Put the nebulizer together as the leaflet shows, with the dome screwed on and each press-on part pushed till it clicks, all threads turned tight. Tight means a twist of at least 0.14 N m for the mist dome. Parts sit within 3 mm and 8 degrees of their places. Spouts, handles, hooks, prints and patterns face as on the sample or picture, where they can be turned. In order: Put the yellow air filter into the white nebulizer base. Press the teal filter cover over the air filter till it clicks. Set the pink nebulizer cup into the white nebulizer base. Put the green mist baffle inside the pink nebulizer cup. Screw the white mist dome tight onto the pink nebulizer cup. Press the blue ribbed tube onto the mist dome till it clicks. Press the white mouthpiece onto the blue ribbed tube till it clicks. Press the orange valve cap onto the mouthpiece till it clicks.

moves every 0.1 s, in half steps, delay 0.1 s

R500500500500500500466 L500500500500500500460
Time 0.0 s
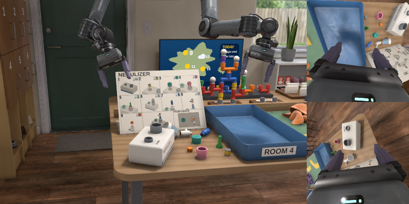C516 R466569555531583454408539509094e421522660 L607566565474594478404476512094e574518648

R496486499499500504500 L500492498497498497460
R490466498498500508500 L501478494492496492460
R483440494495498513500 L502466490487494485500
R475418492493498521500e490490471 L505456487484490480500
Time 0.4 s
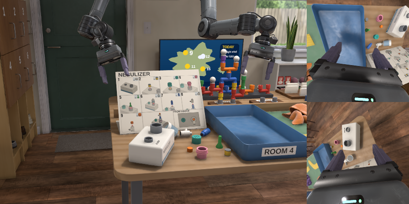C516 R465564555528584453407535508078e421521659 L608562565479594473402481511094e573519649

R471404491492498527500e488484454 L506452485481488477500
R473400492491498531500e465464430 L506450485477488476500
R476408490491498529500e435438415 L505456487479490477460
R478422491493498523500e406400411 L505462489484492482466
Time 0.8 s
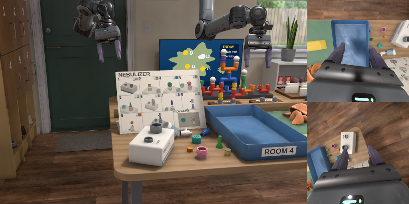C516 R459543553511584447401516505060e416517649 L609552562498591458400500504068e570522655

R483434494496498518500e394368410 L505464489485492484500
R481444496496500516500e410358420 L502464490485492484500
R480450497497500514500e436370438 L502460490486492482500
R485464501500500508500e464408461 L504466493491506477500
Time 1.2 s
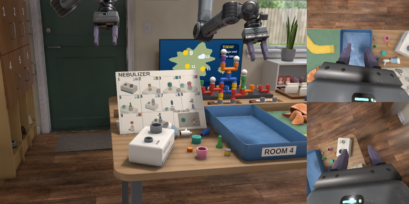C516 R455529552500582442400502504060e396491630 L610543559513585448401513497041e568523659

R492484500e488458483 L503484497502532472500
L502496500511556461500
L502500500515572452500
L500500500516580446500
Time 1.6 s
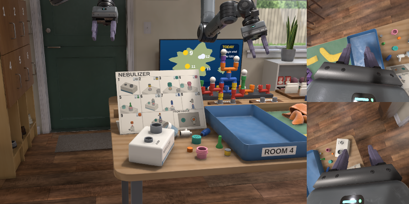C516 R453525552498582443400500504060e391479625 L610540559518582446411537526041e573525663

R500500500 L500500500517584444500
L500500500518584447500
L500500500518582447500
L500500500516582446500
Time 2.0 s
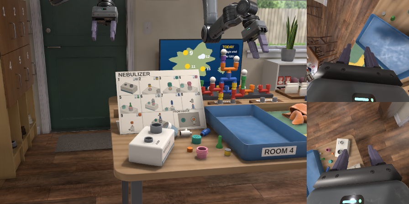C516 R453525552498582443400500504060e391479625 L610540558518582446466557575041e579526668

L500500502516584446500
L500500500517584444500
L500500500517582444500
L500500500516582446500
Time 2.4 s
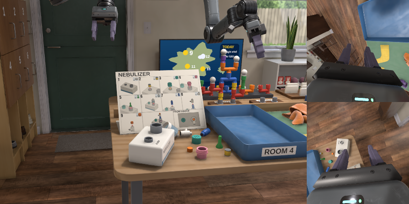C516 R453525552498582443400500504060e391479625 L610540559518582446541544580041e583527671

L500500500518584447500
L500500500519584445500
L500498498517582444500
L500500500516582446500
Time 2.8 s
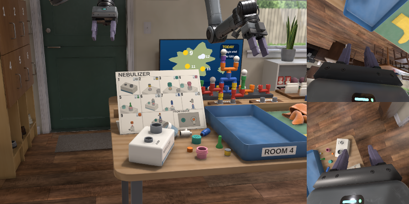C516 R453525552498582443400500504060e391479625 L610540559518582446592505539041e587526672

L500500500518584447500e527494488
L498500500519584445500
L502500499517582444500
L498502500516582446500
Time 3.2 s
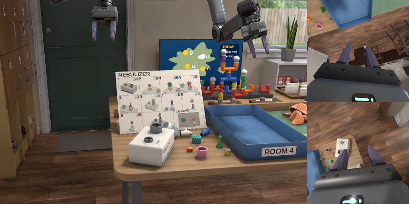C516 R453525552498582443400500504060e391479625 L610540558518582445590463475041e594525670

L500500500519582445500
L500498498519582445500e539482484
L500500500518584447500
L498502500518584447500
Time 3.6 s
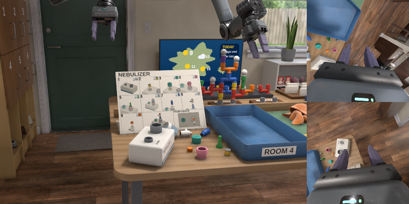C516 R453525552498582443400500504060e391479625 L610540558518582445535443426041e604521668

L500500500517582444500
L502498500517582444500
L500500500518582447500
L500500500518582447500
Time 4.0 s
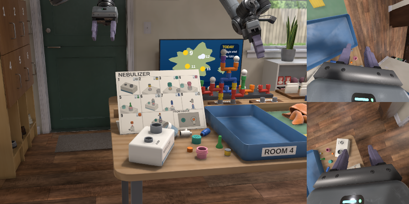C516 R453525552498582443400500504060e391479625 L610540559518582445460455420041e619513665

L500500500518582447500e554454490
L500500500517584444500
L498500500517584444500
L500500500518576451500
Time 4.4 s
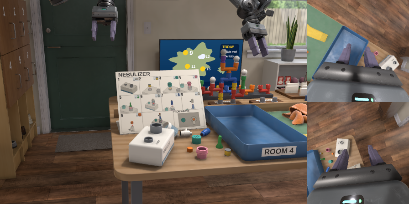C516 R453525552498582443400500504060e391479625 L610540559518582445408494461041e632502663

L500500500514564458500e520474492
L500500500509544471500
L500500500505520489500
hold
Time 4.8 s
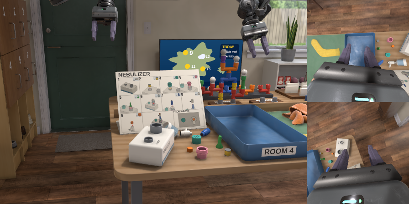C516 R453525552498582443400500504060e391479625 L610540559518582445403522502041e637495661

L500500500
hold
Le507488497
Le521468490
Le528452486
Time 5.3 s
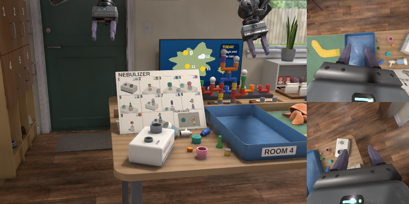C516 R453525552498582443400500504060e391479625 L610540559517582446402522502041e638494661

L500500500e526450484
Le524450485
L500500500500500500500e520452484
Le516452483
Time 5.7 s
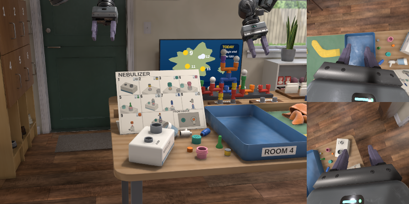C516 R453525552498582443400500504060e391479625 L610540558518582445403522502041e644483657

L500500500e514454485
Le512456484
Le510456484
Le509458486
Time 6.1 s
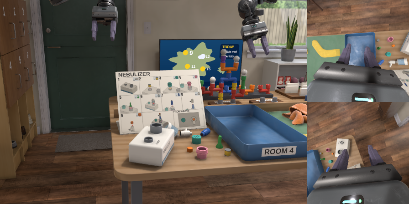C516 R453525552498582443400500504060e391479625 L610540558518582445403522502041e647473654

Le506458485
Le504456482
Le502458482
Le502460484
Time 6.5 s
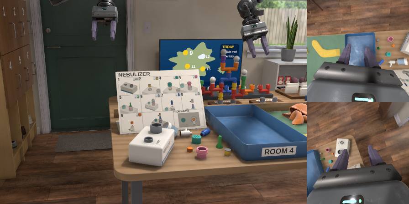C516 R453525552498582443400500504060e391479625 L610540558518582445403522502041e648463650

Le500460484
Le496456481
Le496462483
hold
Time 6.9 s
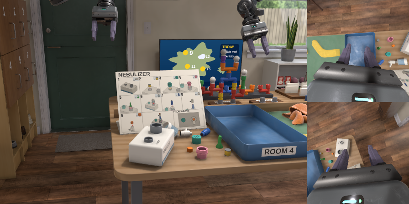C516 R453525552498582443400500504060e391479625 L610540558518582445403522502041e648454646

hold
hold
hold
B500500498
B500500490
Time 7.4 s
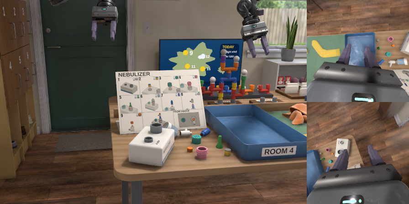C516 R453525552498582443400500504060e391479625 L610540558518582445403522502041e648452645

B500500476
B500500462
B500500451
B500500441
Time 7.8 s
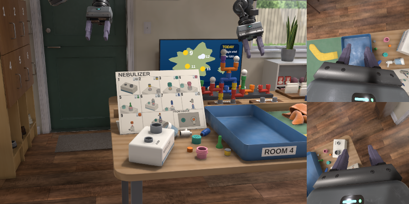C516 R444525556494582443401500511060e387479634 L601540552514582444403522509041e644452636

B500500434
B500500429
B500500428
B500500429
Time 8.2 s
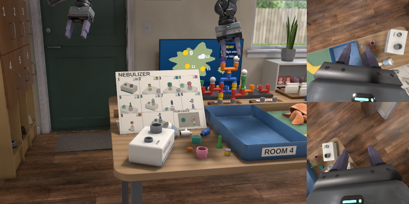C516 R419525572483582445405500530060e378479660 L572540537503582443407522528041e631452611

B500500432
B500500439
B500500449
B500500460
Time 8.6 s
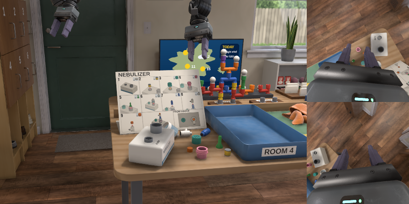C516 R396525595472582450413500549060e375479688 L539540529491582444414522546041e612452588

B500500472
B500500486
hold
hold
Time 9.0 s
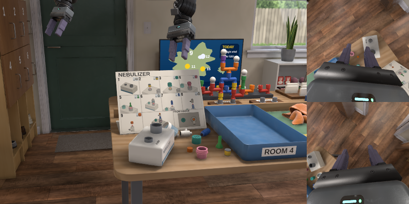C516 R388525606468582453418500557060e375479701 L524540527486582445419522554041e602452580

hold
hold
hold
R500506500e500506500 L500506500e500506500
R500518500e500518500 L500518500e500518500
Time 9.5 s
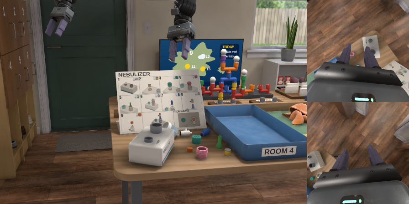C516 R388525605468582453418500557060e375479701 L524540527486582445419522554041e602452580

R500530500e500530500 L500530500e500530500
R500538500e500538500 L500538500e500538500
R500546500e501542502 L500546500e500542500
R500548500e501542504 L500548500e498544500
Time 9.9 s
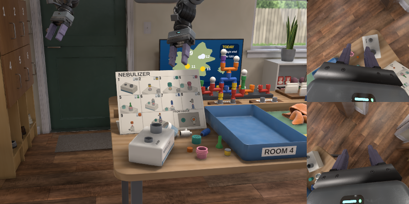C516 R388531605468582453418500557060e375485701 L524546527486582445419522554041e602458580

R500542500e499540504 L500542500e500540500
R500540500e500538502 L500538500e500538500
R500540500e500538502 L500540500e500538500
R500538502e500538500 L500538500e500538500
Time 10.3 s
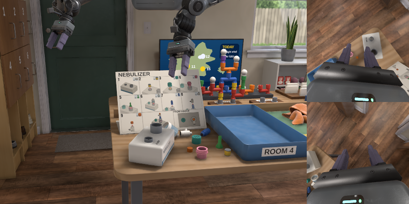C516 R388541605468582453418500557060e376494701 L524556527486582445419522554041e602467580

R500538502e500540500 L500538500e500540500
R500540500e500540500 L500540500e500540500
R500538500e500540500 L500538500e500540500
R500538500e500540500 L500538500e500540500
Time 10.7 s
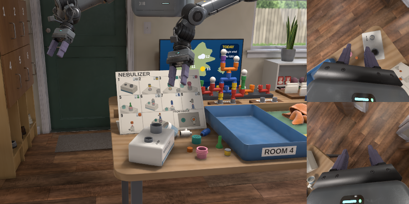C516 R388550605468582453418500557060e376503702 L524565527486582445419522554041e602476580

R500540498e500540500 L500540500e500540500
R500540500e500538500 L502540500e500540500
R500538500e500538500 L500538500e500538500
R500534500e500536500 L500536500e500536500
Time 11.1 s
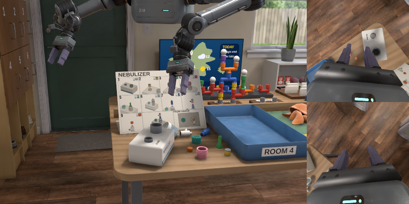C516 R388559605468582453418500557060e376512701 L524574527486582445419522554041e602485580

R500534500e500534500 L500534500e500534500
R500536500e500536500 L500536500e500536500
R500536500e500536500 L500536500e500536500
R500534500e499536498 L500534500e500536500
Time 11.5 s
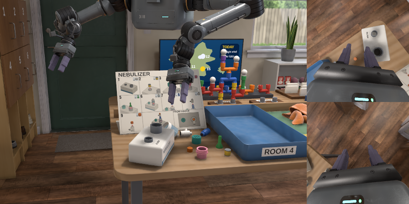C516 R388567605468582453418500557060e376520701 L524582527486582445419522554041e602493580

R500526500e497536493 L500526500e502534500
R500514500e499524496 L500514500e502522500
hold
hold
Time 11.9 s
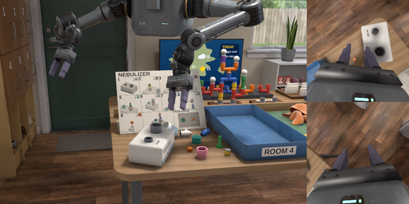C516 R388573606468582453418500557060e375527701 L524588527486582445419522554041e602500580

hold
hold
hold
L518510500502506499500
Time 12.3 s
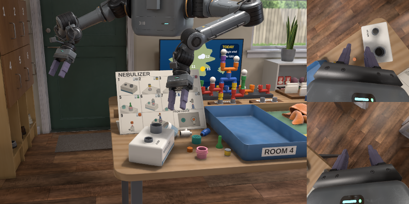C516 R388573605468582453418500557060e375527701 L524588527486582445419522554041e602500580

L539520499507514497500
L556528498512522494500
L564530498513528495500
L566532499513530495500
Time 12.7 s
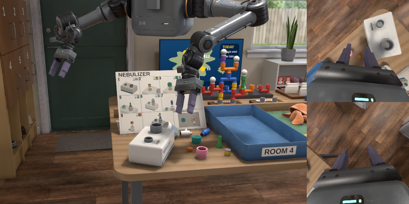C516 R388573605468582453418500557060e375527701 L533592527482586452427521565041e608499583

L566532501514530493500
L564530500516532493500
L562530500516532493500
L564530500514532491500
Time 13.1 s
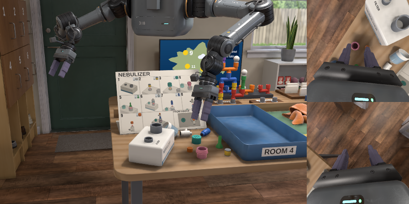C516 R388573605468582453418500557060e375527701 L548599526476591467446515583041e616499589

L562528500514532491500
L564528498516530493500
L568532499516530493500
L570536500514530493500
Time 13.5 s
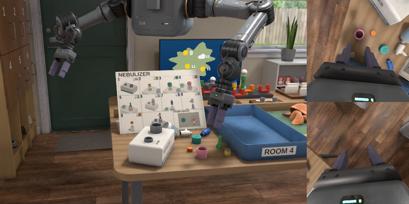C516 R388573605468582453418500557060e375527701 L562606527475596484468508594041e617499589

L568540499514528493500e475504484
L549542499509520496500
R500500500 L525538498505510497500
L510526500
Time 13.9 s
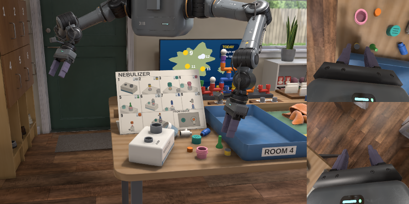C516 R388573605468582453418500557060e375527701 L575614526477597496485500599041e612501586

hold
hold
L500500500
L500504502
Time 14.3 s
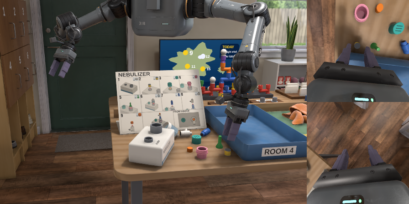C516 R388573605468582453418500557060e375527701 L575616526478597497486500599041e611503585

L498520501
L496538499
L496548499498502501500
L498546500
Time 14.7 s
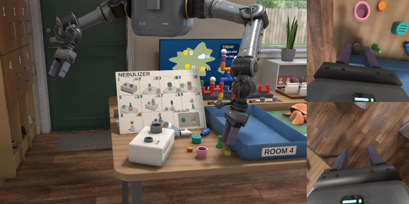C516 R388573605468582453418500557060e375527701 L575622526478597497486500599041e609505584

L498538500500500500500
L498528500500500500475
L498516500
L500508500
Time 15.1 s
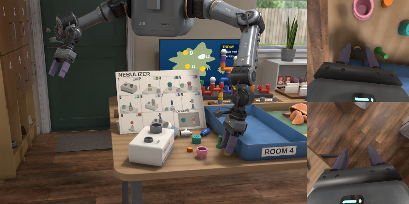C516 R388573605468582453418500557060e375527701 L574630526477597497487500599041e605510583

hold
hold
hold
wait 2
L496480499500498500490
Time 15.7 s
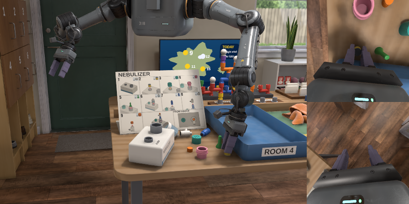C516 R388573605468582453418500557060e375527701 L574630526477597497487500599023e604511583

L486458499
L461450493500492500500
L431454488500486500500
L409462485502482500500
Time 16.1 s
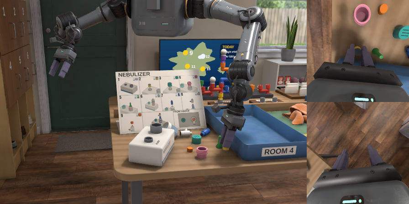C516 R388573605468582453418500557060e375527701 L570623526478597495484501599023e606507583

L403468484502478500500
L403470484500476500500
L405470484500476500500
L403472484500476500500
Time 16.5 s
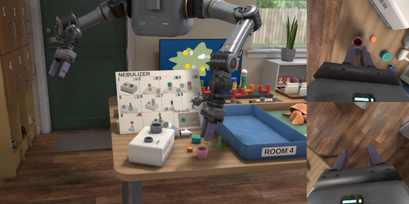C516 R388573605468582453418500557060e375527701 L549615522478597493468500595022e599506579

L404472482500476500500
L404470482500476500500
L406470482500474500500
L405472484498476500500
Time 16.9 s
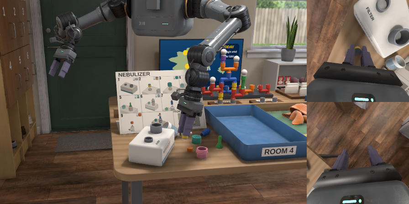C516 R388573605467582453418500557060e375527701 L528609518480597489451500587022e586506575

L403472484498478500500e417492487
L407474485500480500500
L413478484500482500500
L437500490500488500500
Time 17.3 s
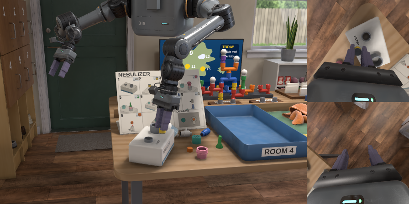C516 R388573605467582453418500557060e375527701 L507602514482597485436500577022e568505572

L460516495500494500500
L484516498
hold
hold
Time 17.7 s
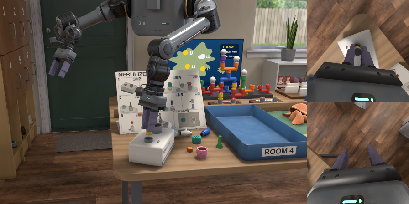C516 R388573605467582453418500557060e375527701 L497604513483597484432500573022e556507573

L500500500
hold
L499508498
L497514495
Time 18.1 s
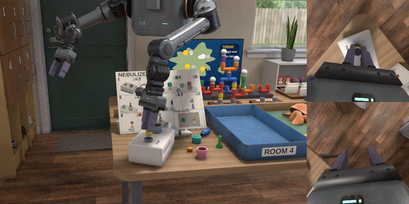C516 R388573605468582453418500557060e375527701 L497604513483597484432500573022e556507573

L499516498
L500514500
L502514500
L500514500
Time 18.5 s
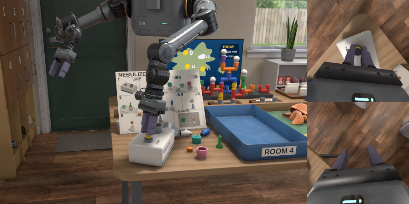C516 R388573605468582453418500557060e375527701 L497607512483597484432500573022e554509573

L500512500
L500510500500500500519
L500508500
L500506500
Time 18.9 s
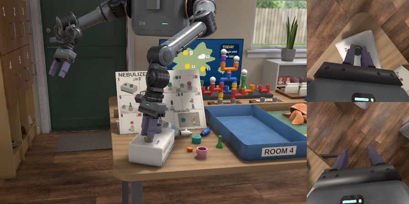C516 R388573605468582453418500557060e375527701 L497610512483597484432500573022e553511574

hold
hold
hold
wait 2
L507482506
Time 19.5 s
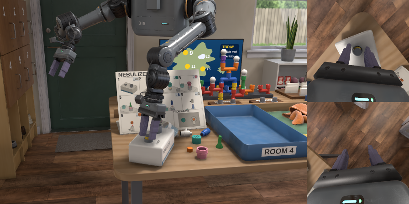C516 R388573605468582453418500557060e375527701 L497611512483597484432500573041e552511574

L517466514500498500517
L535456527498490501500
L550454542495484503500
L562464551493478504500
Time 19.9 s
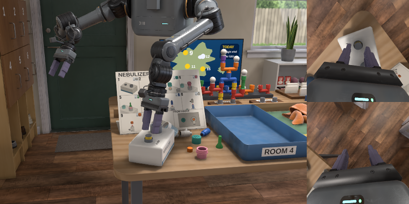C516 R388573605468582453418500557060e375527701 L500604515483597483430500571041e563507572

L567476556491474504500
L570488561491472504500
L572494562490472506500
L572498562490472506500
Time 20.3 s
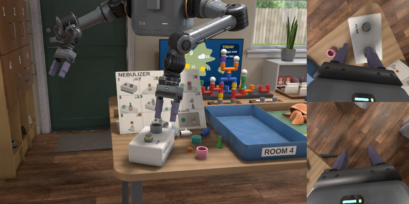C516 R388573605468582453418500557060e375527701 L515598528485595473417503556058e588504575

L572502562488470506500e578498534
L570506559488470506500e572496535
L573516558490470506500
L571530555490472506500
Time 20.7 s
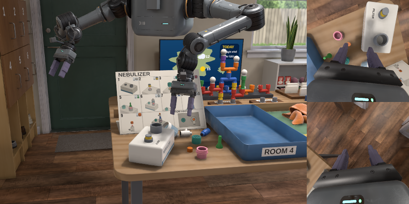C516 R388573605468582453418500557060e375527701 L531598541488591461406503535058e607504583

L564544552491474504500
L550558540491476504500
L538568529493480504500
L525560518495488503500
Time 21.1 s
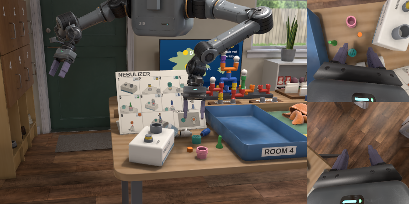C516 R388573605468582453418500557060e375527701 L545607552493588453401501515058e617508591

L512546509498494500500
L503526503
L500508500
hold
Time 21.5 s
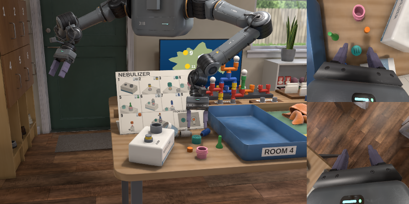C516 R388573605468582453418500557060e375527701 L549618555496587450400500509058e617512592

hold
L501518496
L501538494500502502500
L499546496e483514492
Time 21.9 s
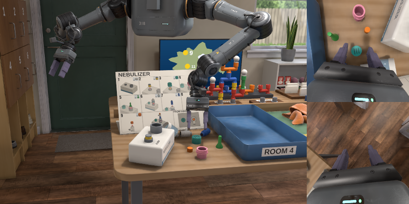C516 R388573605468582453418500557060e375527701 L549619554496587450400500509058e617513592

L499546496
L497536493
L500528498500500500469
L500516498
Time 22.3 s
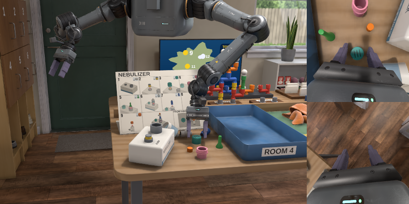C516 R388573605468582453418500557060e375527701 L549629553495587450400500509058e613516590

L500508500
hold
hold
hold
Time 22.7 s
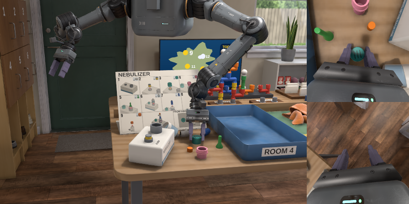C516 R388573605468582453418500557060e375527701 L549631553495587450400499509039e612518590

hold
hold
L497480497
L493454494500502500500
L488430491500506500500
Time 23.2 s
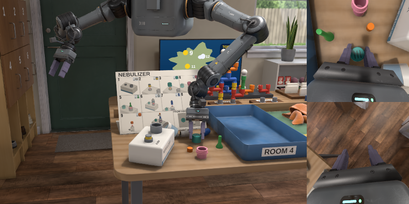C516 R388573606468582453418500557060e375527701 L548628553495587450400499510039e612517590

L483416486500512500500
L470412477500518500500
L458416468500520500500
L444430456500520500500e481472477
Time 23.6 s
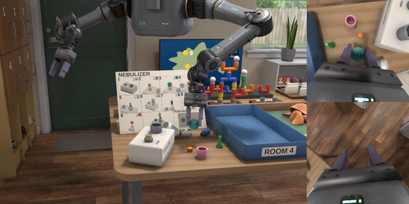C516 R388573605468582453418500557060e375527701 L543610549489586451402499520039e617509591

L434446448500522500500
L427464442500522500500
L422480439500522500500
L418490438500522500500
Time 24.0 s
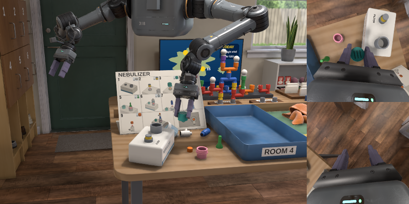C516 R388573605468582453418500557060e375527701 L529599537481586453407499536039e610505585

L418496438500522500500
L418498436498522500500
L420500436498520500500e422502472
L424504439500518500500e418500475
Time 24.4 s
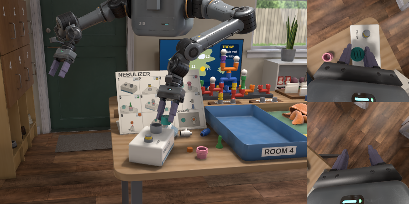C516 R388573605467582453418500557060e375527701 L510599522474587457414500551039e595507578

L429510443500516500500
L446518457500510502500
L467522474500506502500
L486516489
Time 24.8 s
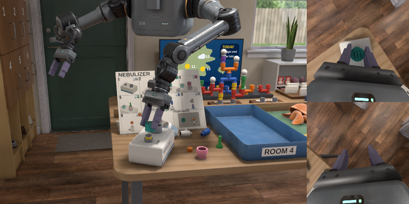C516 R388573605467582453418500557060e375527701 L497601511469587460420499560039e578508573

hold
hold
hold
L502510500500498498500
L502518500
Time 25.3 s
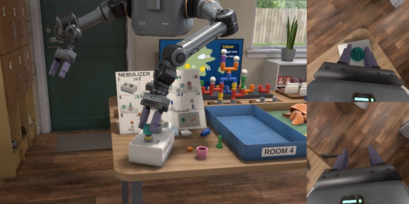C516 R388573605468582453418500557060e375527701 L496603511469586460420499560039e575510573

L500520500
L500518500
L500516500
L500516500
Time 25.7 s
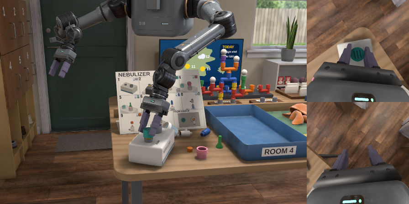C516 R388573605468582453418500557060e375527701 L496607510470587460420500560039e573512574

L500514500
L502516500
L503520503
L504524507500500498500
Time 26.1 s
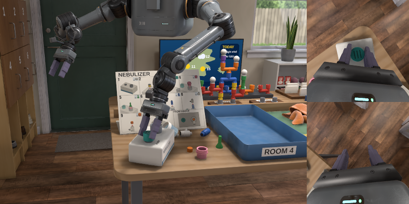C516 R388573605468582453418500557060e375527701 L496610510470587460420500560039e572514574

L508526510503500497500
L509534514
L512540517503500497500
L514544520505500495500
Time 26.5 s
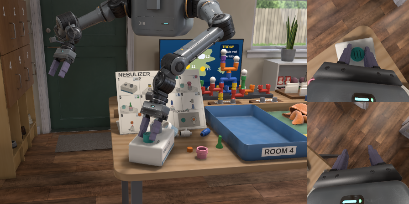C516 R388572605468582453418500557060e375527701 L496611510470587460420500560039e572514574

L514546520
hold
hold
L508524510502500499500
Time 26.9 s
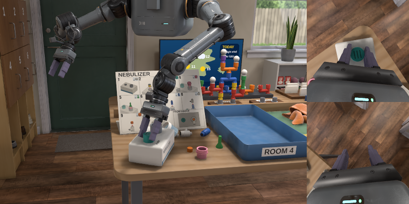C516 R388573605468582453418500557060e375527701 L496611510470587460420500560039e572515574

L503506503500500500519
L502502500
L500500500
hold
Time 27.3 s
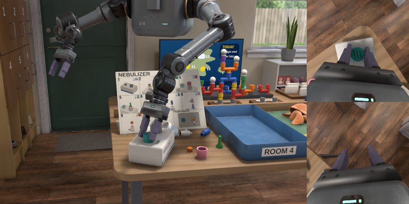C516 R388573605468582453418500557060e375527701 L496611510470587460420500560039e572515574

hold
hold
L502496500
L505480503
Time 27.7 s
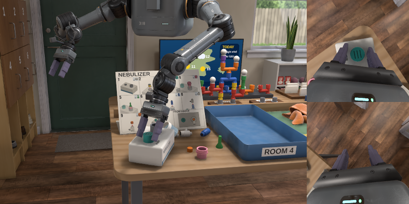C516 R388573605468582453418500557060e375527701 L496611511470587460420500560058e572514574

L515464506498498500500
L545464510498494501503
L576476516498492501500
L596490520498490501500
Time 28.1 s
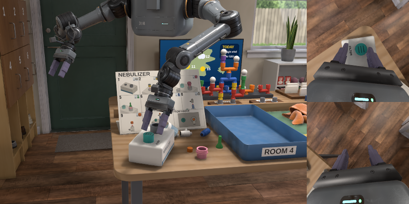C516 R388572605468582453418500557060e375527701 L503604512471586458418500557058e579511574

L598498521498488501500
L598502519495486503500
L601500517495484503500e581484533
L602502519497486503500
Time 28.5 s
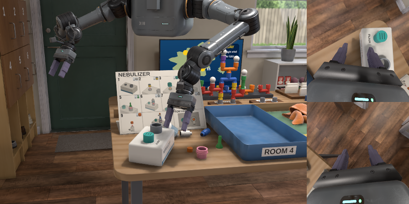C516 R388573605468582453418500557060e375527701 L525604517474584452413501549061e599509580

L598504519497486503500
L592516517496488501500
L577526514496490501500
L544536504498492501500
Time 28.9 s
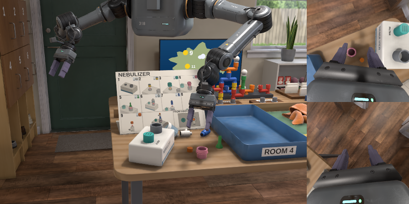C516 R388573605468582453418500557060e375527701 L546606521478582448408500540061e615506589

L511540496
L497528495
hold
hold
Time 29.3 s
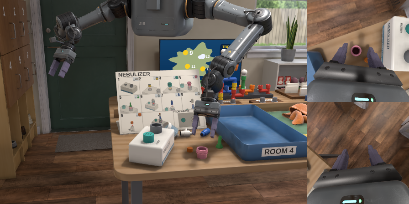C516 R388573605467582453418500557060e375527701 L549612521479582447407500537061e616509590

hold
L497520497
L495540495
L495548495
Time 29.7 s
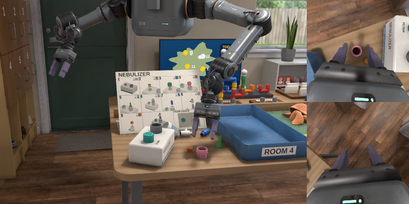C516 R388573605468582453418500557060e375527701 L549615520479582447407500537061e615510590

L497544493
L497538493
L497528495500500500472
L499516498
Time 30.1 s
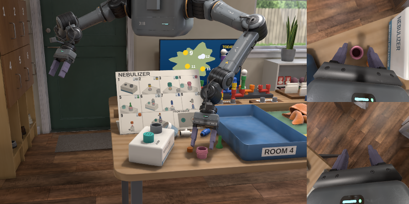C516 R388573605468582453418500557060e375527701 L548625519479582447407500537061e610515588

L500506500
hold
hold
hold
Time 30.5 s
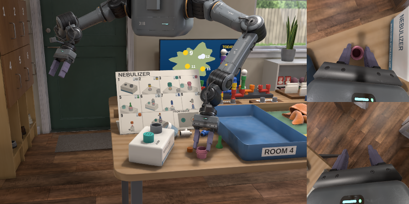C516 R388573605468582453418500557060e375527701 L548626519479582447407500537039e609516588

hold
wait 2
L498480500500500500490
L496458501
L492434500500502500500e520464503
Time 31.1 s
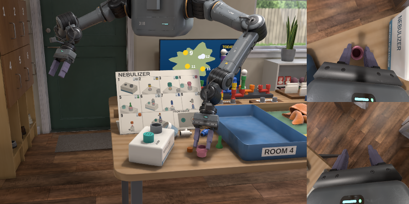C516 R388573605468582453418500557060e375527701 L548623519479582447407500537038e610515588

L489420504e522456503
L480412508502504500500
L469412511
L453420516500504500500
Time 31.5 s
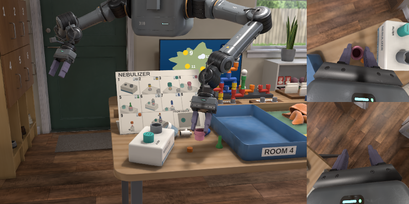C516 R388573605468582453418500557060e375527701 L545605520477582447408500539038e615507589

L438432521500504500500
L424452526500504500500
L415470530500504500504
L410486533500504500500
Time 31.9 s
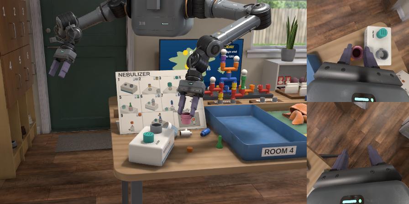C516 R388573605468582453418500557060e375527701 L530592525476582448409500542037e613503587

L410498535500504500500e436504465
L410506533500504500500
L420510529
L442518521
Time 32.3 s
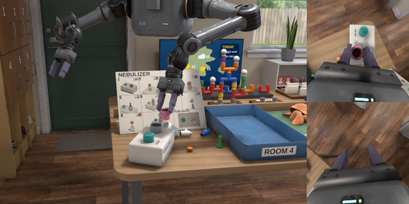C516 R388573605467582453418500557060e375527701 L510592532474582449410500545038e600504580

L464522514500502500500
L484516507
hold
hold
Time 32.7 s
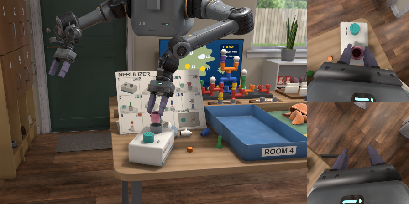C516 R388573605468582453418500557060e375527701 L503595535474582449411500545038e592508577

hold
L502508499
L504516499
L502518500
L500516500500498500500
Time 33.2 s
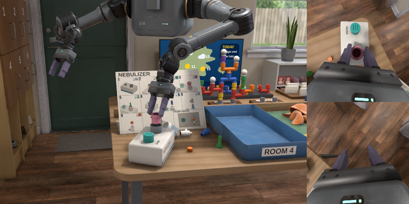C516 R388573605468582453418500557060e375527701 L504597535474582449411500546038e592508577

L500516500
L500516500
L500518500
L500518500
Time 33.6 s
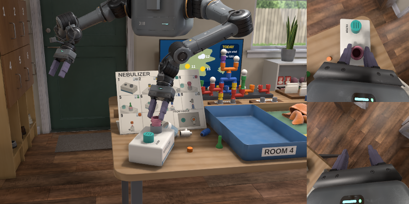C516 R388573605468582453418500557060e375527701 L504601535474582449411500545038e591510577

L500514500
L500510500500500500522
L500508500
hold
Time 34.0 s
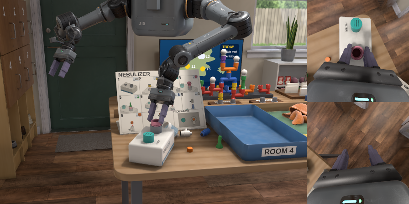C516 R388573605468582453418500557060e375527701 L504604535474582449411500545038e591512577

hold
L500500500
hold
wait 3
L507480504
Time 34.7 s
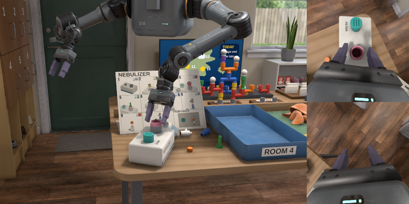C516 R388573605468582453418500557060e375527701 L504604535474582449411500545060e590512577

L521464509500504500471
L551470510502514499500
L579488512502522499500
L593502513502530499500
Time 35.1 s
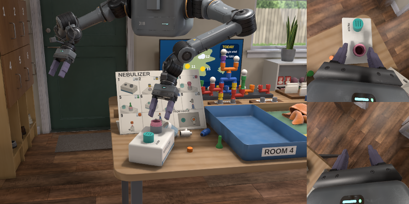C516 R388573605468582453418500557060e375527701 L509599536473582450413500549054e598508579

L597510514503534497500
L594512511503536497500
L590512510502536499500
L588512510502536499500
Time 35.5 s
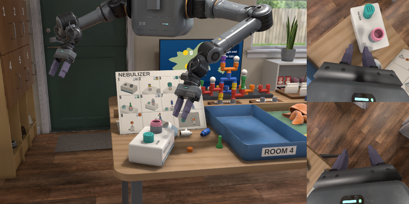C516 R388573605468582453418500557060e375527701 L530600539463584460427501569031e618504591

L590512510503536497500
L594512511503536497500
L596514512503534497500
L596516512503532497500
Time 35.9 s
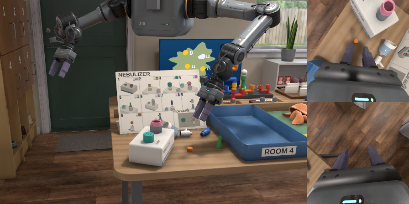C516 R388573605468582453418500557060e375527701 L551603542456585473449501586031e629501601

L588520510502528499500
L562528508502520499500
L534534504
L510524500500502500500
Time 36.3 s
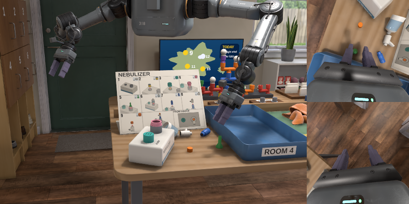C516 R388573605468582453418500557060e375527701 L569608544452587484468500595031e633500606

hold
hold
hold
L496518499e489500485
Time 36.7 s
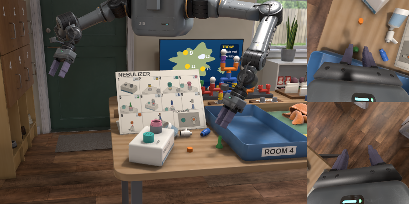C516 R388573605468582453418500557060e375527701 L571611544452587485469500595031e632501605

L493538496500502500500
L491546496
L494546499
L496538499
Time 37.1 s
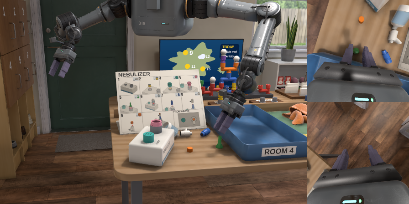C516 R388573605468582453418500557060e375527701 L569617544452586485470500595031e629503601

L496528499500500500477
L498516500
L500506500
hold
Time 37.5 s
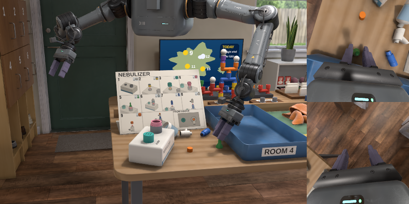C516 R388573605468582453418500557060e375527701 L569624544452586485470499595031e626506598

hold
hold
L500500500
L500500500500498500495
hold
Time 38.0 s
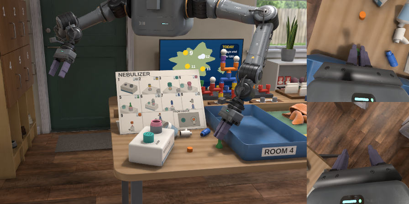C516 R388573605468582453418500557060e375527701 L569624544452586485470500595011e626506598

hold
L496478499
L494452499
L491424496500496498500
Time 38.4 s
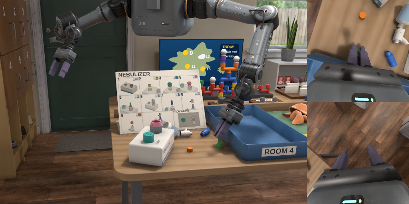C516 R388573605468582453418500557060e375527701 L568622544452586485469499595011e626505599

L486406497500490500500
L474400496500486500500
L462404495500484500500
L443414491500484500500
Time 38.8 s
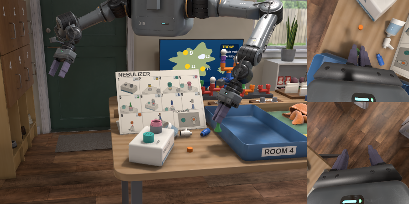C516 R388573605468582453418500557060e375527701 L565603543454587481462500593011e633498606

L427428489500484500500
L411450488500482500500
L400468487500482500500
L394484488500482500500e441498435
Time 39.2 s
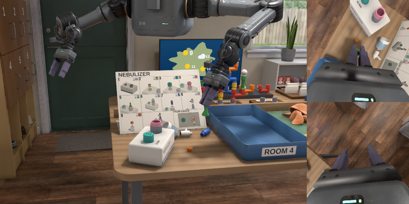C516 R388573605468582453418500557060e375527701 L549587541457587475451500587011e631496603

L394496488500482500500
L394500488500484502500
L396502488500484500500
L398504489500486500500
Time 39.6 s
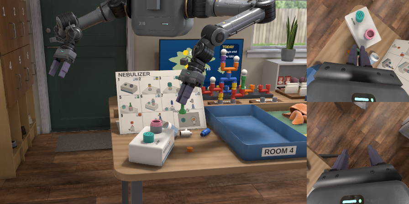C516 R388573605467582453418500557060e375527701 L526585538460587470439500580011e616497589

L404510490500488500500
L426520493500492500500
L454524496500496500500
L480516497
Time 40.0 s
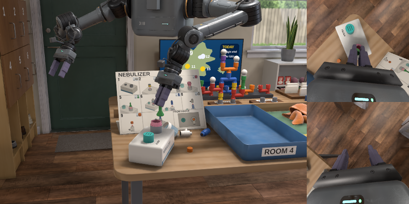C516 R388573605467582453418500557060e375527701 L505588535463587467432500574011e598500578

hold
hold
hold
L500506500
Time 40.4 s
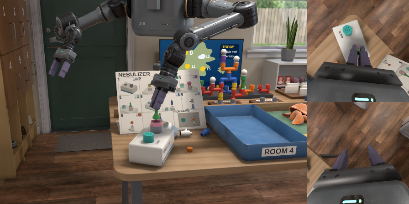C516 R388573605468582453418500557060e375527701 L503590535463587466432500573011e596502577

L502514500498498501500e498500500
L502516500
L500516500500500500500
L500520500
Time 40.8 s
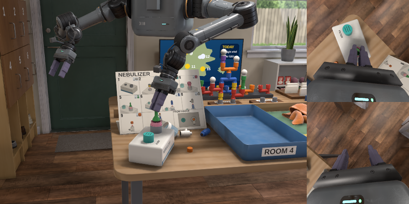C516 R388573605468582453418500557060e375527701 L503592535463586465431500573011e595502577

L500522500
L500524502
L500524500
L502520500
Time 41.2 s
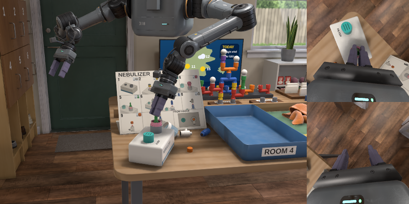C516 R388573605468582453418500557060e375527701 L503598535463586466432500573011e594504577

L500516500
L500512500
L500506500500500500520
L500504500
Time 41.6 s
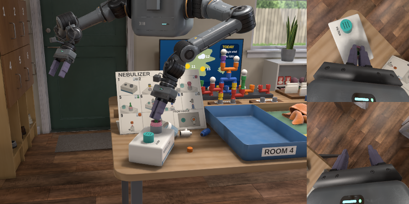C516 R388573605468582453418500557060e375527701 L503601535463586466432500573011e593506577

hold
hold
hold
hold
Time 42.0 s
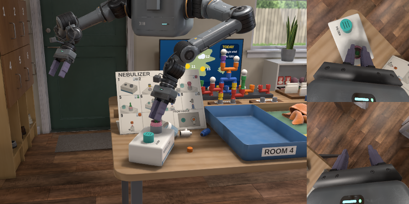C516 R388573605468582453418500557060e375527701 L503601535463586466431500573028e593506577

hold
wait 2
L504482507
L512468521498502500540
L526486549496508493540
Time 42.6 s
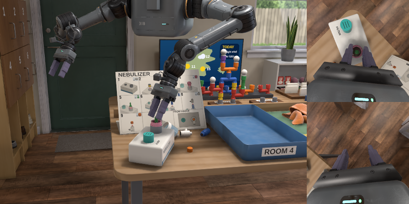C516 R388573605468582453418500557060e375527701 L504598536463586465432500573031e594506577

L536514574495516487540
L539532587491522484539
L539540587490524483500
L536546584491522484500e512512509
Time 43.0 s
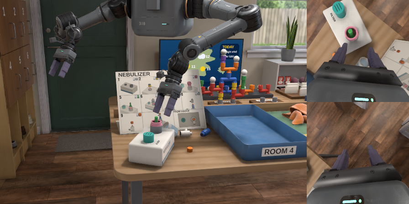C516 R388573605468582453418500557060e375527701 L511602553468588465442511581070e601505580

L532546575493518486500e507512506
L521546550494512490500
L513544525497506495500
L504526509
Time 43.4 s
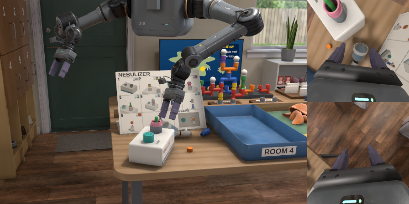C516 R388573606468582453418500557060e375527701 L517612567471589464454520586073e603508582

hold
L500500500
hold
L498502500
L497520497500502500500
L497538497
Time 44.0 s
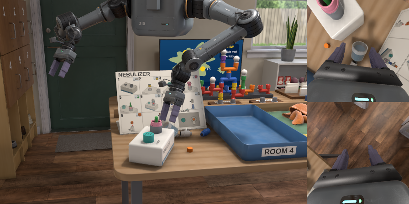C516 R388573605468582453418500557060e375527701 L517614567471589464454520586073e603510582

L496546499502502500500
L495544497
L495536495
L499528498500500500478
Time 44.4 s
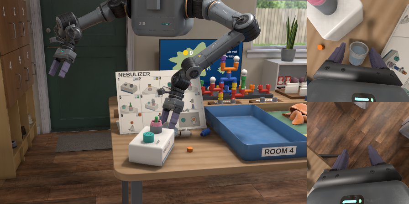C516 R388573605468582453418500557060e375527701 L517623566471589465455520587073e599515582

L500516500
L500508500
hold
hold
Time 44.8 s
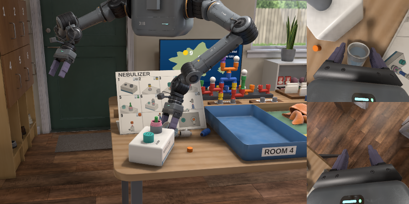C516 R388573605468582453418500557060e375527701 L516628566471589465455520587073e597517582

hold
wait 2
L500498500500500500492
hold
L500500500
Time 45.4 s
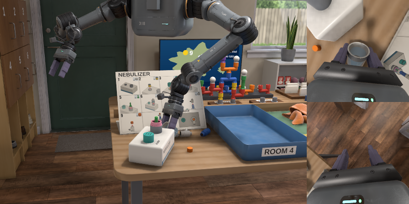C516 R388573605468582453418500557060e375527701 L516628566471589465455520587056e598517582

hold
R502500499500498500513 L498498500
R512496491497494497500e495488505 L496480499
R523492481494488492500e492480508 L490460500502498500500
R535490471491482488500e495486513 L478454499511490507500
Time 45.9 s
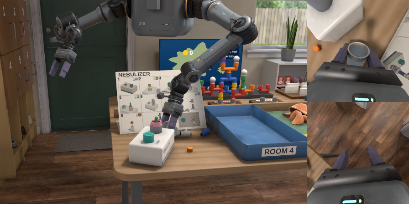C516 R389572605469582451417501555060e375526701 L516626566471589465456520587056e598516582

R545490467487476485500 L464456498520484513500
R547488466485474484500 L457464498524480514500
R545486465485472484500e506514518 L452470501525478516500
R545486467485472484500 L451472499525480516500
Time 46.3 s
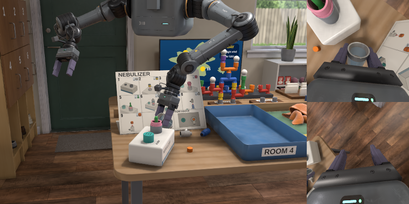C516 R398570598486580441410514540073e374525705 L509617566467591473445505584056e597513580

R544486469485472484500 L453474499523480516500
R542486471485472484500 L455476500523480516500
R542486471485472484500 L457478500525480516500
R544486471486474482500 L457476498525480516500
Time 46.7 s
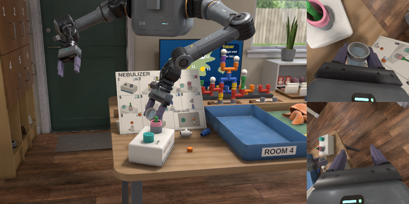C516 R408567591509573432406529518073e375527707 L498611566459590484433483573056e594513579

R544486471486474482500 L459478499523480516500
R544484471483472484500 L459478501525480516500e489498495
R546484470483472484500 L459478499525480516500e488504497
R546486468485474484500 L460476497523480516500e492510500
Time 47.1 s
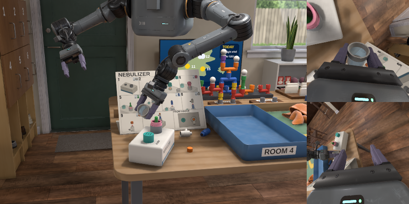C516 R418564584533562429409541494073e377531705 L489606566450586494427462556056e591514578

R546488468487476485500 L459478499523478516500e494510501
R540496468492482490500 L461478499525478516500
R531504472495490495500 L462476497525480516500
R518504484 L460476497523480516500
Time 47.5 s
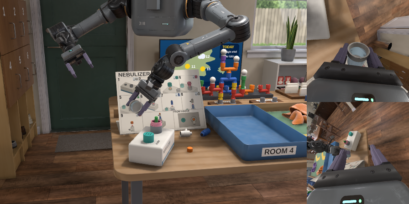C516 R428561577551551431417549475073e380535698 L480601565441580501425444535056e590516578

L459478499523480516500
R498500500500500500500 L459478499525480516500
L462476497525478516500
L462476495523478516500
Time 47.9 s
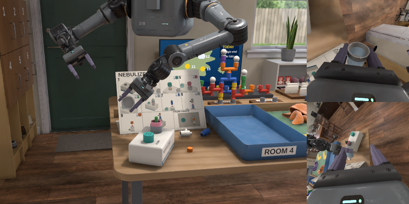C516 R430562575553550431418550473073e381537696 L471596565431572505429431511056e588519579

L460476497523480518500
L460476497525480518500
L460476495525480516500
L458474494523480516500
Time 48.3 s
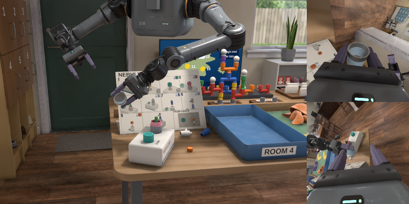C516 R430562575553550431418550472073e381537696 L462590564421562505438422487056e586524580

L458474496523478516500
L458474496525478516500
L456474494523480516500
L454472494523480516500
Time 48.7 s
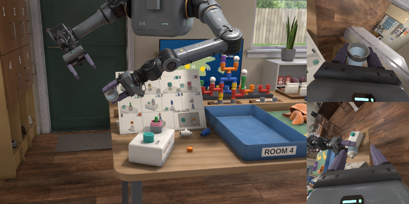C516 R430562575553550431418550473073e381537696 L453585563414551502452421463056e583529582

R500500500 L454470494525478516500
L454472494523480516500e474518506
L452472493521482515500
L458474494518484512500
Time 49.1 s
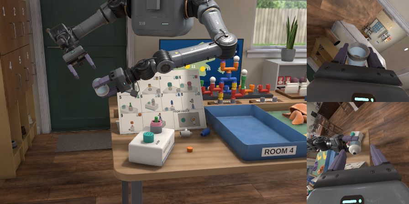C516 R430562575553550432418550473073e381537696 L443578561408540497469425442056e578534583

L470482497512488509500
L486490499507494504500
hold
R500500500
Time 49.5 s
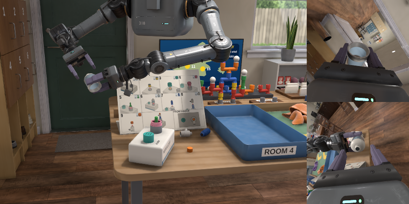C516 R430562575553550432418550473073e381537696 L436574560406534492479429432056e573537584

L500500500
B500500501
B498503508
B495507521
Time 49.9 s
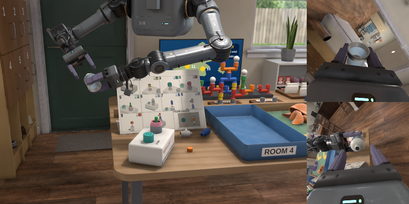C516 R430562575553550432418550472073e381537696 L436574560406534492480429432056e573537584

B492512535
B489517548
B488522559
B487525566
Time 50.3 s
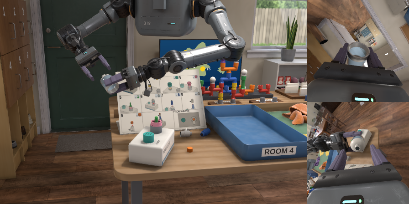C516 R452562567561550439422550462073e387537684 L459574553408535481488429430056e589537592

B488527570
B489528570
B489527567
L498500500 B490524561
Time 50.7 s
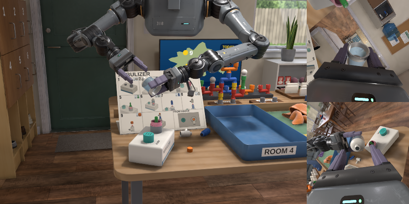C516 R493562557573550453432550447073e405537658 L504574545414535462503429429056e622537611

B492520552
B494516541
B496510527
B498504512
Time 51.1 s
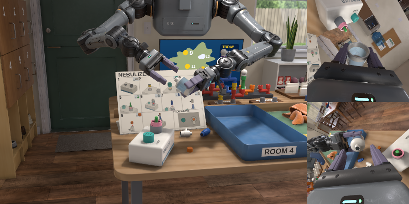C516 R523562556579550464440550437073e422537640 L535574545421535450513429430056e644537630

hold
hold
hold
hold
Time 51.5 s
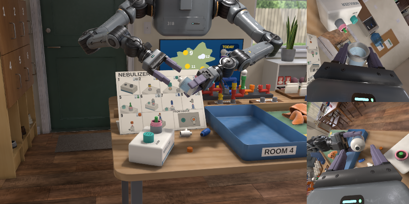C516 R524562556579550465441550437073e424537639 L536574546421535449514429431056e646537633

hold
hold
R516510493
R532520487
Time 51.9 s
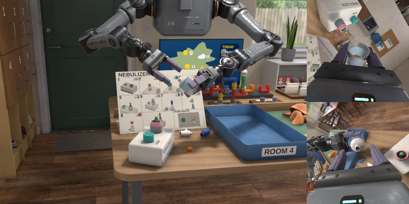C516 R525562556579550465441550437073e424537639 L537574546421535449514429431056e646537632

R541524481
R542526479501502502500
R539526480
R537522484
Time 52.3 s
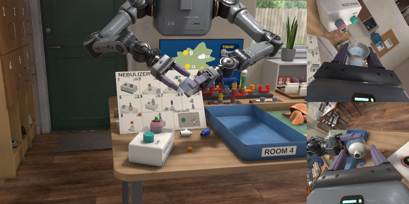C516 R534568552579551465440550437073e431540634 L537574546421535449514429431056e646537633

R529520488
R520514492500500500478
R512508494
hold
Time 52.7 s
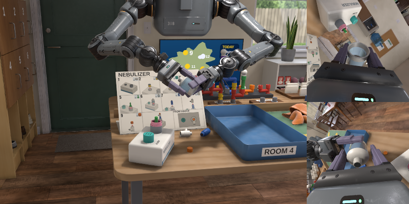C516 R540572549579551465440550437073e437542631 L537574546421535449514429431056e646537633

R500500498
hold
hold
hold
R500500500500500500494
hold
hold
L500500500500500500517
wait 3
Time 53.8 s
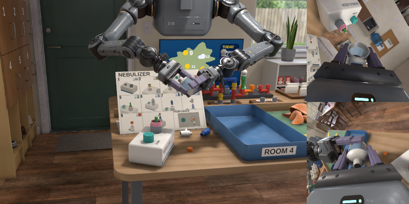C516 R540572549579551465440549437054e438542630 L537574546421535449514429431056e646537633

hold
hold
hold
hold
L509496506
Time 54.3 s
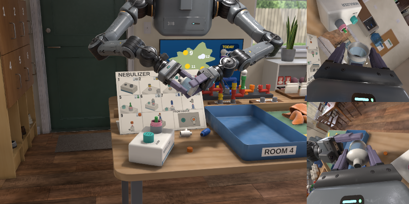C516 R540572549579551465440550437054e438543630 L537574546421535449514429431073e646537633

L523490516
R496502499500498502500 L546486523501498496500
R489508495502496509500 L564484525504496491500
R479512491502492517500 L570490516506492485500
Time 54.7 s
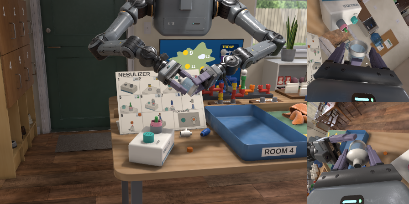C516 R539572549578552466440549437054e438542630 L542572549422536448514429430073e651535636

R470516489502488525500 L569502504509486478500
R463520490505486530500 L561510494510484474500
R466518488505484532500 L557514486511484472500
R468518488505484532500 L555518484511484472500
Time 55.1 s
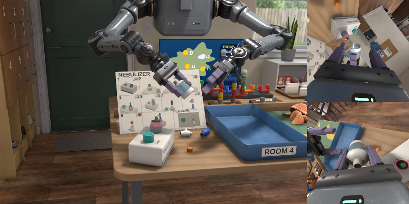C516 R533576547571565473438540433054e439536624 L557572551434550444510432427073e660529639

R465518490505484532500 L553518483511484472500
R465516490505484532500 L553518485513484470500e493470476
R467516490505486532500 L555516486513484472500e490470473
R469516491505486532500 L559514485511482472500e489476477
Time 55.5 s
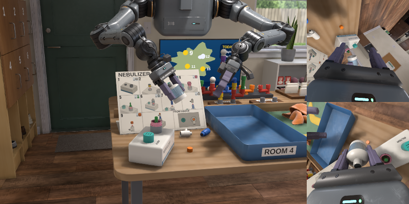C516 R526580544556581483438527426054e444527615 L569576547454568442505437422073e660523635

R469516493505484532500e538450461 L559516485511482472500e484478474
R468514488505484534500e540442462 L555514484510486474500
R464514488505484532500e543446465 L551514485509488478500
R465514490505484532500e548450470 L535510492506492485500
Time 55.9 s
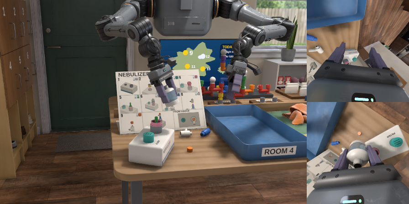C516 R519583542536593492442515420054e452516607 L582579544476579444502443418073e657518630

R463516490505486532500e553456473 L515504497
R464518488505486532500e558460479
R462522487503486531500e560464479
R468524488502488525500e555476486
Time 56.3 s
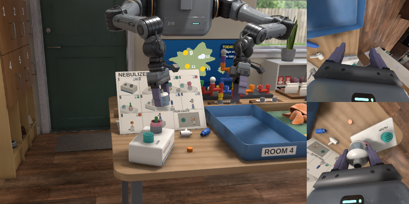C516 R510587539513599499450505414054e464506601 L587581543484582445501445417073e656517629

R478528491503492515500e543492493
R487524495500496508500e524502495
Re504500499
R498502500500500500500
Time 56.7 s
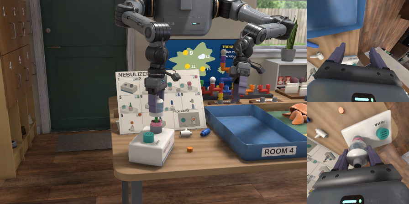C516 R505592537500600500455500411054e473504599 L587581543484582445501445417073e656517629

R500500500
hold
hold
R502514500
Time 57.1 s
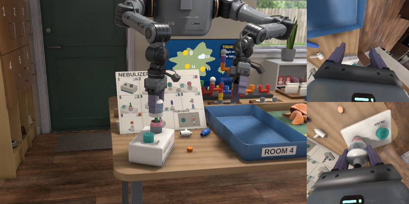C516 R505593537499600500455500411054e473503599 L587580543484582445501445417073e656517629

R502528500e508504502
R501530502500500498500e506504499
R500524500e506504499
R500522500e506506501
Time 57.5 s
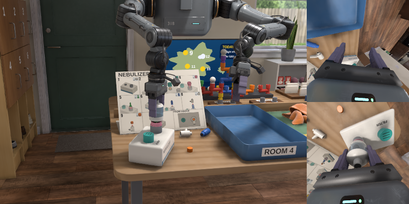C516 R505597538500600501455501411054e474504599 L587580543484582445501445417073e656517629

R502518500e506504499
R500516500
R499514498
R500512500
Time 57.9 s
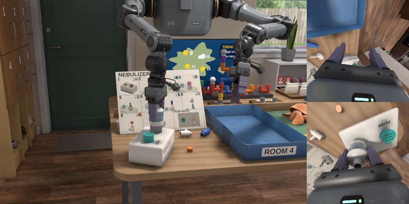C516 R505601538500600501455501411054e476506599 L587580543484582445501445417073e656517629

R502512500
R500512500
R500510500500504500500
R500506500500530500500
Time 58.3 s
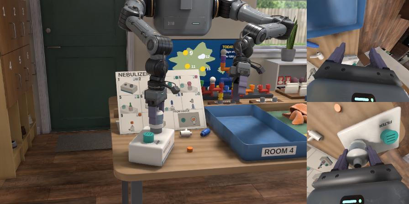C516 R505604537500600501455501411055e477507599 L587581543484582445501445417073e656517629

R500506500500558500500
R500508500500582500500
R500508500500600502500
R500508502500606502500
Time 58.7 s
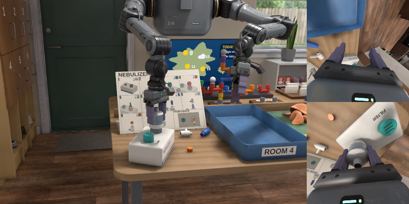C516 R505604537500600501424501435054e477509599 L587581543484582445501445417073e656517629

R500508502500608500500
R500508502502608500500
R500508502502608500500
R500508502502608500500
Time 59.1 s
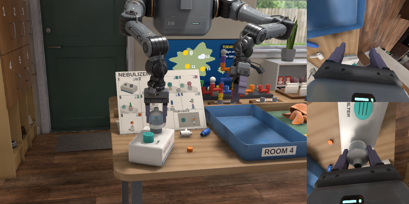C516 R505604537500600500401500510054e477512600 L587581543484582445501445417073e656517629

R500508502502608500500
R500508502502608500500
R500508502502608500500
R500508502502608500500
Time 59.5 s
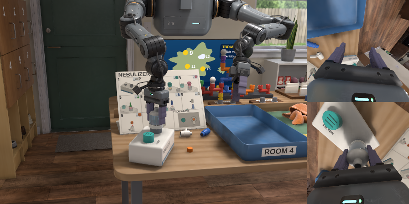C516 R505605537500600500439500579054e477515601 L587581543484582445501445417073e656517629

R500508502502608500500
R500508502502608500500
R500508502502608500500
R500508502502608500500
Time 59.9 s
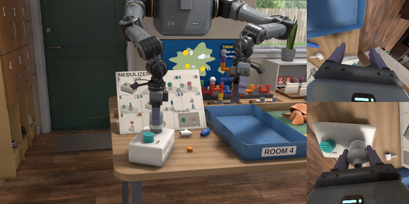C516 R505605537500600500516500599054e478518602 L587581543484582445501445417073e656517629

R500508502502608500500
R500508502502608500500
R500508500502608499500
R500508500500608498500
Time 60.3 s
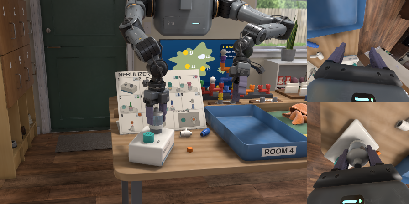C516 R505605537500600500582500557054e478520602 L587581543484582445501445417073e656517629

R500508500500608500500
R500508500500608500500
R500508500500604500500
R500508500500592500500
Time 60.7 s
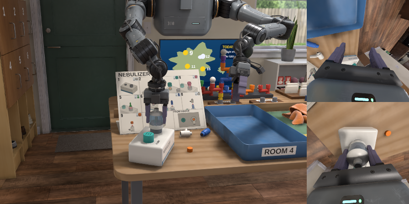C516 R505605537500600500598500479054e479522603 L587581543484582445501445417073e656517629

R500508500500574500518
R500508502500544500500
hold
hold
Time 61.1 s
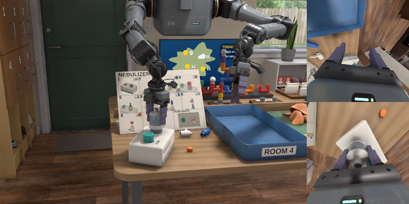C516 R505605537500600500574500432054e479523604 L587580543484582445501445417073e656517629

hold
hold
hold
hold
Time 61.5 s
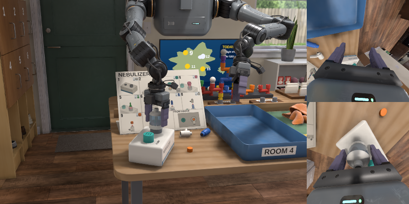C516 R505606538500600500573501432072e479523604 L587580543484582445501445417073e656517629

hold
R500500498500472498500
R500500498500440498500
R500498500500416500500
R500500502500402500500
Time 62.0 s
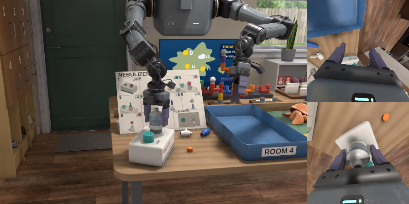C516 R505606537500600501586500449072e479523603 L587580543484582445501445417073e656517629

R500500500500398500500
R500500498500396500500
R500500500500394500500
R500500502500396500500
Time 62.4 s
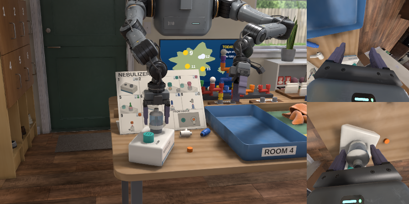C516 R505606537500600501597500524072e480521603 L587580543484582445501445417073e656517629

R500500500500396500500
R500500498500396500500
R500500500500394498500
R500500502500394498500
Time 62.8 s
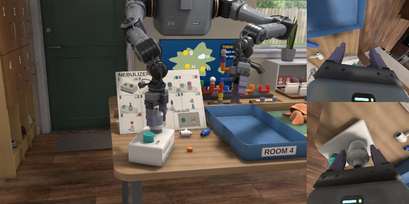C516 R505606537500600501550500586072e480519602 L587580543484582445501445417073e656517629

R498500500500396500500
R500500498498396500500
R502500500498396500500
R500500502500396500500
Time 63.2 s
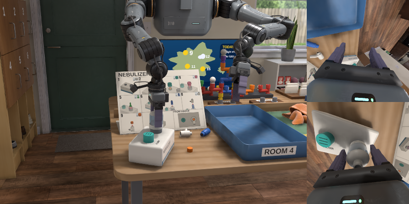C516 R505606537500600500472500596072e479517602 L587580543484582445501445417073e656517629

R500500500500394500500
R500500498500394500500
R500500500500396500500
R502500500500396498500
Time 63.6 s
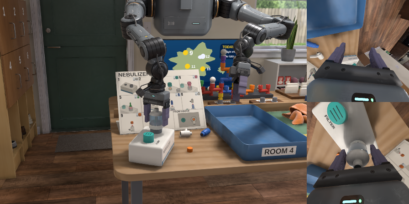C516 R505606538500600500411500547072e479515601 L587580543484582445501445417073e656517629

R500500500500396500500
R500500500500398500500
R500500500500410500500
R500500498500430500500
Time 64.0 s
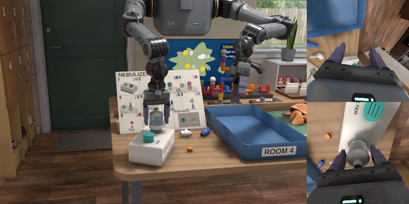C516 R505606538500600501405500469072e479513600 L587581543484582445501445417073e656517629

R500500500500460500500
hold
hold
R500500500500502498479
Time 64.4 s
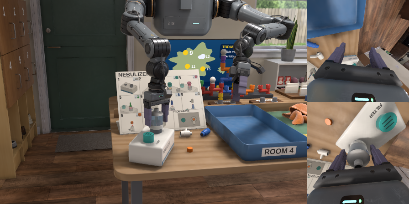C516 R505606538500600501421500439072e479512600 L587580543484582445501445417073e656517629

hold
R500500500500500500500
hold
hold
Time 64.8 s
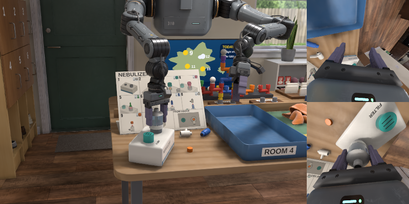C516 R505606538500600501420501440055e478512600 L587581543484582445501445417073e656517629

R500500500500500500494
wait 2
R502500500500530500500
R502500500500560500500
R500500500500582500500
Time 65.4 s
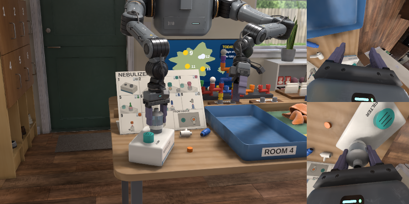C516 R505606538500600501412501453054e478512600 L587581543484582445501445417073e656517629

R500500500500598500500
R500500500500604500500
R500500500502604500500
R500500500502606500500
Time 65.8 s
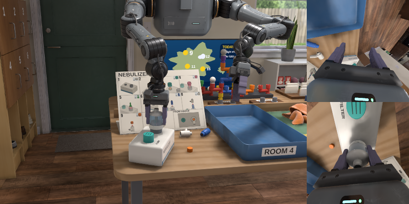C516 R505606537501600500403500524054e478515601 L587581543484582445501445417073e656517629

R500500500501606502500
R500500500502604500500
R500500500502604500500
R500500502502604500500
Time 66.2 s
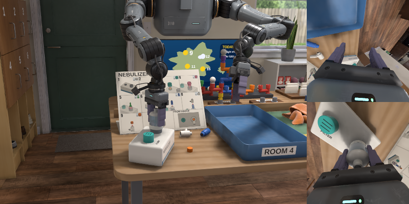C516 R505606537500600500451500587054e478517601 L587581543484582445501445417073e656517629

R500500502502604500500
R500500502502604500500
R500500502502606500500
R500500502502606500500
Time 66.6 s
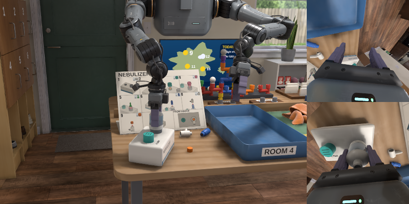C516 R505606537500600500528500596054e478519602 L587581543484582445501445417073e656517629

R500500502502604499500
R500500502502604499500
R500500502502604499500
R500502502502604499500
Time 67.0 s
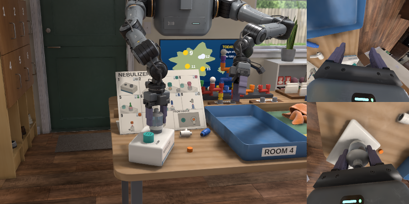C516 R505607537500600500589500546054e479521603 L587580543484582445501445417073e656517629

R500502502502606499500
R500502502500606498500
R500502502500602498500
R500502502500588498500
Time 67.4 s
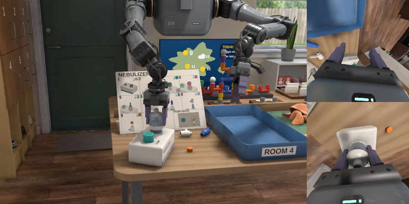C516 R505607537500600500595500468054e479523604 L587580543484582445501445417073e656517629

R501502502500570498500
R501500502500542498500
hold
hold
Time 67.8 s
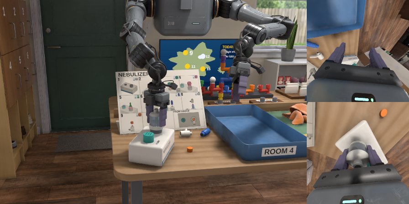C516 R505607537501600501574500433054e479524604 L587580543484582445501445417073e656517629

hold
R500502500500504500519
hold
hold
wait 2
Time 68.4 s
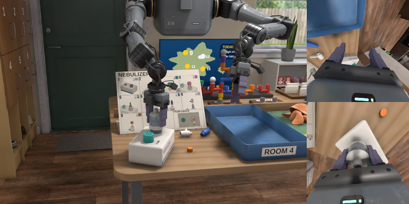C516 R505607537500600501573500432065e479524604 L587580543484582445501445417073e656517629

hold
R500492500498496500500
R500480500494488501500e470506505
R500468492488484499500e454496502
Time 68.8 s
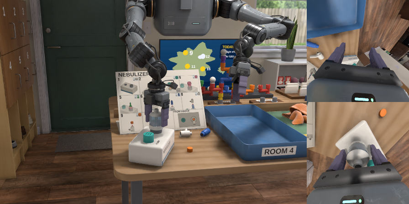C516 R506606538501600499575499433073e478525604 L587581543484582445501445417073e656517629

R499466494488482497500e446476496
R500470502492480498500e449472499
R501468506490478498500e448480502
R506454508486476497500e443480505
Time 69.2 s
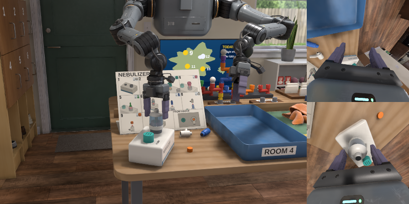C516 R505599537502600491583493445073e467522604 L587580543484582445501445417073e656517629

R508448510486472497500e441474507
R512452511484470496500e445474508
R512466511486464499500e455472506
R507482506490452506500e474458498
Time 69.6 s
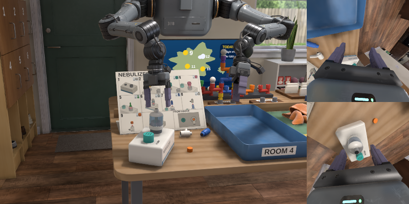C516 R507588540508598481593486466073e455517606 L587580543484582445501445417073e656517629

R502496500493434513500e489460493
R500500498494416517500
R500500500493406521500
R502500500491402521500
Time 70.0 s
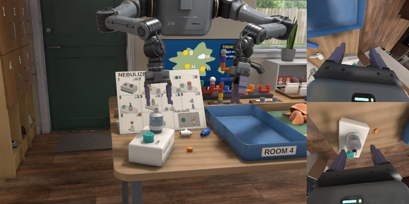C516 R508587540509598480598496521073e451509605 L587581543484582445501445417073e656517629

R500498500491400521500
R498500500491400521500e499474496
R500498498491400521500
R500500500491400522500
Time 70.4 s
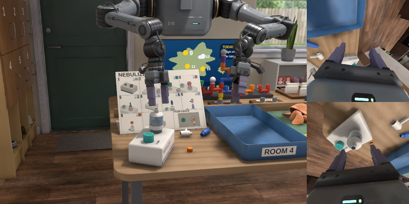C516 R508587540509598480555512582073e451504604 L587580543484582445501445417073e656517629

R502500500491406521500
R500500500492420517500
R500500500495442513500
R500500500497472505500
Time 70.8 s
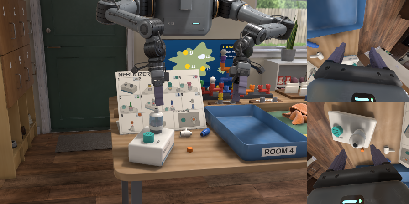C516 R508587540508597479491521597073e451500603 L587581543484582445501445417073e656517629

R502500500500492500500
hold
hold
R514508511498496501472
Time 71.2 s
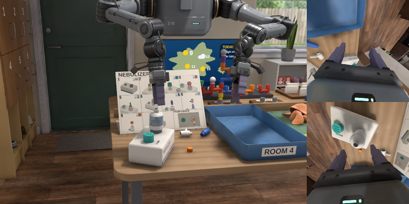C516 R508587540509598480483521596073e452499603 L587581543484582445501445417073e656517629

R531516524498490501500
R551526536500482500500
R565532546498476500500
R572534552498472501500
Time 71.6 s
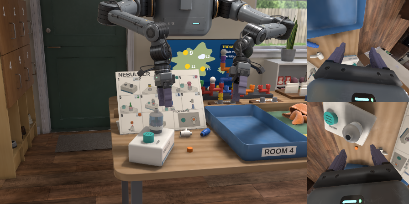C516 R516591546510597480473522594069e453501603 L587581543484582445501445417073e656517629

R574536554498468501500
R575536550498468500500
R574536552498468500500
R574536554498466501500
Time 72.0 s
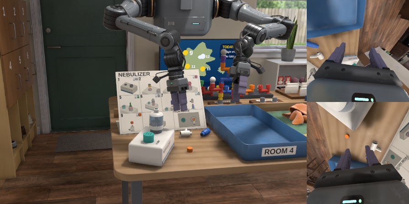C516 R533600558515597481452524584045e459506602 L587580543484582445501445417073e656517629

R574536552496466501500
R574536552498468500500e548516495
R574536554498468500500
R570538551498472500500
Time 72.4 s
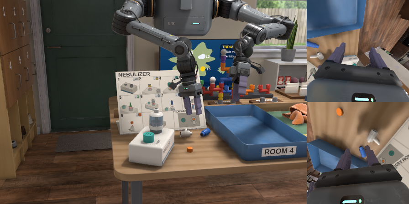C516 R549608570519597483432525569045e469511601 L587581543484582445501445417073e656517629

R563542545498476501500
R545540529498484500500
R523538516
R507522504
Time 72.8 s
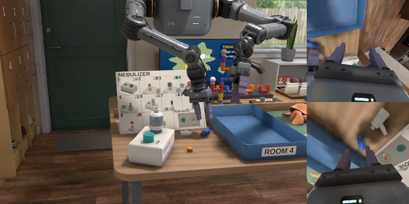C516 R561617578521597485422526557045e480516601 L587581543484582445501445417073e656517629

R502506500500500500500
hold
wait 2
R500500500
R500510500
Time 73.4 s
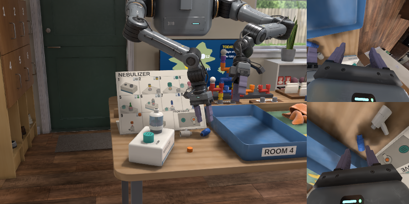C516 R562618578521597485422526557045e482518602 L587581543484582445501445417073e656517629

R500530500
R500542500
R500546498
R500542498
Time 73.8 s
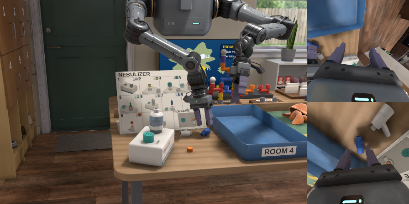C516 R562624578521597485422526557045e483521603 L587581543484582445501445417073e656517629

R500534500
R500522498498500501469
R500510498
R502504500500500500500
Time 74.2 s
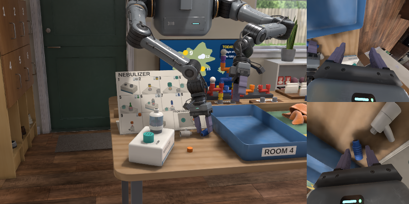C516 R562631578520597485422526557045e486525605 L587581543484582445501445417073e656517629

hold
R500500500
hold
hold
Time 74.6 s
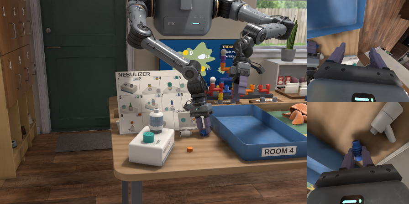C516 R562632578520597485422526557026e486526605 L587581543484582445501445417073e656517629

hold
hold
R499478498
R495454497496498499500e483468486
R492436492488492499500
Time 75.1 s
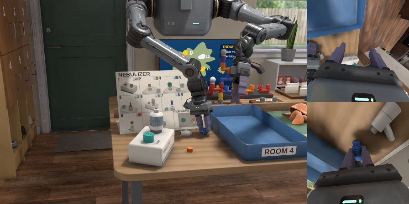C516 R562628577521596484422526557026e485525604 L587581543484582445501445417073e656517629

R492428490477486501500
R494426490471482500500
R496428491469482499500
R494432488469482499500
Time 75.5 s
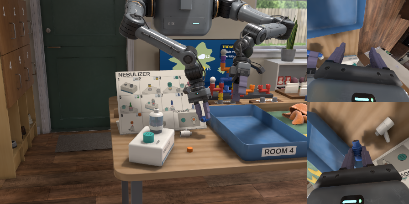C516 R560613575524592470416535542026e478515601 L587581543484582445501445417073e656517629

R494434488469482501500
R491438488469482501500e473456494
R487440485471482500500e468456497
R480446481471482500500e459462501
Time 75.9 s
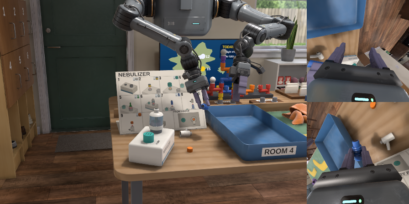C516 R558598573529583452412543521026e471506599 L587581543484582445501445417073e656517629

R478448479469480499500e458460505
R474454478469480499500
R469460474469482499500
R463466473469482499500e443480516
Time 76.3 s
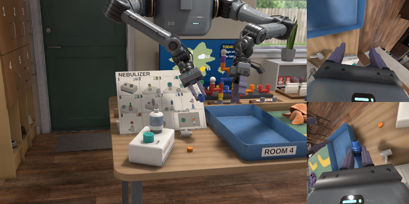C516 R553587568538570440411545497026e462497600 L587580543484582445501445417073e656517629

R461472473469482499500e438494521 Le500502500
R460476470469482499500e439506523 Le500500500
R460480468469482499500e445514526
R458486470469480499500e449526523
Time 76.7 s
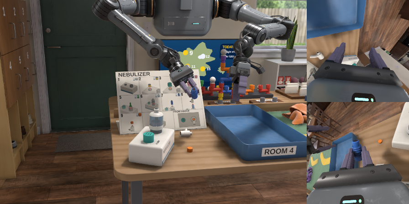C516 R544581562547555431413542475026e449495604 L587580543484582445501445417073e656517629

R456490469467480499500e453532526
R456492469467482499500e449542533
R456490469467482499500e451544536
R456492469467480499500e454546539
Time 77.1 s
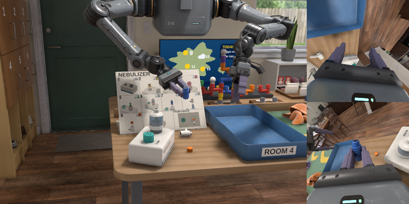C516 R535579555557538427418534454026e438501610 L587580543484582445501445417073e656517629

R454494469467480499500e458546542
R452494468469482499500e464542539
R450494468469482499500e472536534
R448494467469482499500e478538532
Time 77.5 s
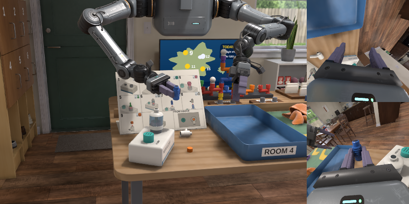C516 R524578548568521430427522436026e429511619 L587581543484582445501445417073e656517629

R446498467469482499500e485536527
R444502467469482499500e498536518
R444504467471484500500e511532505
R455514473482488500500
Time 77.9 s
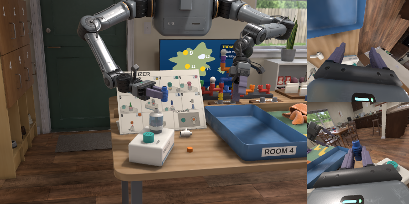C516 R512578540577504437437505423026e426519624 L587580543484582445501445417073e656517629

R471520483490494500500
R485516493
R497506497
R500500498500500500500
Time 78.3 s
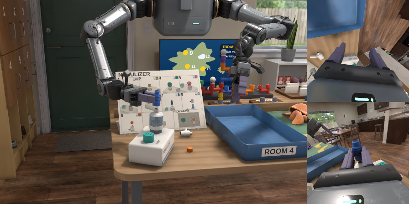C516 R506581537580500440440500420026e429524624 L587581543484582445501445417073e656517629

hold
R500500500
R500508500
R498516500
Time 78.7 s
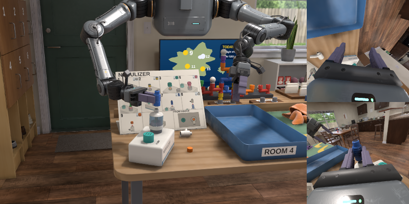C516 R506581537580500440440500420026e429524624 L587581543484582445501445417073e656517629

R498516500
R500514500
R500514500
R500514500
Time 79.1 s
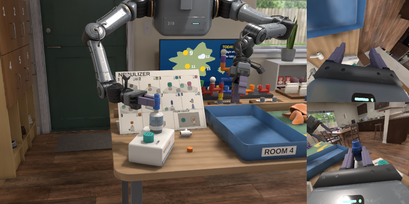C516 R506584537580500440440500420026e431527624 L587581543484582445501445417073e656517629

R500514500
R500520500
R499530504505500503500
R498540508509502506500
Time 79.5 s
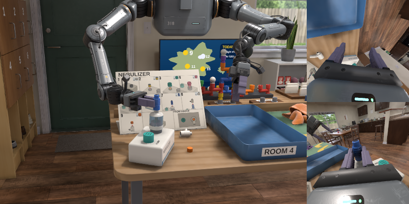C516 R506585537580498440440500420026e432529624 L586580543484582445501445417073e656517629

R500532508507502506500
R499538514508500508500
R498546516510498509500
R498552518514498509500
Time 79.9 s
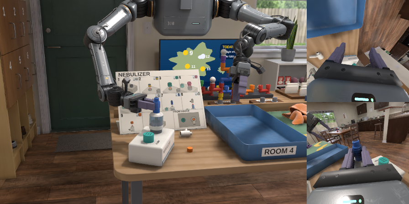C516 R506588537580500440440500420026e433530625 L586580542484582445501444417073e656517629

R497554520
hold
hold
R498526510507500506500
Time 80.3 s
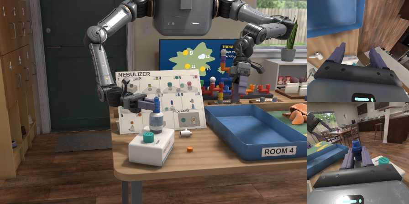C516 R506588537580499440440501420026e433531625 L587580542484582445501444417073e656517629

R500504500502500500520
R499500498
hold
R499498498500500500500
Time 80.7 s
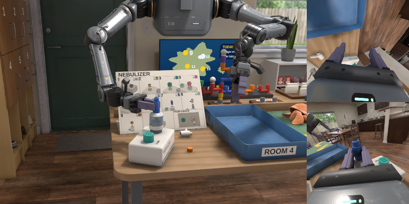C516 R506588537580500440440501420034e433531625 L587581543484582445501445417073e656517629

R500498500500500500500
hold
R497500503
R482502514
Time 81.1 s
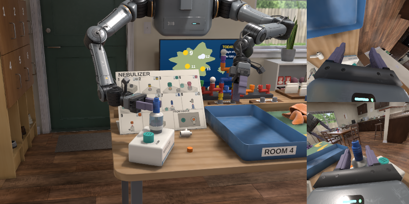C516 R506588537580500440440501420046e433530625 L587580543484582445501445417073e656517629

R467496525500500502534
R468472532503496513500
R481444528505490524500
R501432523505488530500e436392520
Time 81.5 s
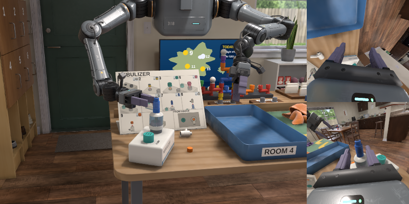C516 R500583542581506442442498419054e426524627 L587581543484582445501445417073e656517629

R523436524506486534500e449410525
R542450532508486535500
R551466536508486535500e481442510
R557482540506486534500e494460501
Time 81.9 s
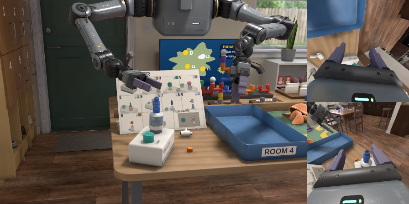C516 R506571549582529450452489413080e415504631 L587580543484582445501445417073e656517629

R558492542506486534500
R557498540508486535500
R555504539508488535500
R553508539506488534500
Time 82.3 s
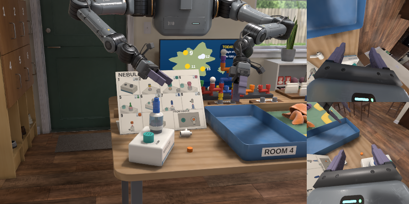C516 R518569558576552461465482408080e415495629 L587580543484582445501445417073e656517629

R552512541506486534500
R551518538508486535500
R549524536508488535500
R544534533507488532500e575472443
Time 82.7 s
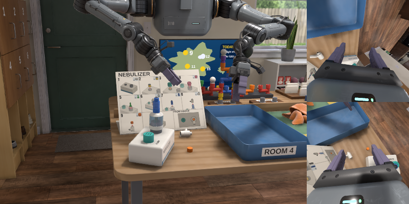C516 R529573566562573471479479404080e425488619 L587580543484582445501445417073e656517629

R540544532506488534500e585474444
R533552528506488534500e588484448
R527560525506488534500e595496452
R518568521506488534500e596504458
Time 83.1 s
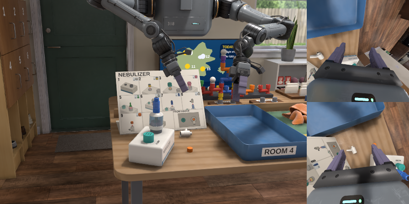C516 R537583573544588480494480402080e443483607 L587580543484582445501445417073e656517629

R511574515506488534500e596514465
R506578512508488535500e597524471
R502582509506486534500e591542478
R500586508507486532500e589556486
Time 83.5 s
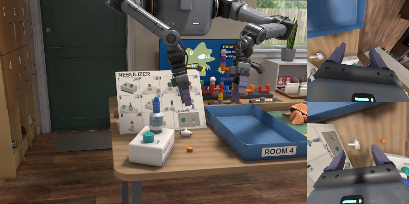C516 R540600576521597488508486401080e464486599 L587580543484582445501445417073e656517629

R500584508505490530500e581564494
R501572506503494521500e557566501
R501554504502496511500e534550504
R498530501501498504500e518526502
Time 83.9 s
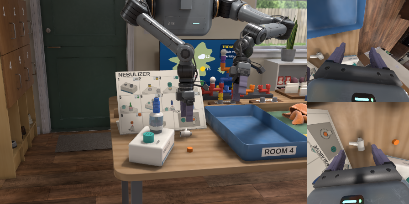C516 R540617578503600492517492402080e481500598 L587580543484582445501445417073e656517629

R500508498
R500500498
hold
R500504500
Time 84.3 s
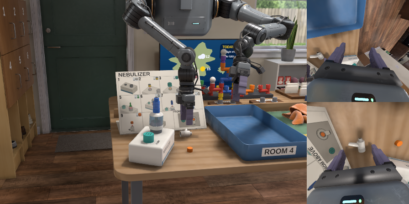C516 R540619578502600493518492402080e483503598 L587580543484582445501445417073e656517629

R500520500500500502500
R500538500
R502546500e506542508
R498546500e500550510
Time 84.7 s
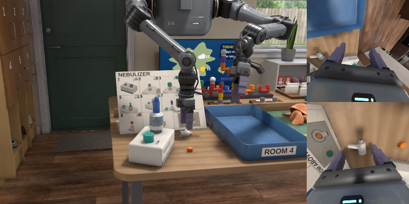C516 R540625577501600492518492402080e485506599 L587581543484582445501445417073e656517629

R498538500
R500528500498502500469
R500516498
R500508500500500500500
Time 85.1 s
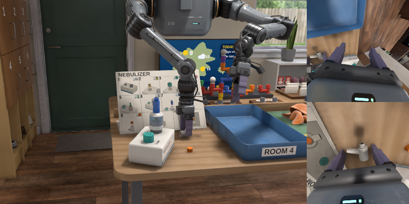C516 R540632577501600492517492402080e485514601 L587580543484582445501445417073e656517629

R500502500
hold
hold
hold
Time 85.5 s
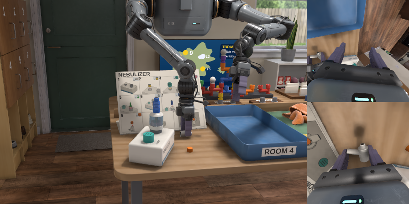C516 R540633577501600492517492402059e486515601 L587581543484582445501445417073e656517629

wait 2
R500478498
R499456498499502498500
R499442494490510491500
R500440492483520484500
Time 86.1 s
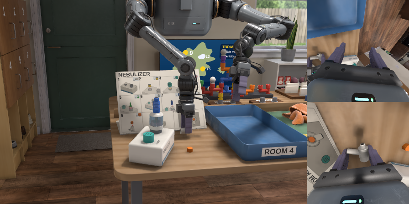C516 R540628577502600491516491402059e484512600 L587580543484582445501445417073e656517629

R502440492480524481500
R502442492480522479500
R502444492480522479500
R502446492480524481500
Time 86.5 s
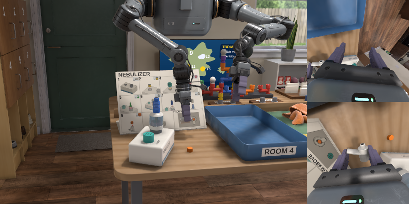C516 R540615575513596476498476403059e470505599 L587581543484582445501445417073e656517629

R502448492480524481500
R502450490478524479500
R500452492478522481500
R500452492480522481500
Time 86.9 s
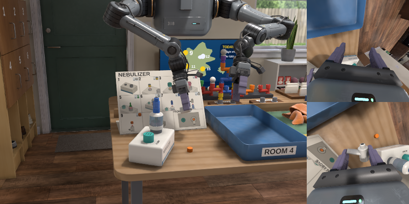C516 R540603574521588458476463410059e460503601 L587580543484582445501445417073e656517629

R500452492480524481500
R498452491478524481500
R496452491478522481500
R494454488480522481500
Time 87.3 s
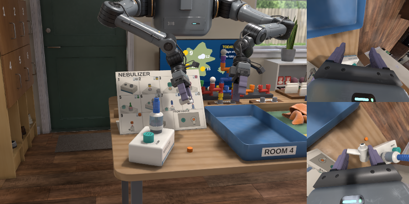C516 R540592572524577440455455423059e454502603 L587580543484582445501445417073e656517629

R493454486480524479500
R491454484478524479500
R488456481478522481500
R486458480478522481500
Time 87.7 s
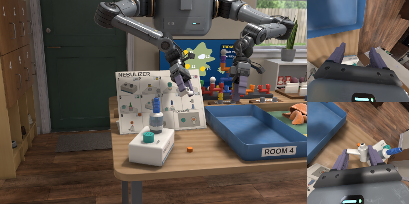C516 R538582569523562425435453441059e450503604 L587581543484582445501445417073e656517629

R483460478478524481500
R480462473480524481500
R478466470480522481500
R474470469478522481500
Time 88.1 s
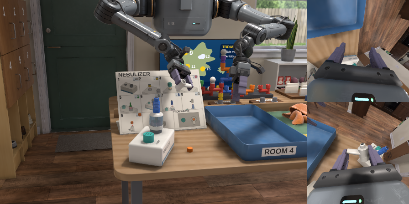C516 R535573564517546413419456461059e451497603 L587581543484582445501445417073e656517629

R473476467478524481500
R469482464480524481500
R467486464480524481500
R466488461478524481500
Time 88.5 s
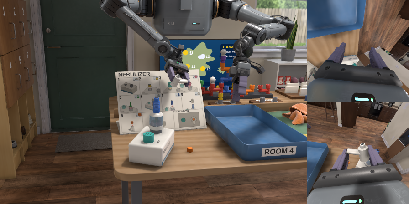C516 R529567556506529405408465483059e459490601 L587581543484582445501445417073e656517629

R464492461478524481500
R463496463480522481500
R462498460480522481500
R460498458480524481500
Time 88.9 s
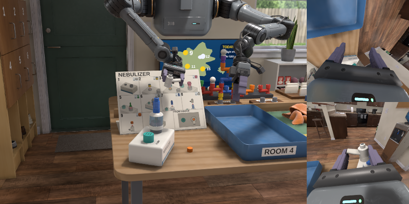C516 R521565548492513401402478505059e464491599 L587581543484582445501445417073e656517629

R460500458480524479500
R460504460482522481500
R466514468486514489500
R477522476492508492500
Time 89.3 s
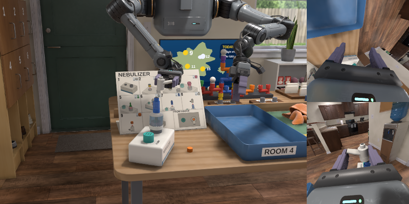C516 R512565538475500403403495524059e466497599 L587580543484582445501445417073e656517629

R489516487
hold
hold
R500500500
R500502500
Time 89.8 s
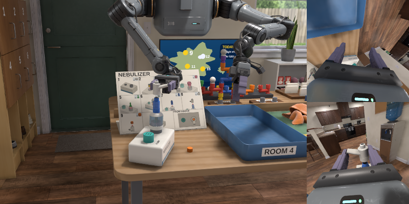C516 R509568535472498404404500528059e467500599 L587580543484582445501445417073e656517629

R500508498
R500516498498500501500
R500516500
R502514500
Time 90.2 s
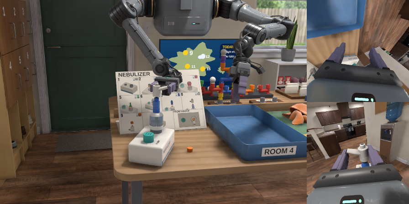C516 R509571535472497404404499528059e468501599 L587581543484582445501445417073e656517629

R500514500
R500514502
R500516502
R500520500
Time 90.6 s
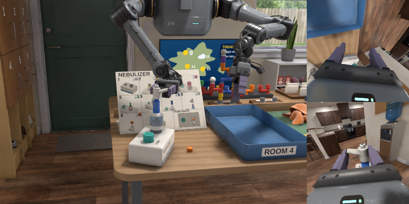C516 R509573535472496404404499528059e470503599 L587580543484582445501445417073e656517629

R500522502504498499500
R499526504507498497500
R501532506507498496500
R500536508510498494500
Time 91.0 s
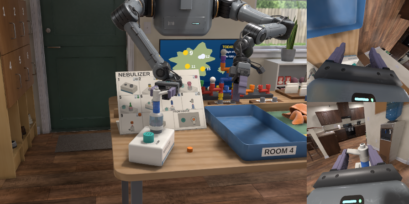C516 R509575535472497404404499528059e470505599 L587580542484582445501445417073e656517629

R499538512
R501542515510496494500
R501544515
hold
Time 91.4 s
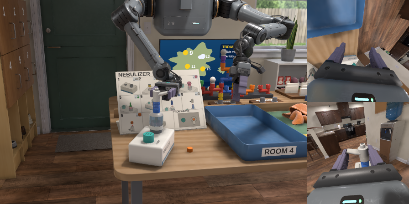C516 R509575535472497404404499528059e471505599 L587580542484582445501444417073e656517629

hold
R498522508507498497500
R498504501502500500520
R498500500500502500500
hold
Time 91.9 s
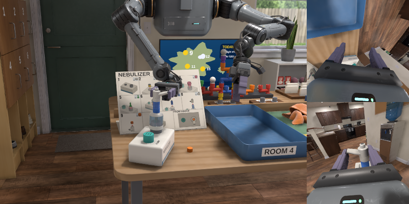C516 R509575535472496404404499528059e471506599 L587581543484582445501445417073e656517629

hold
hold
hold
R501500502
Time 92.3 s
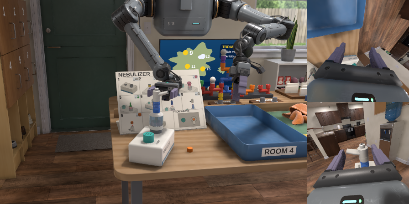C516 R508575535471496404404499529079e471506599 L587580543484582445501445417073e656517629

R506502518
R515508532502498500462
R529524533511496498500
R537538525521496497500
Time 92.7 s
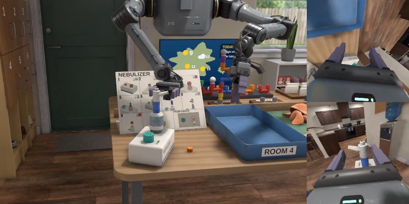C516 R511577539472498404404498528079e471506599 L587580543484582445501445417073e656517629

R537544509528494496500
R534546495530492495500
R531544489532492493500
R531542489534492494500
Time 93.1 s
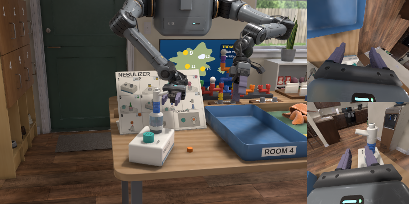C516 R519586541477519405403496523041e468512601 L587580543484582445501445417073e656517629

R529542488532492493500
R527540488532492493500
R527538490532492495500
R529538490532492495500
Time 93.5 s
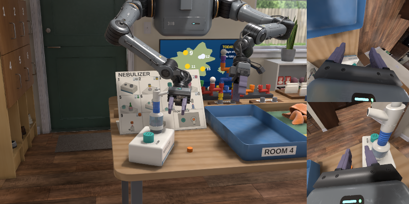C516 R526595538483544412401496517041e461522606 L587580543484582445501445417073e656517629

R529540490532492493500
R529540490532492493500e514540518
R531540491532492495500
R531540491532492495500
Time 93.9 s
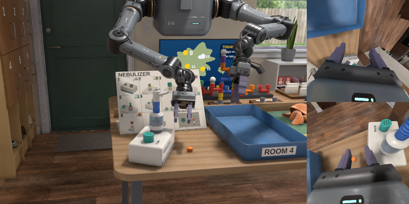C516 R532604536490565425401497510041e462533611 L587580543484582445501445417073e656517629

R530546493530494493500
R526548494528494494500
R520544494519494496500
R512538493511498498500
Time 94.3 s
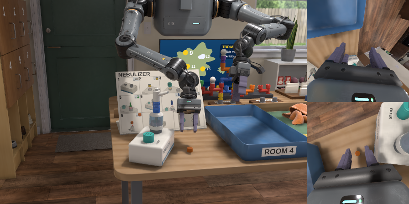C516 R538615534497580440400499504041e471538612 L587580543484582445501445417073e656517629

R505522497
R502506499
hold
hold
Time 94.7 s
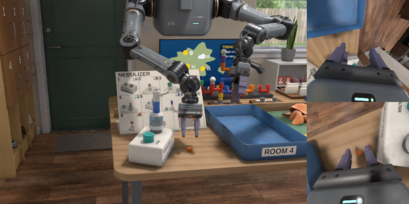C516 R539619534497582443400499504041e476539612 L587580543484582445501445417073e656517629

R501518496499500498500
R499538494
R501546494
R501544494
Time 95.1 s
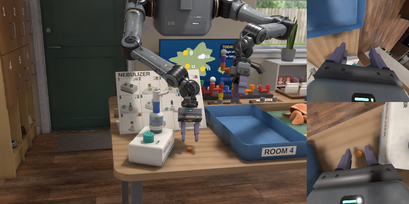C516 R539624533498582443400500504041e477539612 L587581543484582445501445417073e656517629

R501538496
R499528498500498500469
R500516498
R499508498
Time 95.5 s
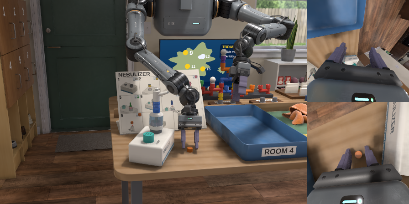C516 R539631532498582443400500503041e482541614 L587581543484582445501445417073e656517629

hold
R500500500
hold
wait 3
R500478500
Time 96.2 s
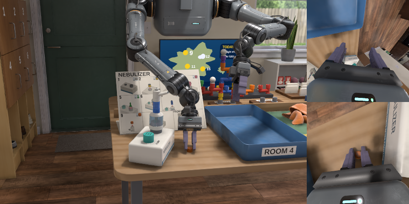C516 R539632531498582442400500503022e483541614 L587581543484582445501445417073e656517629

R498454500
R496430499500498500500
R496414501500496500500
R496402499500494500500
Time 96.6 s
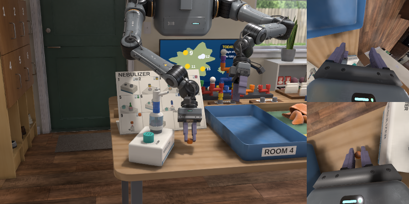C516 R539620532499582442400500502022e477539612 L587580543484582445501445417073e656517629

R498400500502492500500
R498400500502492500500
R498398500500492500500
R496398499500490500500
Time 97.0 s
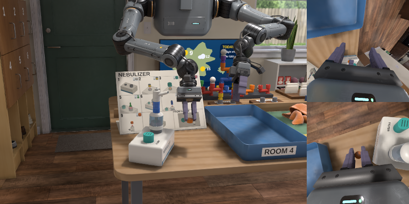C516 R538598532503582442400500496022e469533609 L587580543484582445501445417073e656517629

R496398499500490500500
R492400500502490500500
R483402502502490500500
R469408503500492500500
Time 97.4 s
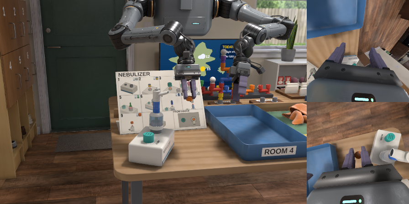C516 R537576532507582443401501488022e465527607 L587580543484582445501445417073e656517629

R452418505500492500500e457450492
R429442506502492500500e426438499
R410468506502492500500e407436513
R406492509502492500500e401448529
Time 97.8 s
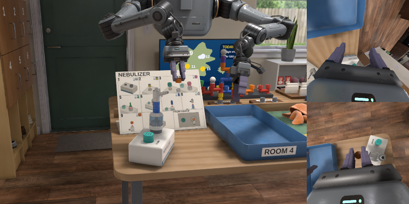C516 R524560533511582443402500482022e455516606 L587581543484582445501445417073e656517629

R411506510500492500500e415472538
R435520508
R460526505500498500500
R484518500
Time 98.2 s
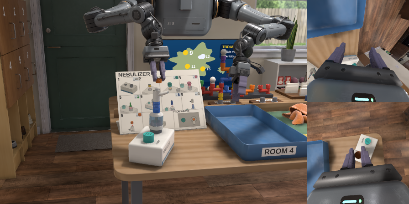C516 R507562535513582444402500478022e437510613 L586581543484582445501445417073e656517629

R496506499
hold
hold
R500508500
R502514499502500500500
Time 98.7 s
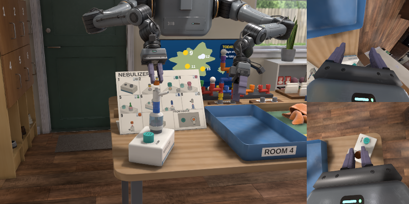C516 R506564535513582444403500478022e435511614 L587581543484582445501445417073e656517629

R502516499
R500514500
R500512502
R500510500
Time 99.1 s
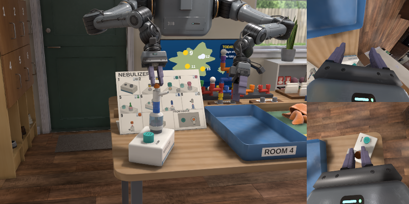C516 R506567534513582444403500478022e435512614 L587580543484582445501445417073e656517629

R500510500
R500512500
R500514502
R499518506502500500500
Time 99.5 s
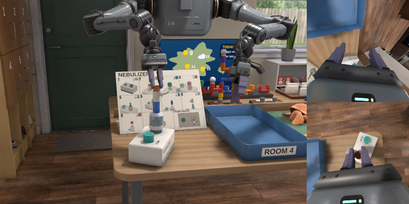C516 R506569535513582444403500478022e435513614 L587580543484582445501445417073e656517629

R498526510506498501500
R497534512
R497540514505500503500
R496544516507500504500
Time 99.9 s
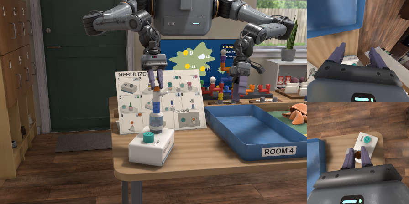C516 R506569534513582444403500477022e435513615 L587580542484582445501445417073e656517629

hold
hold
hold
R498520508504500501500
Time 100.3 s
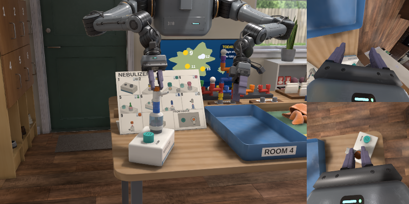C516 R506570535513582444402500478022e435514615 L587580542484582445501444417073e656517629

R498504501502500500519
R498502500
R498500500
R498500501500500500500
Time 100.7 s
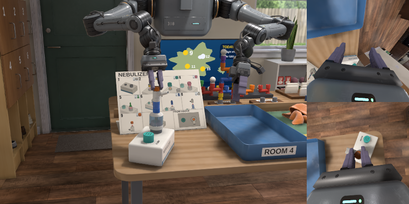C516 R506570535512583445402500478029e435514615 L587581543484582445501445417073e656517629

hold
hold
R500498500500500500509
R500486502
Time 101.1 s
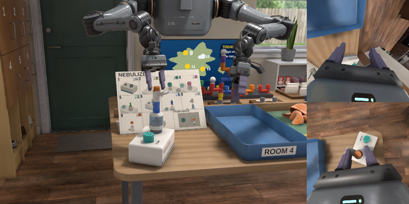C516 R505570535513582445402500478048e435514615 L587580543484582445501445417073e656517629

R499470506
R497452512
R496436516
R496428518e491448494
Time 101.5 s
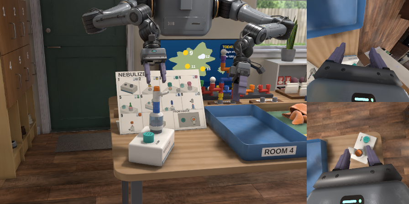C516 R505562537513582445402500478050e434511614 L587580543484582445501445417073e656517629

R496430519e484432496
R496442518e490438498
R497458514e496454499
R498478508e494474501
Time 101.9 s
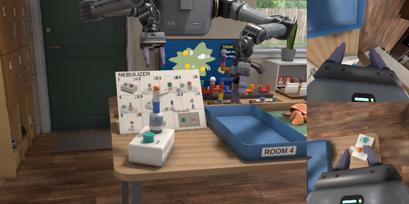C516 R504548541512582444402500478050e432499614 L587580543484582445501445417073e656517629

R500494502
hold
hold
hold
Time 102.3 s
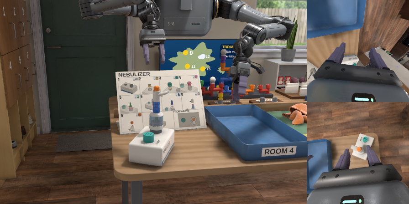C516 R504546541512582445402500478050e431495614 L587580543484582445501445417073e656517629

hold
hold
hold
hold
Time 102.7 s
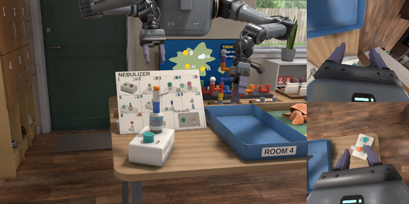C516 R504546541512582445402500478050e431495614 L587580543484582445501445417073e656517629

hold
hold
hold
hold
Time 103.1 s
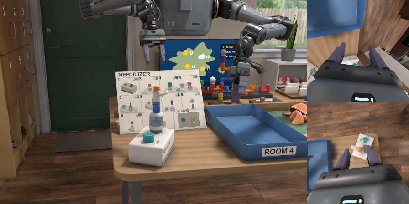C516 R504546541512582445402500478050e431495614 L587580543484582445501445417073e656517629

done
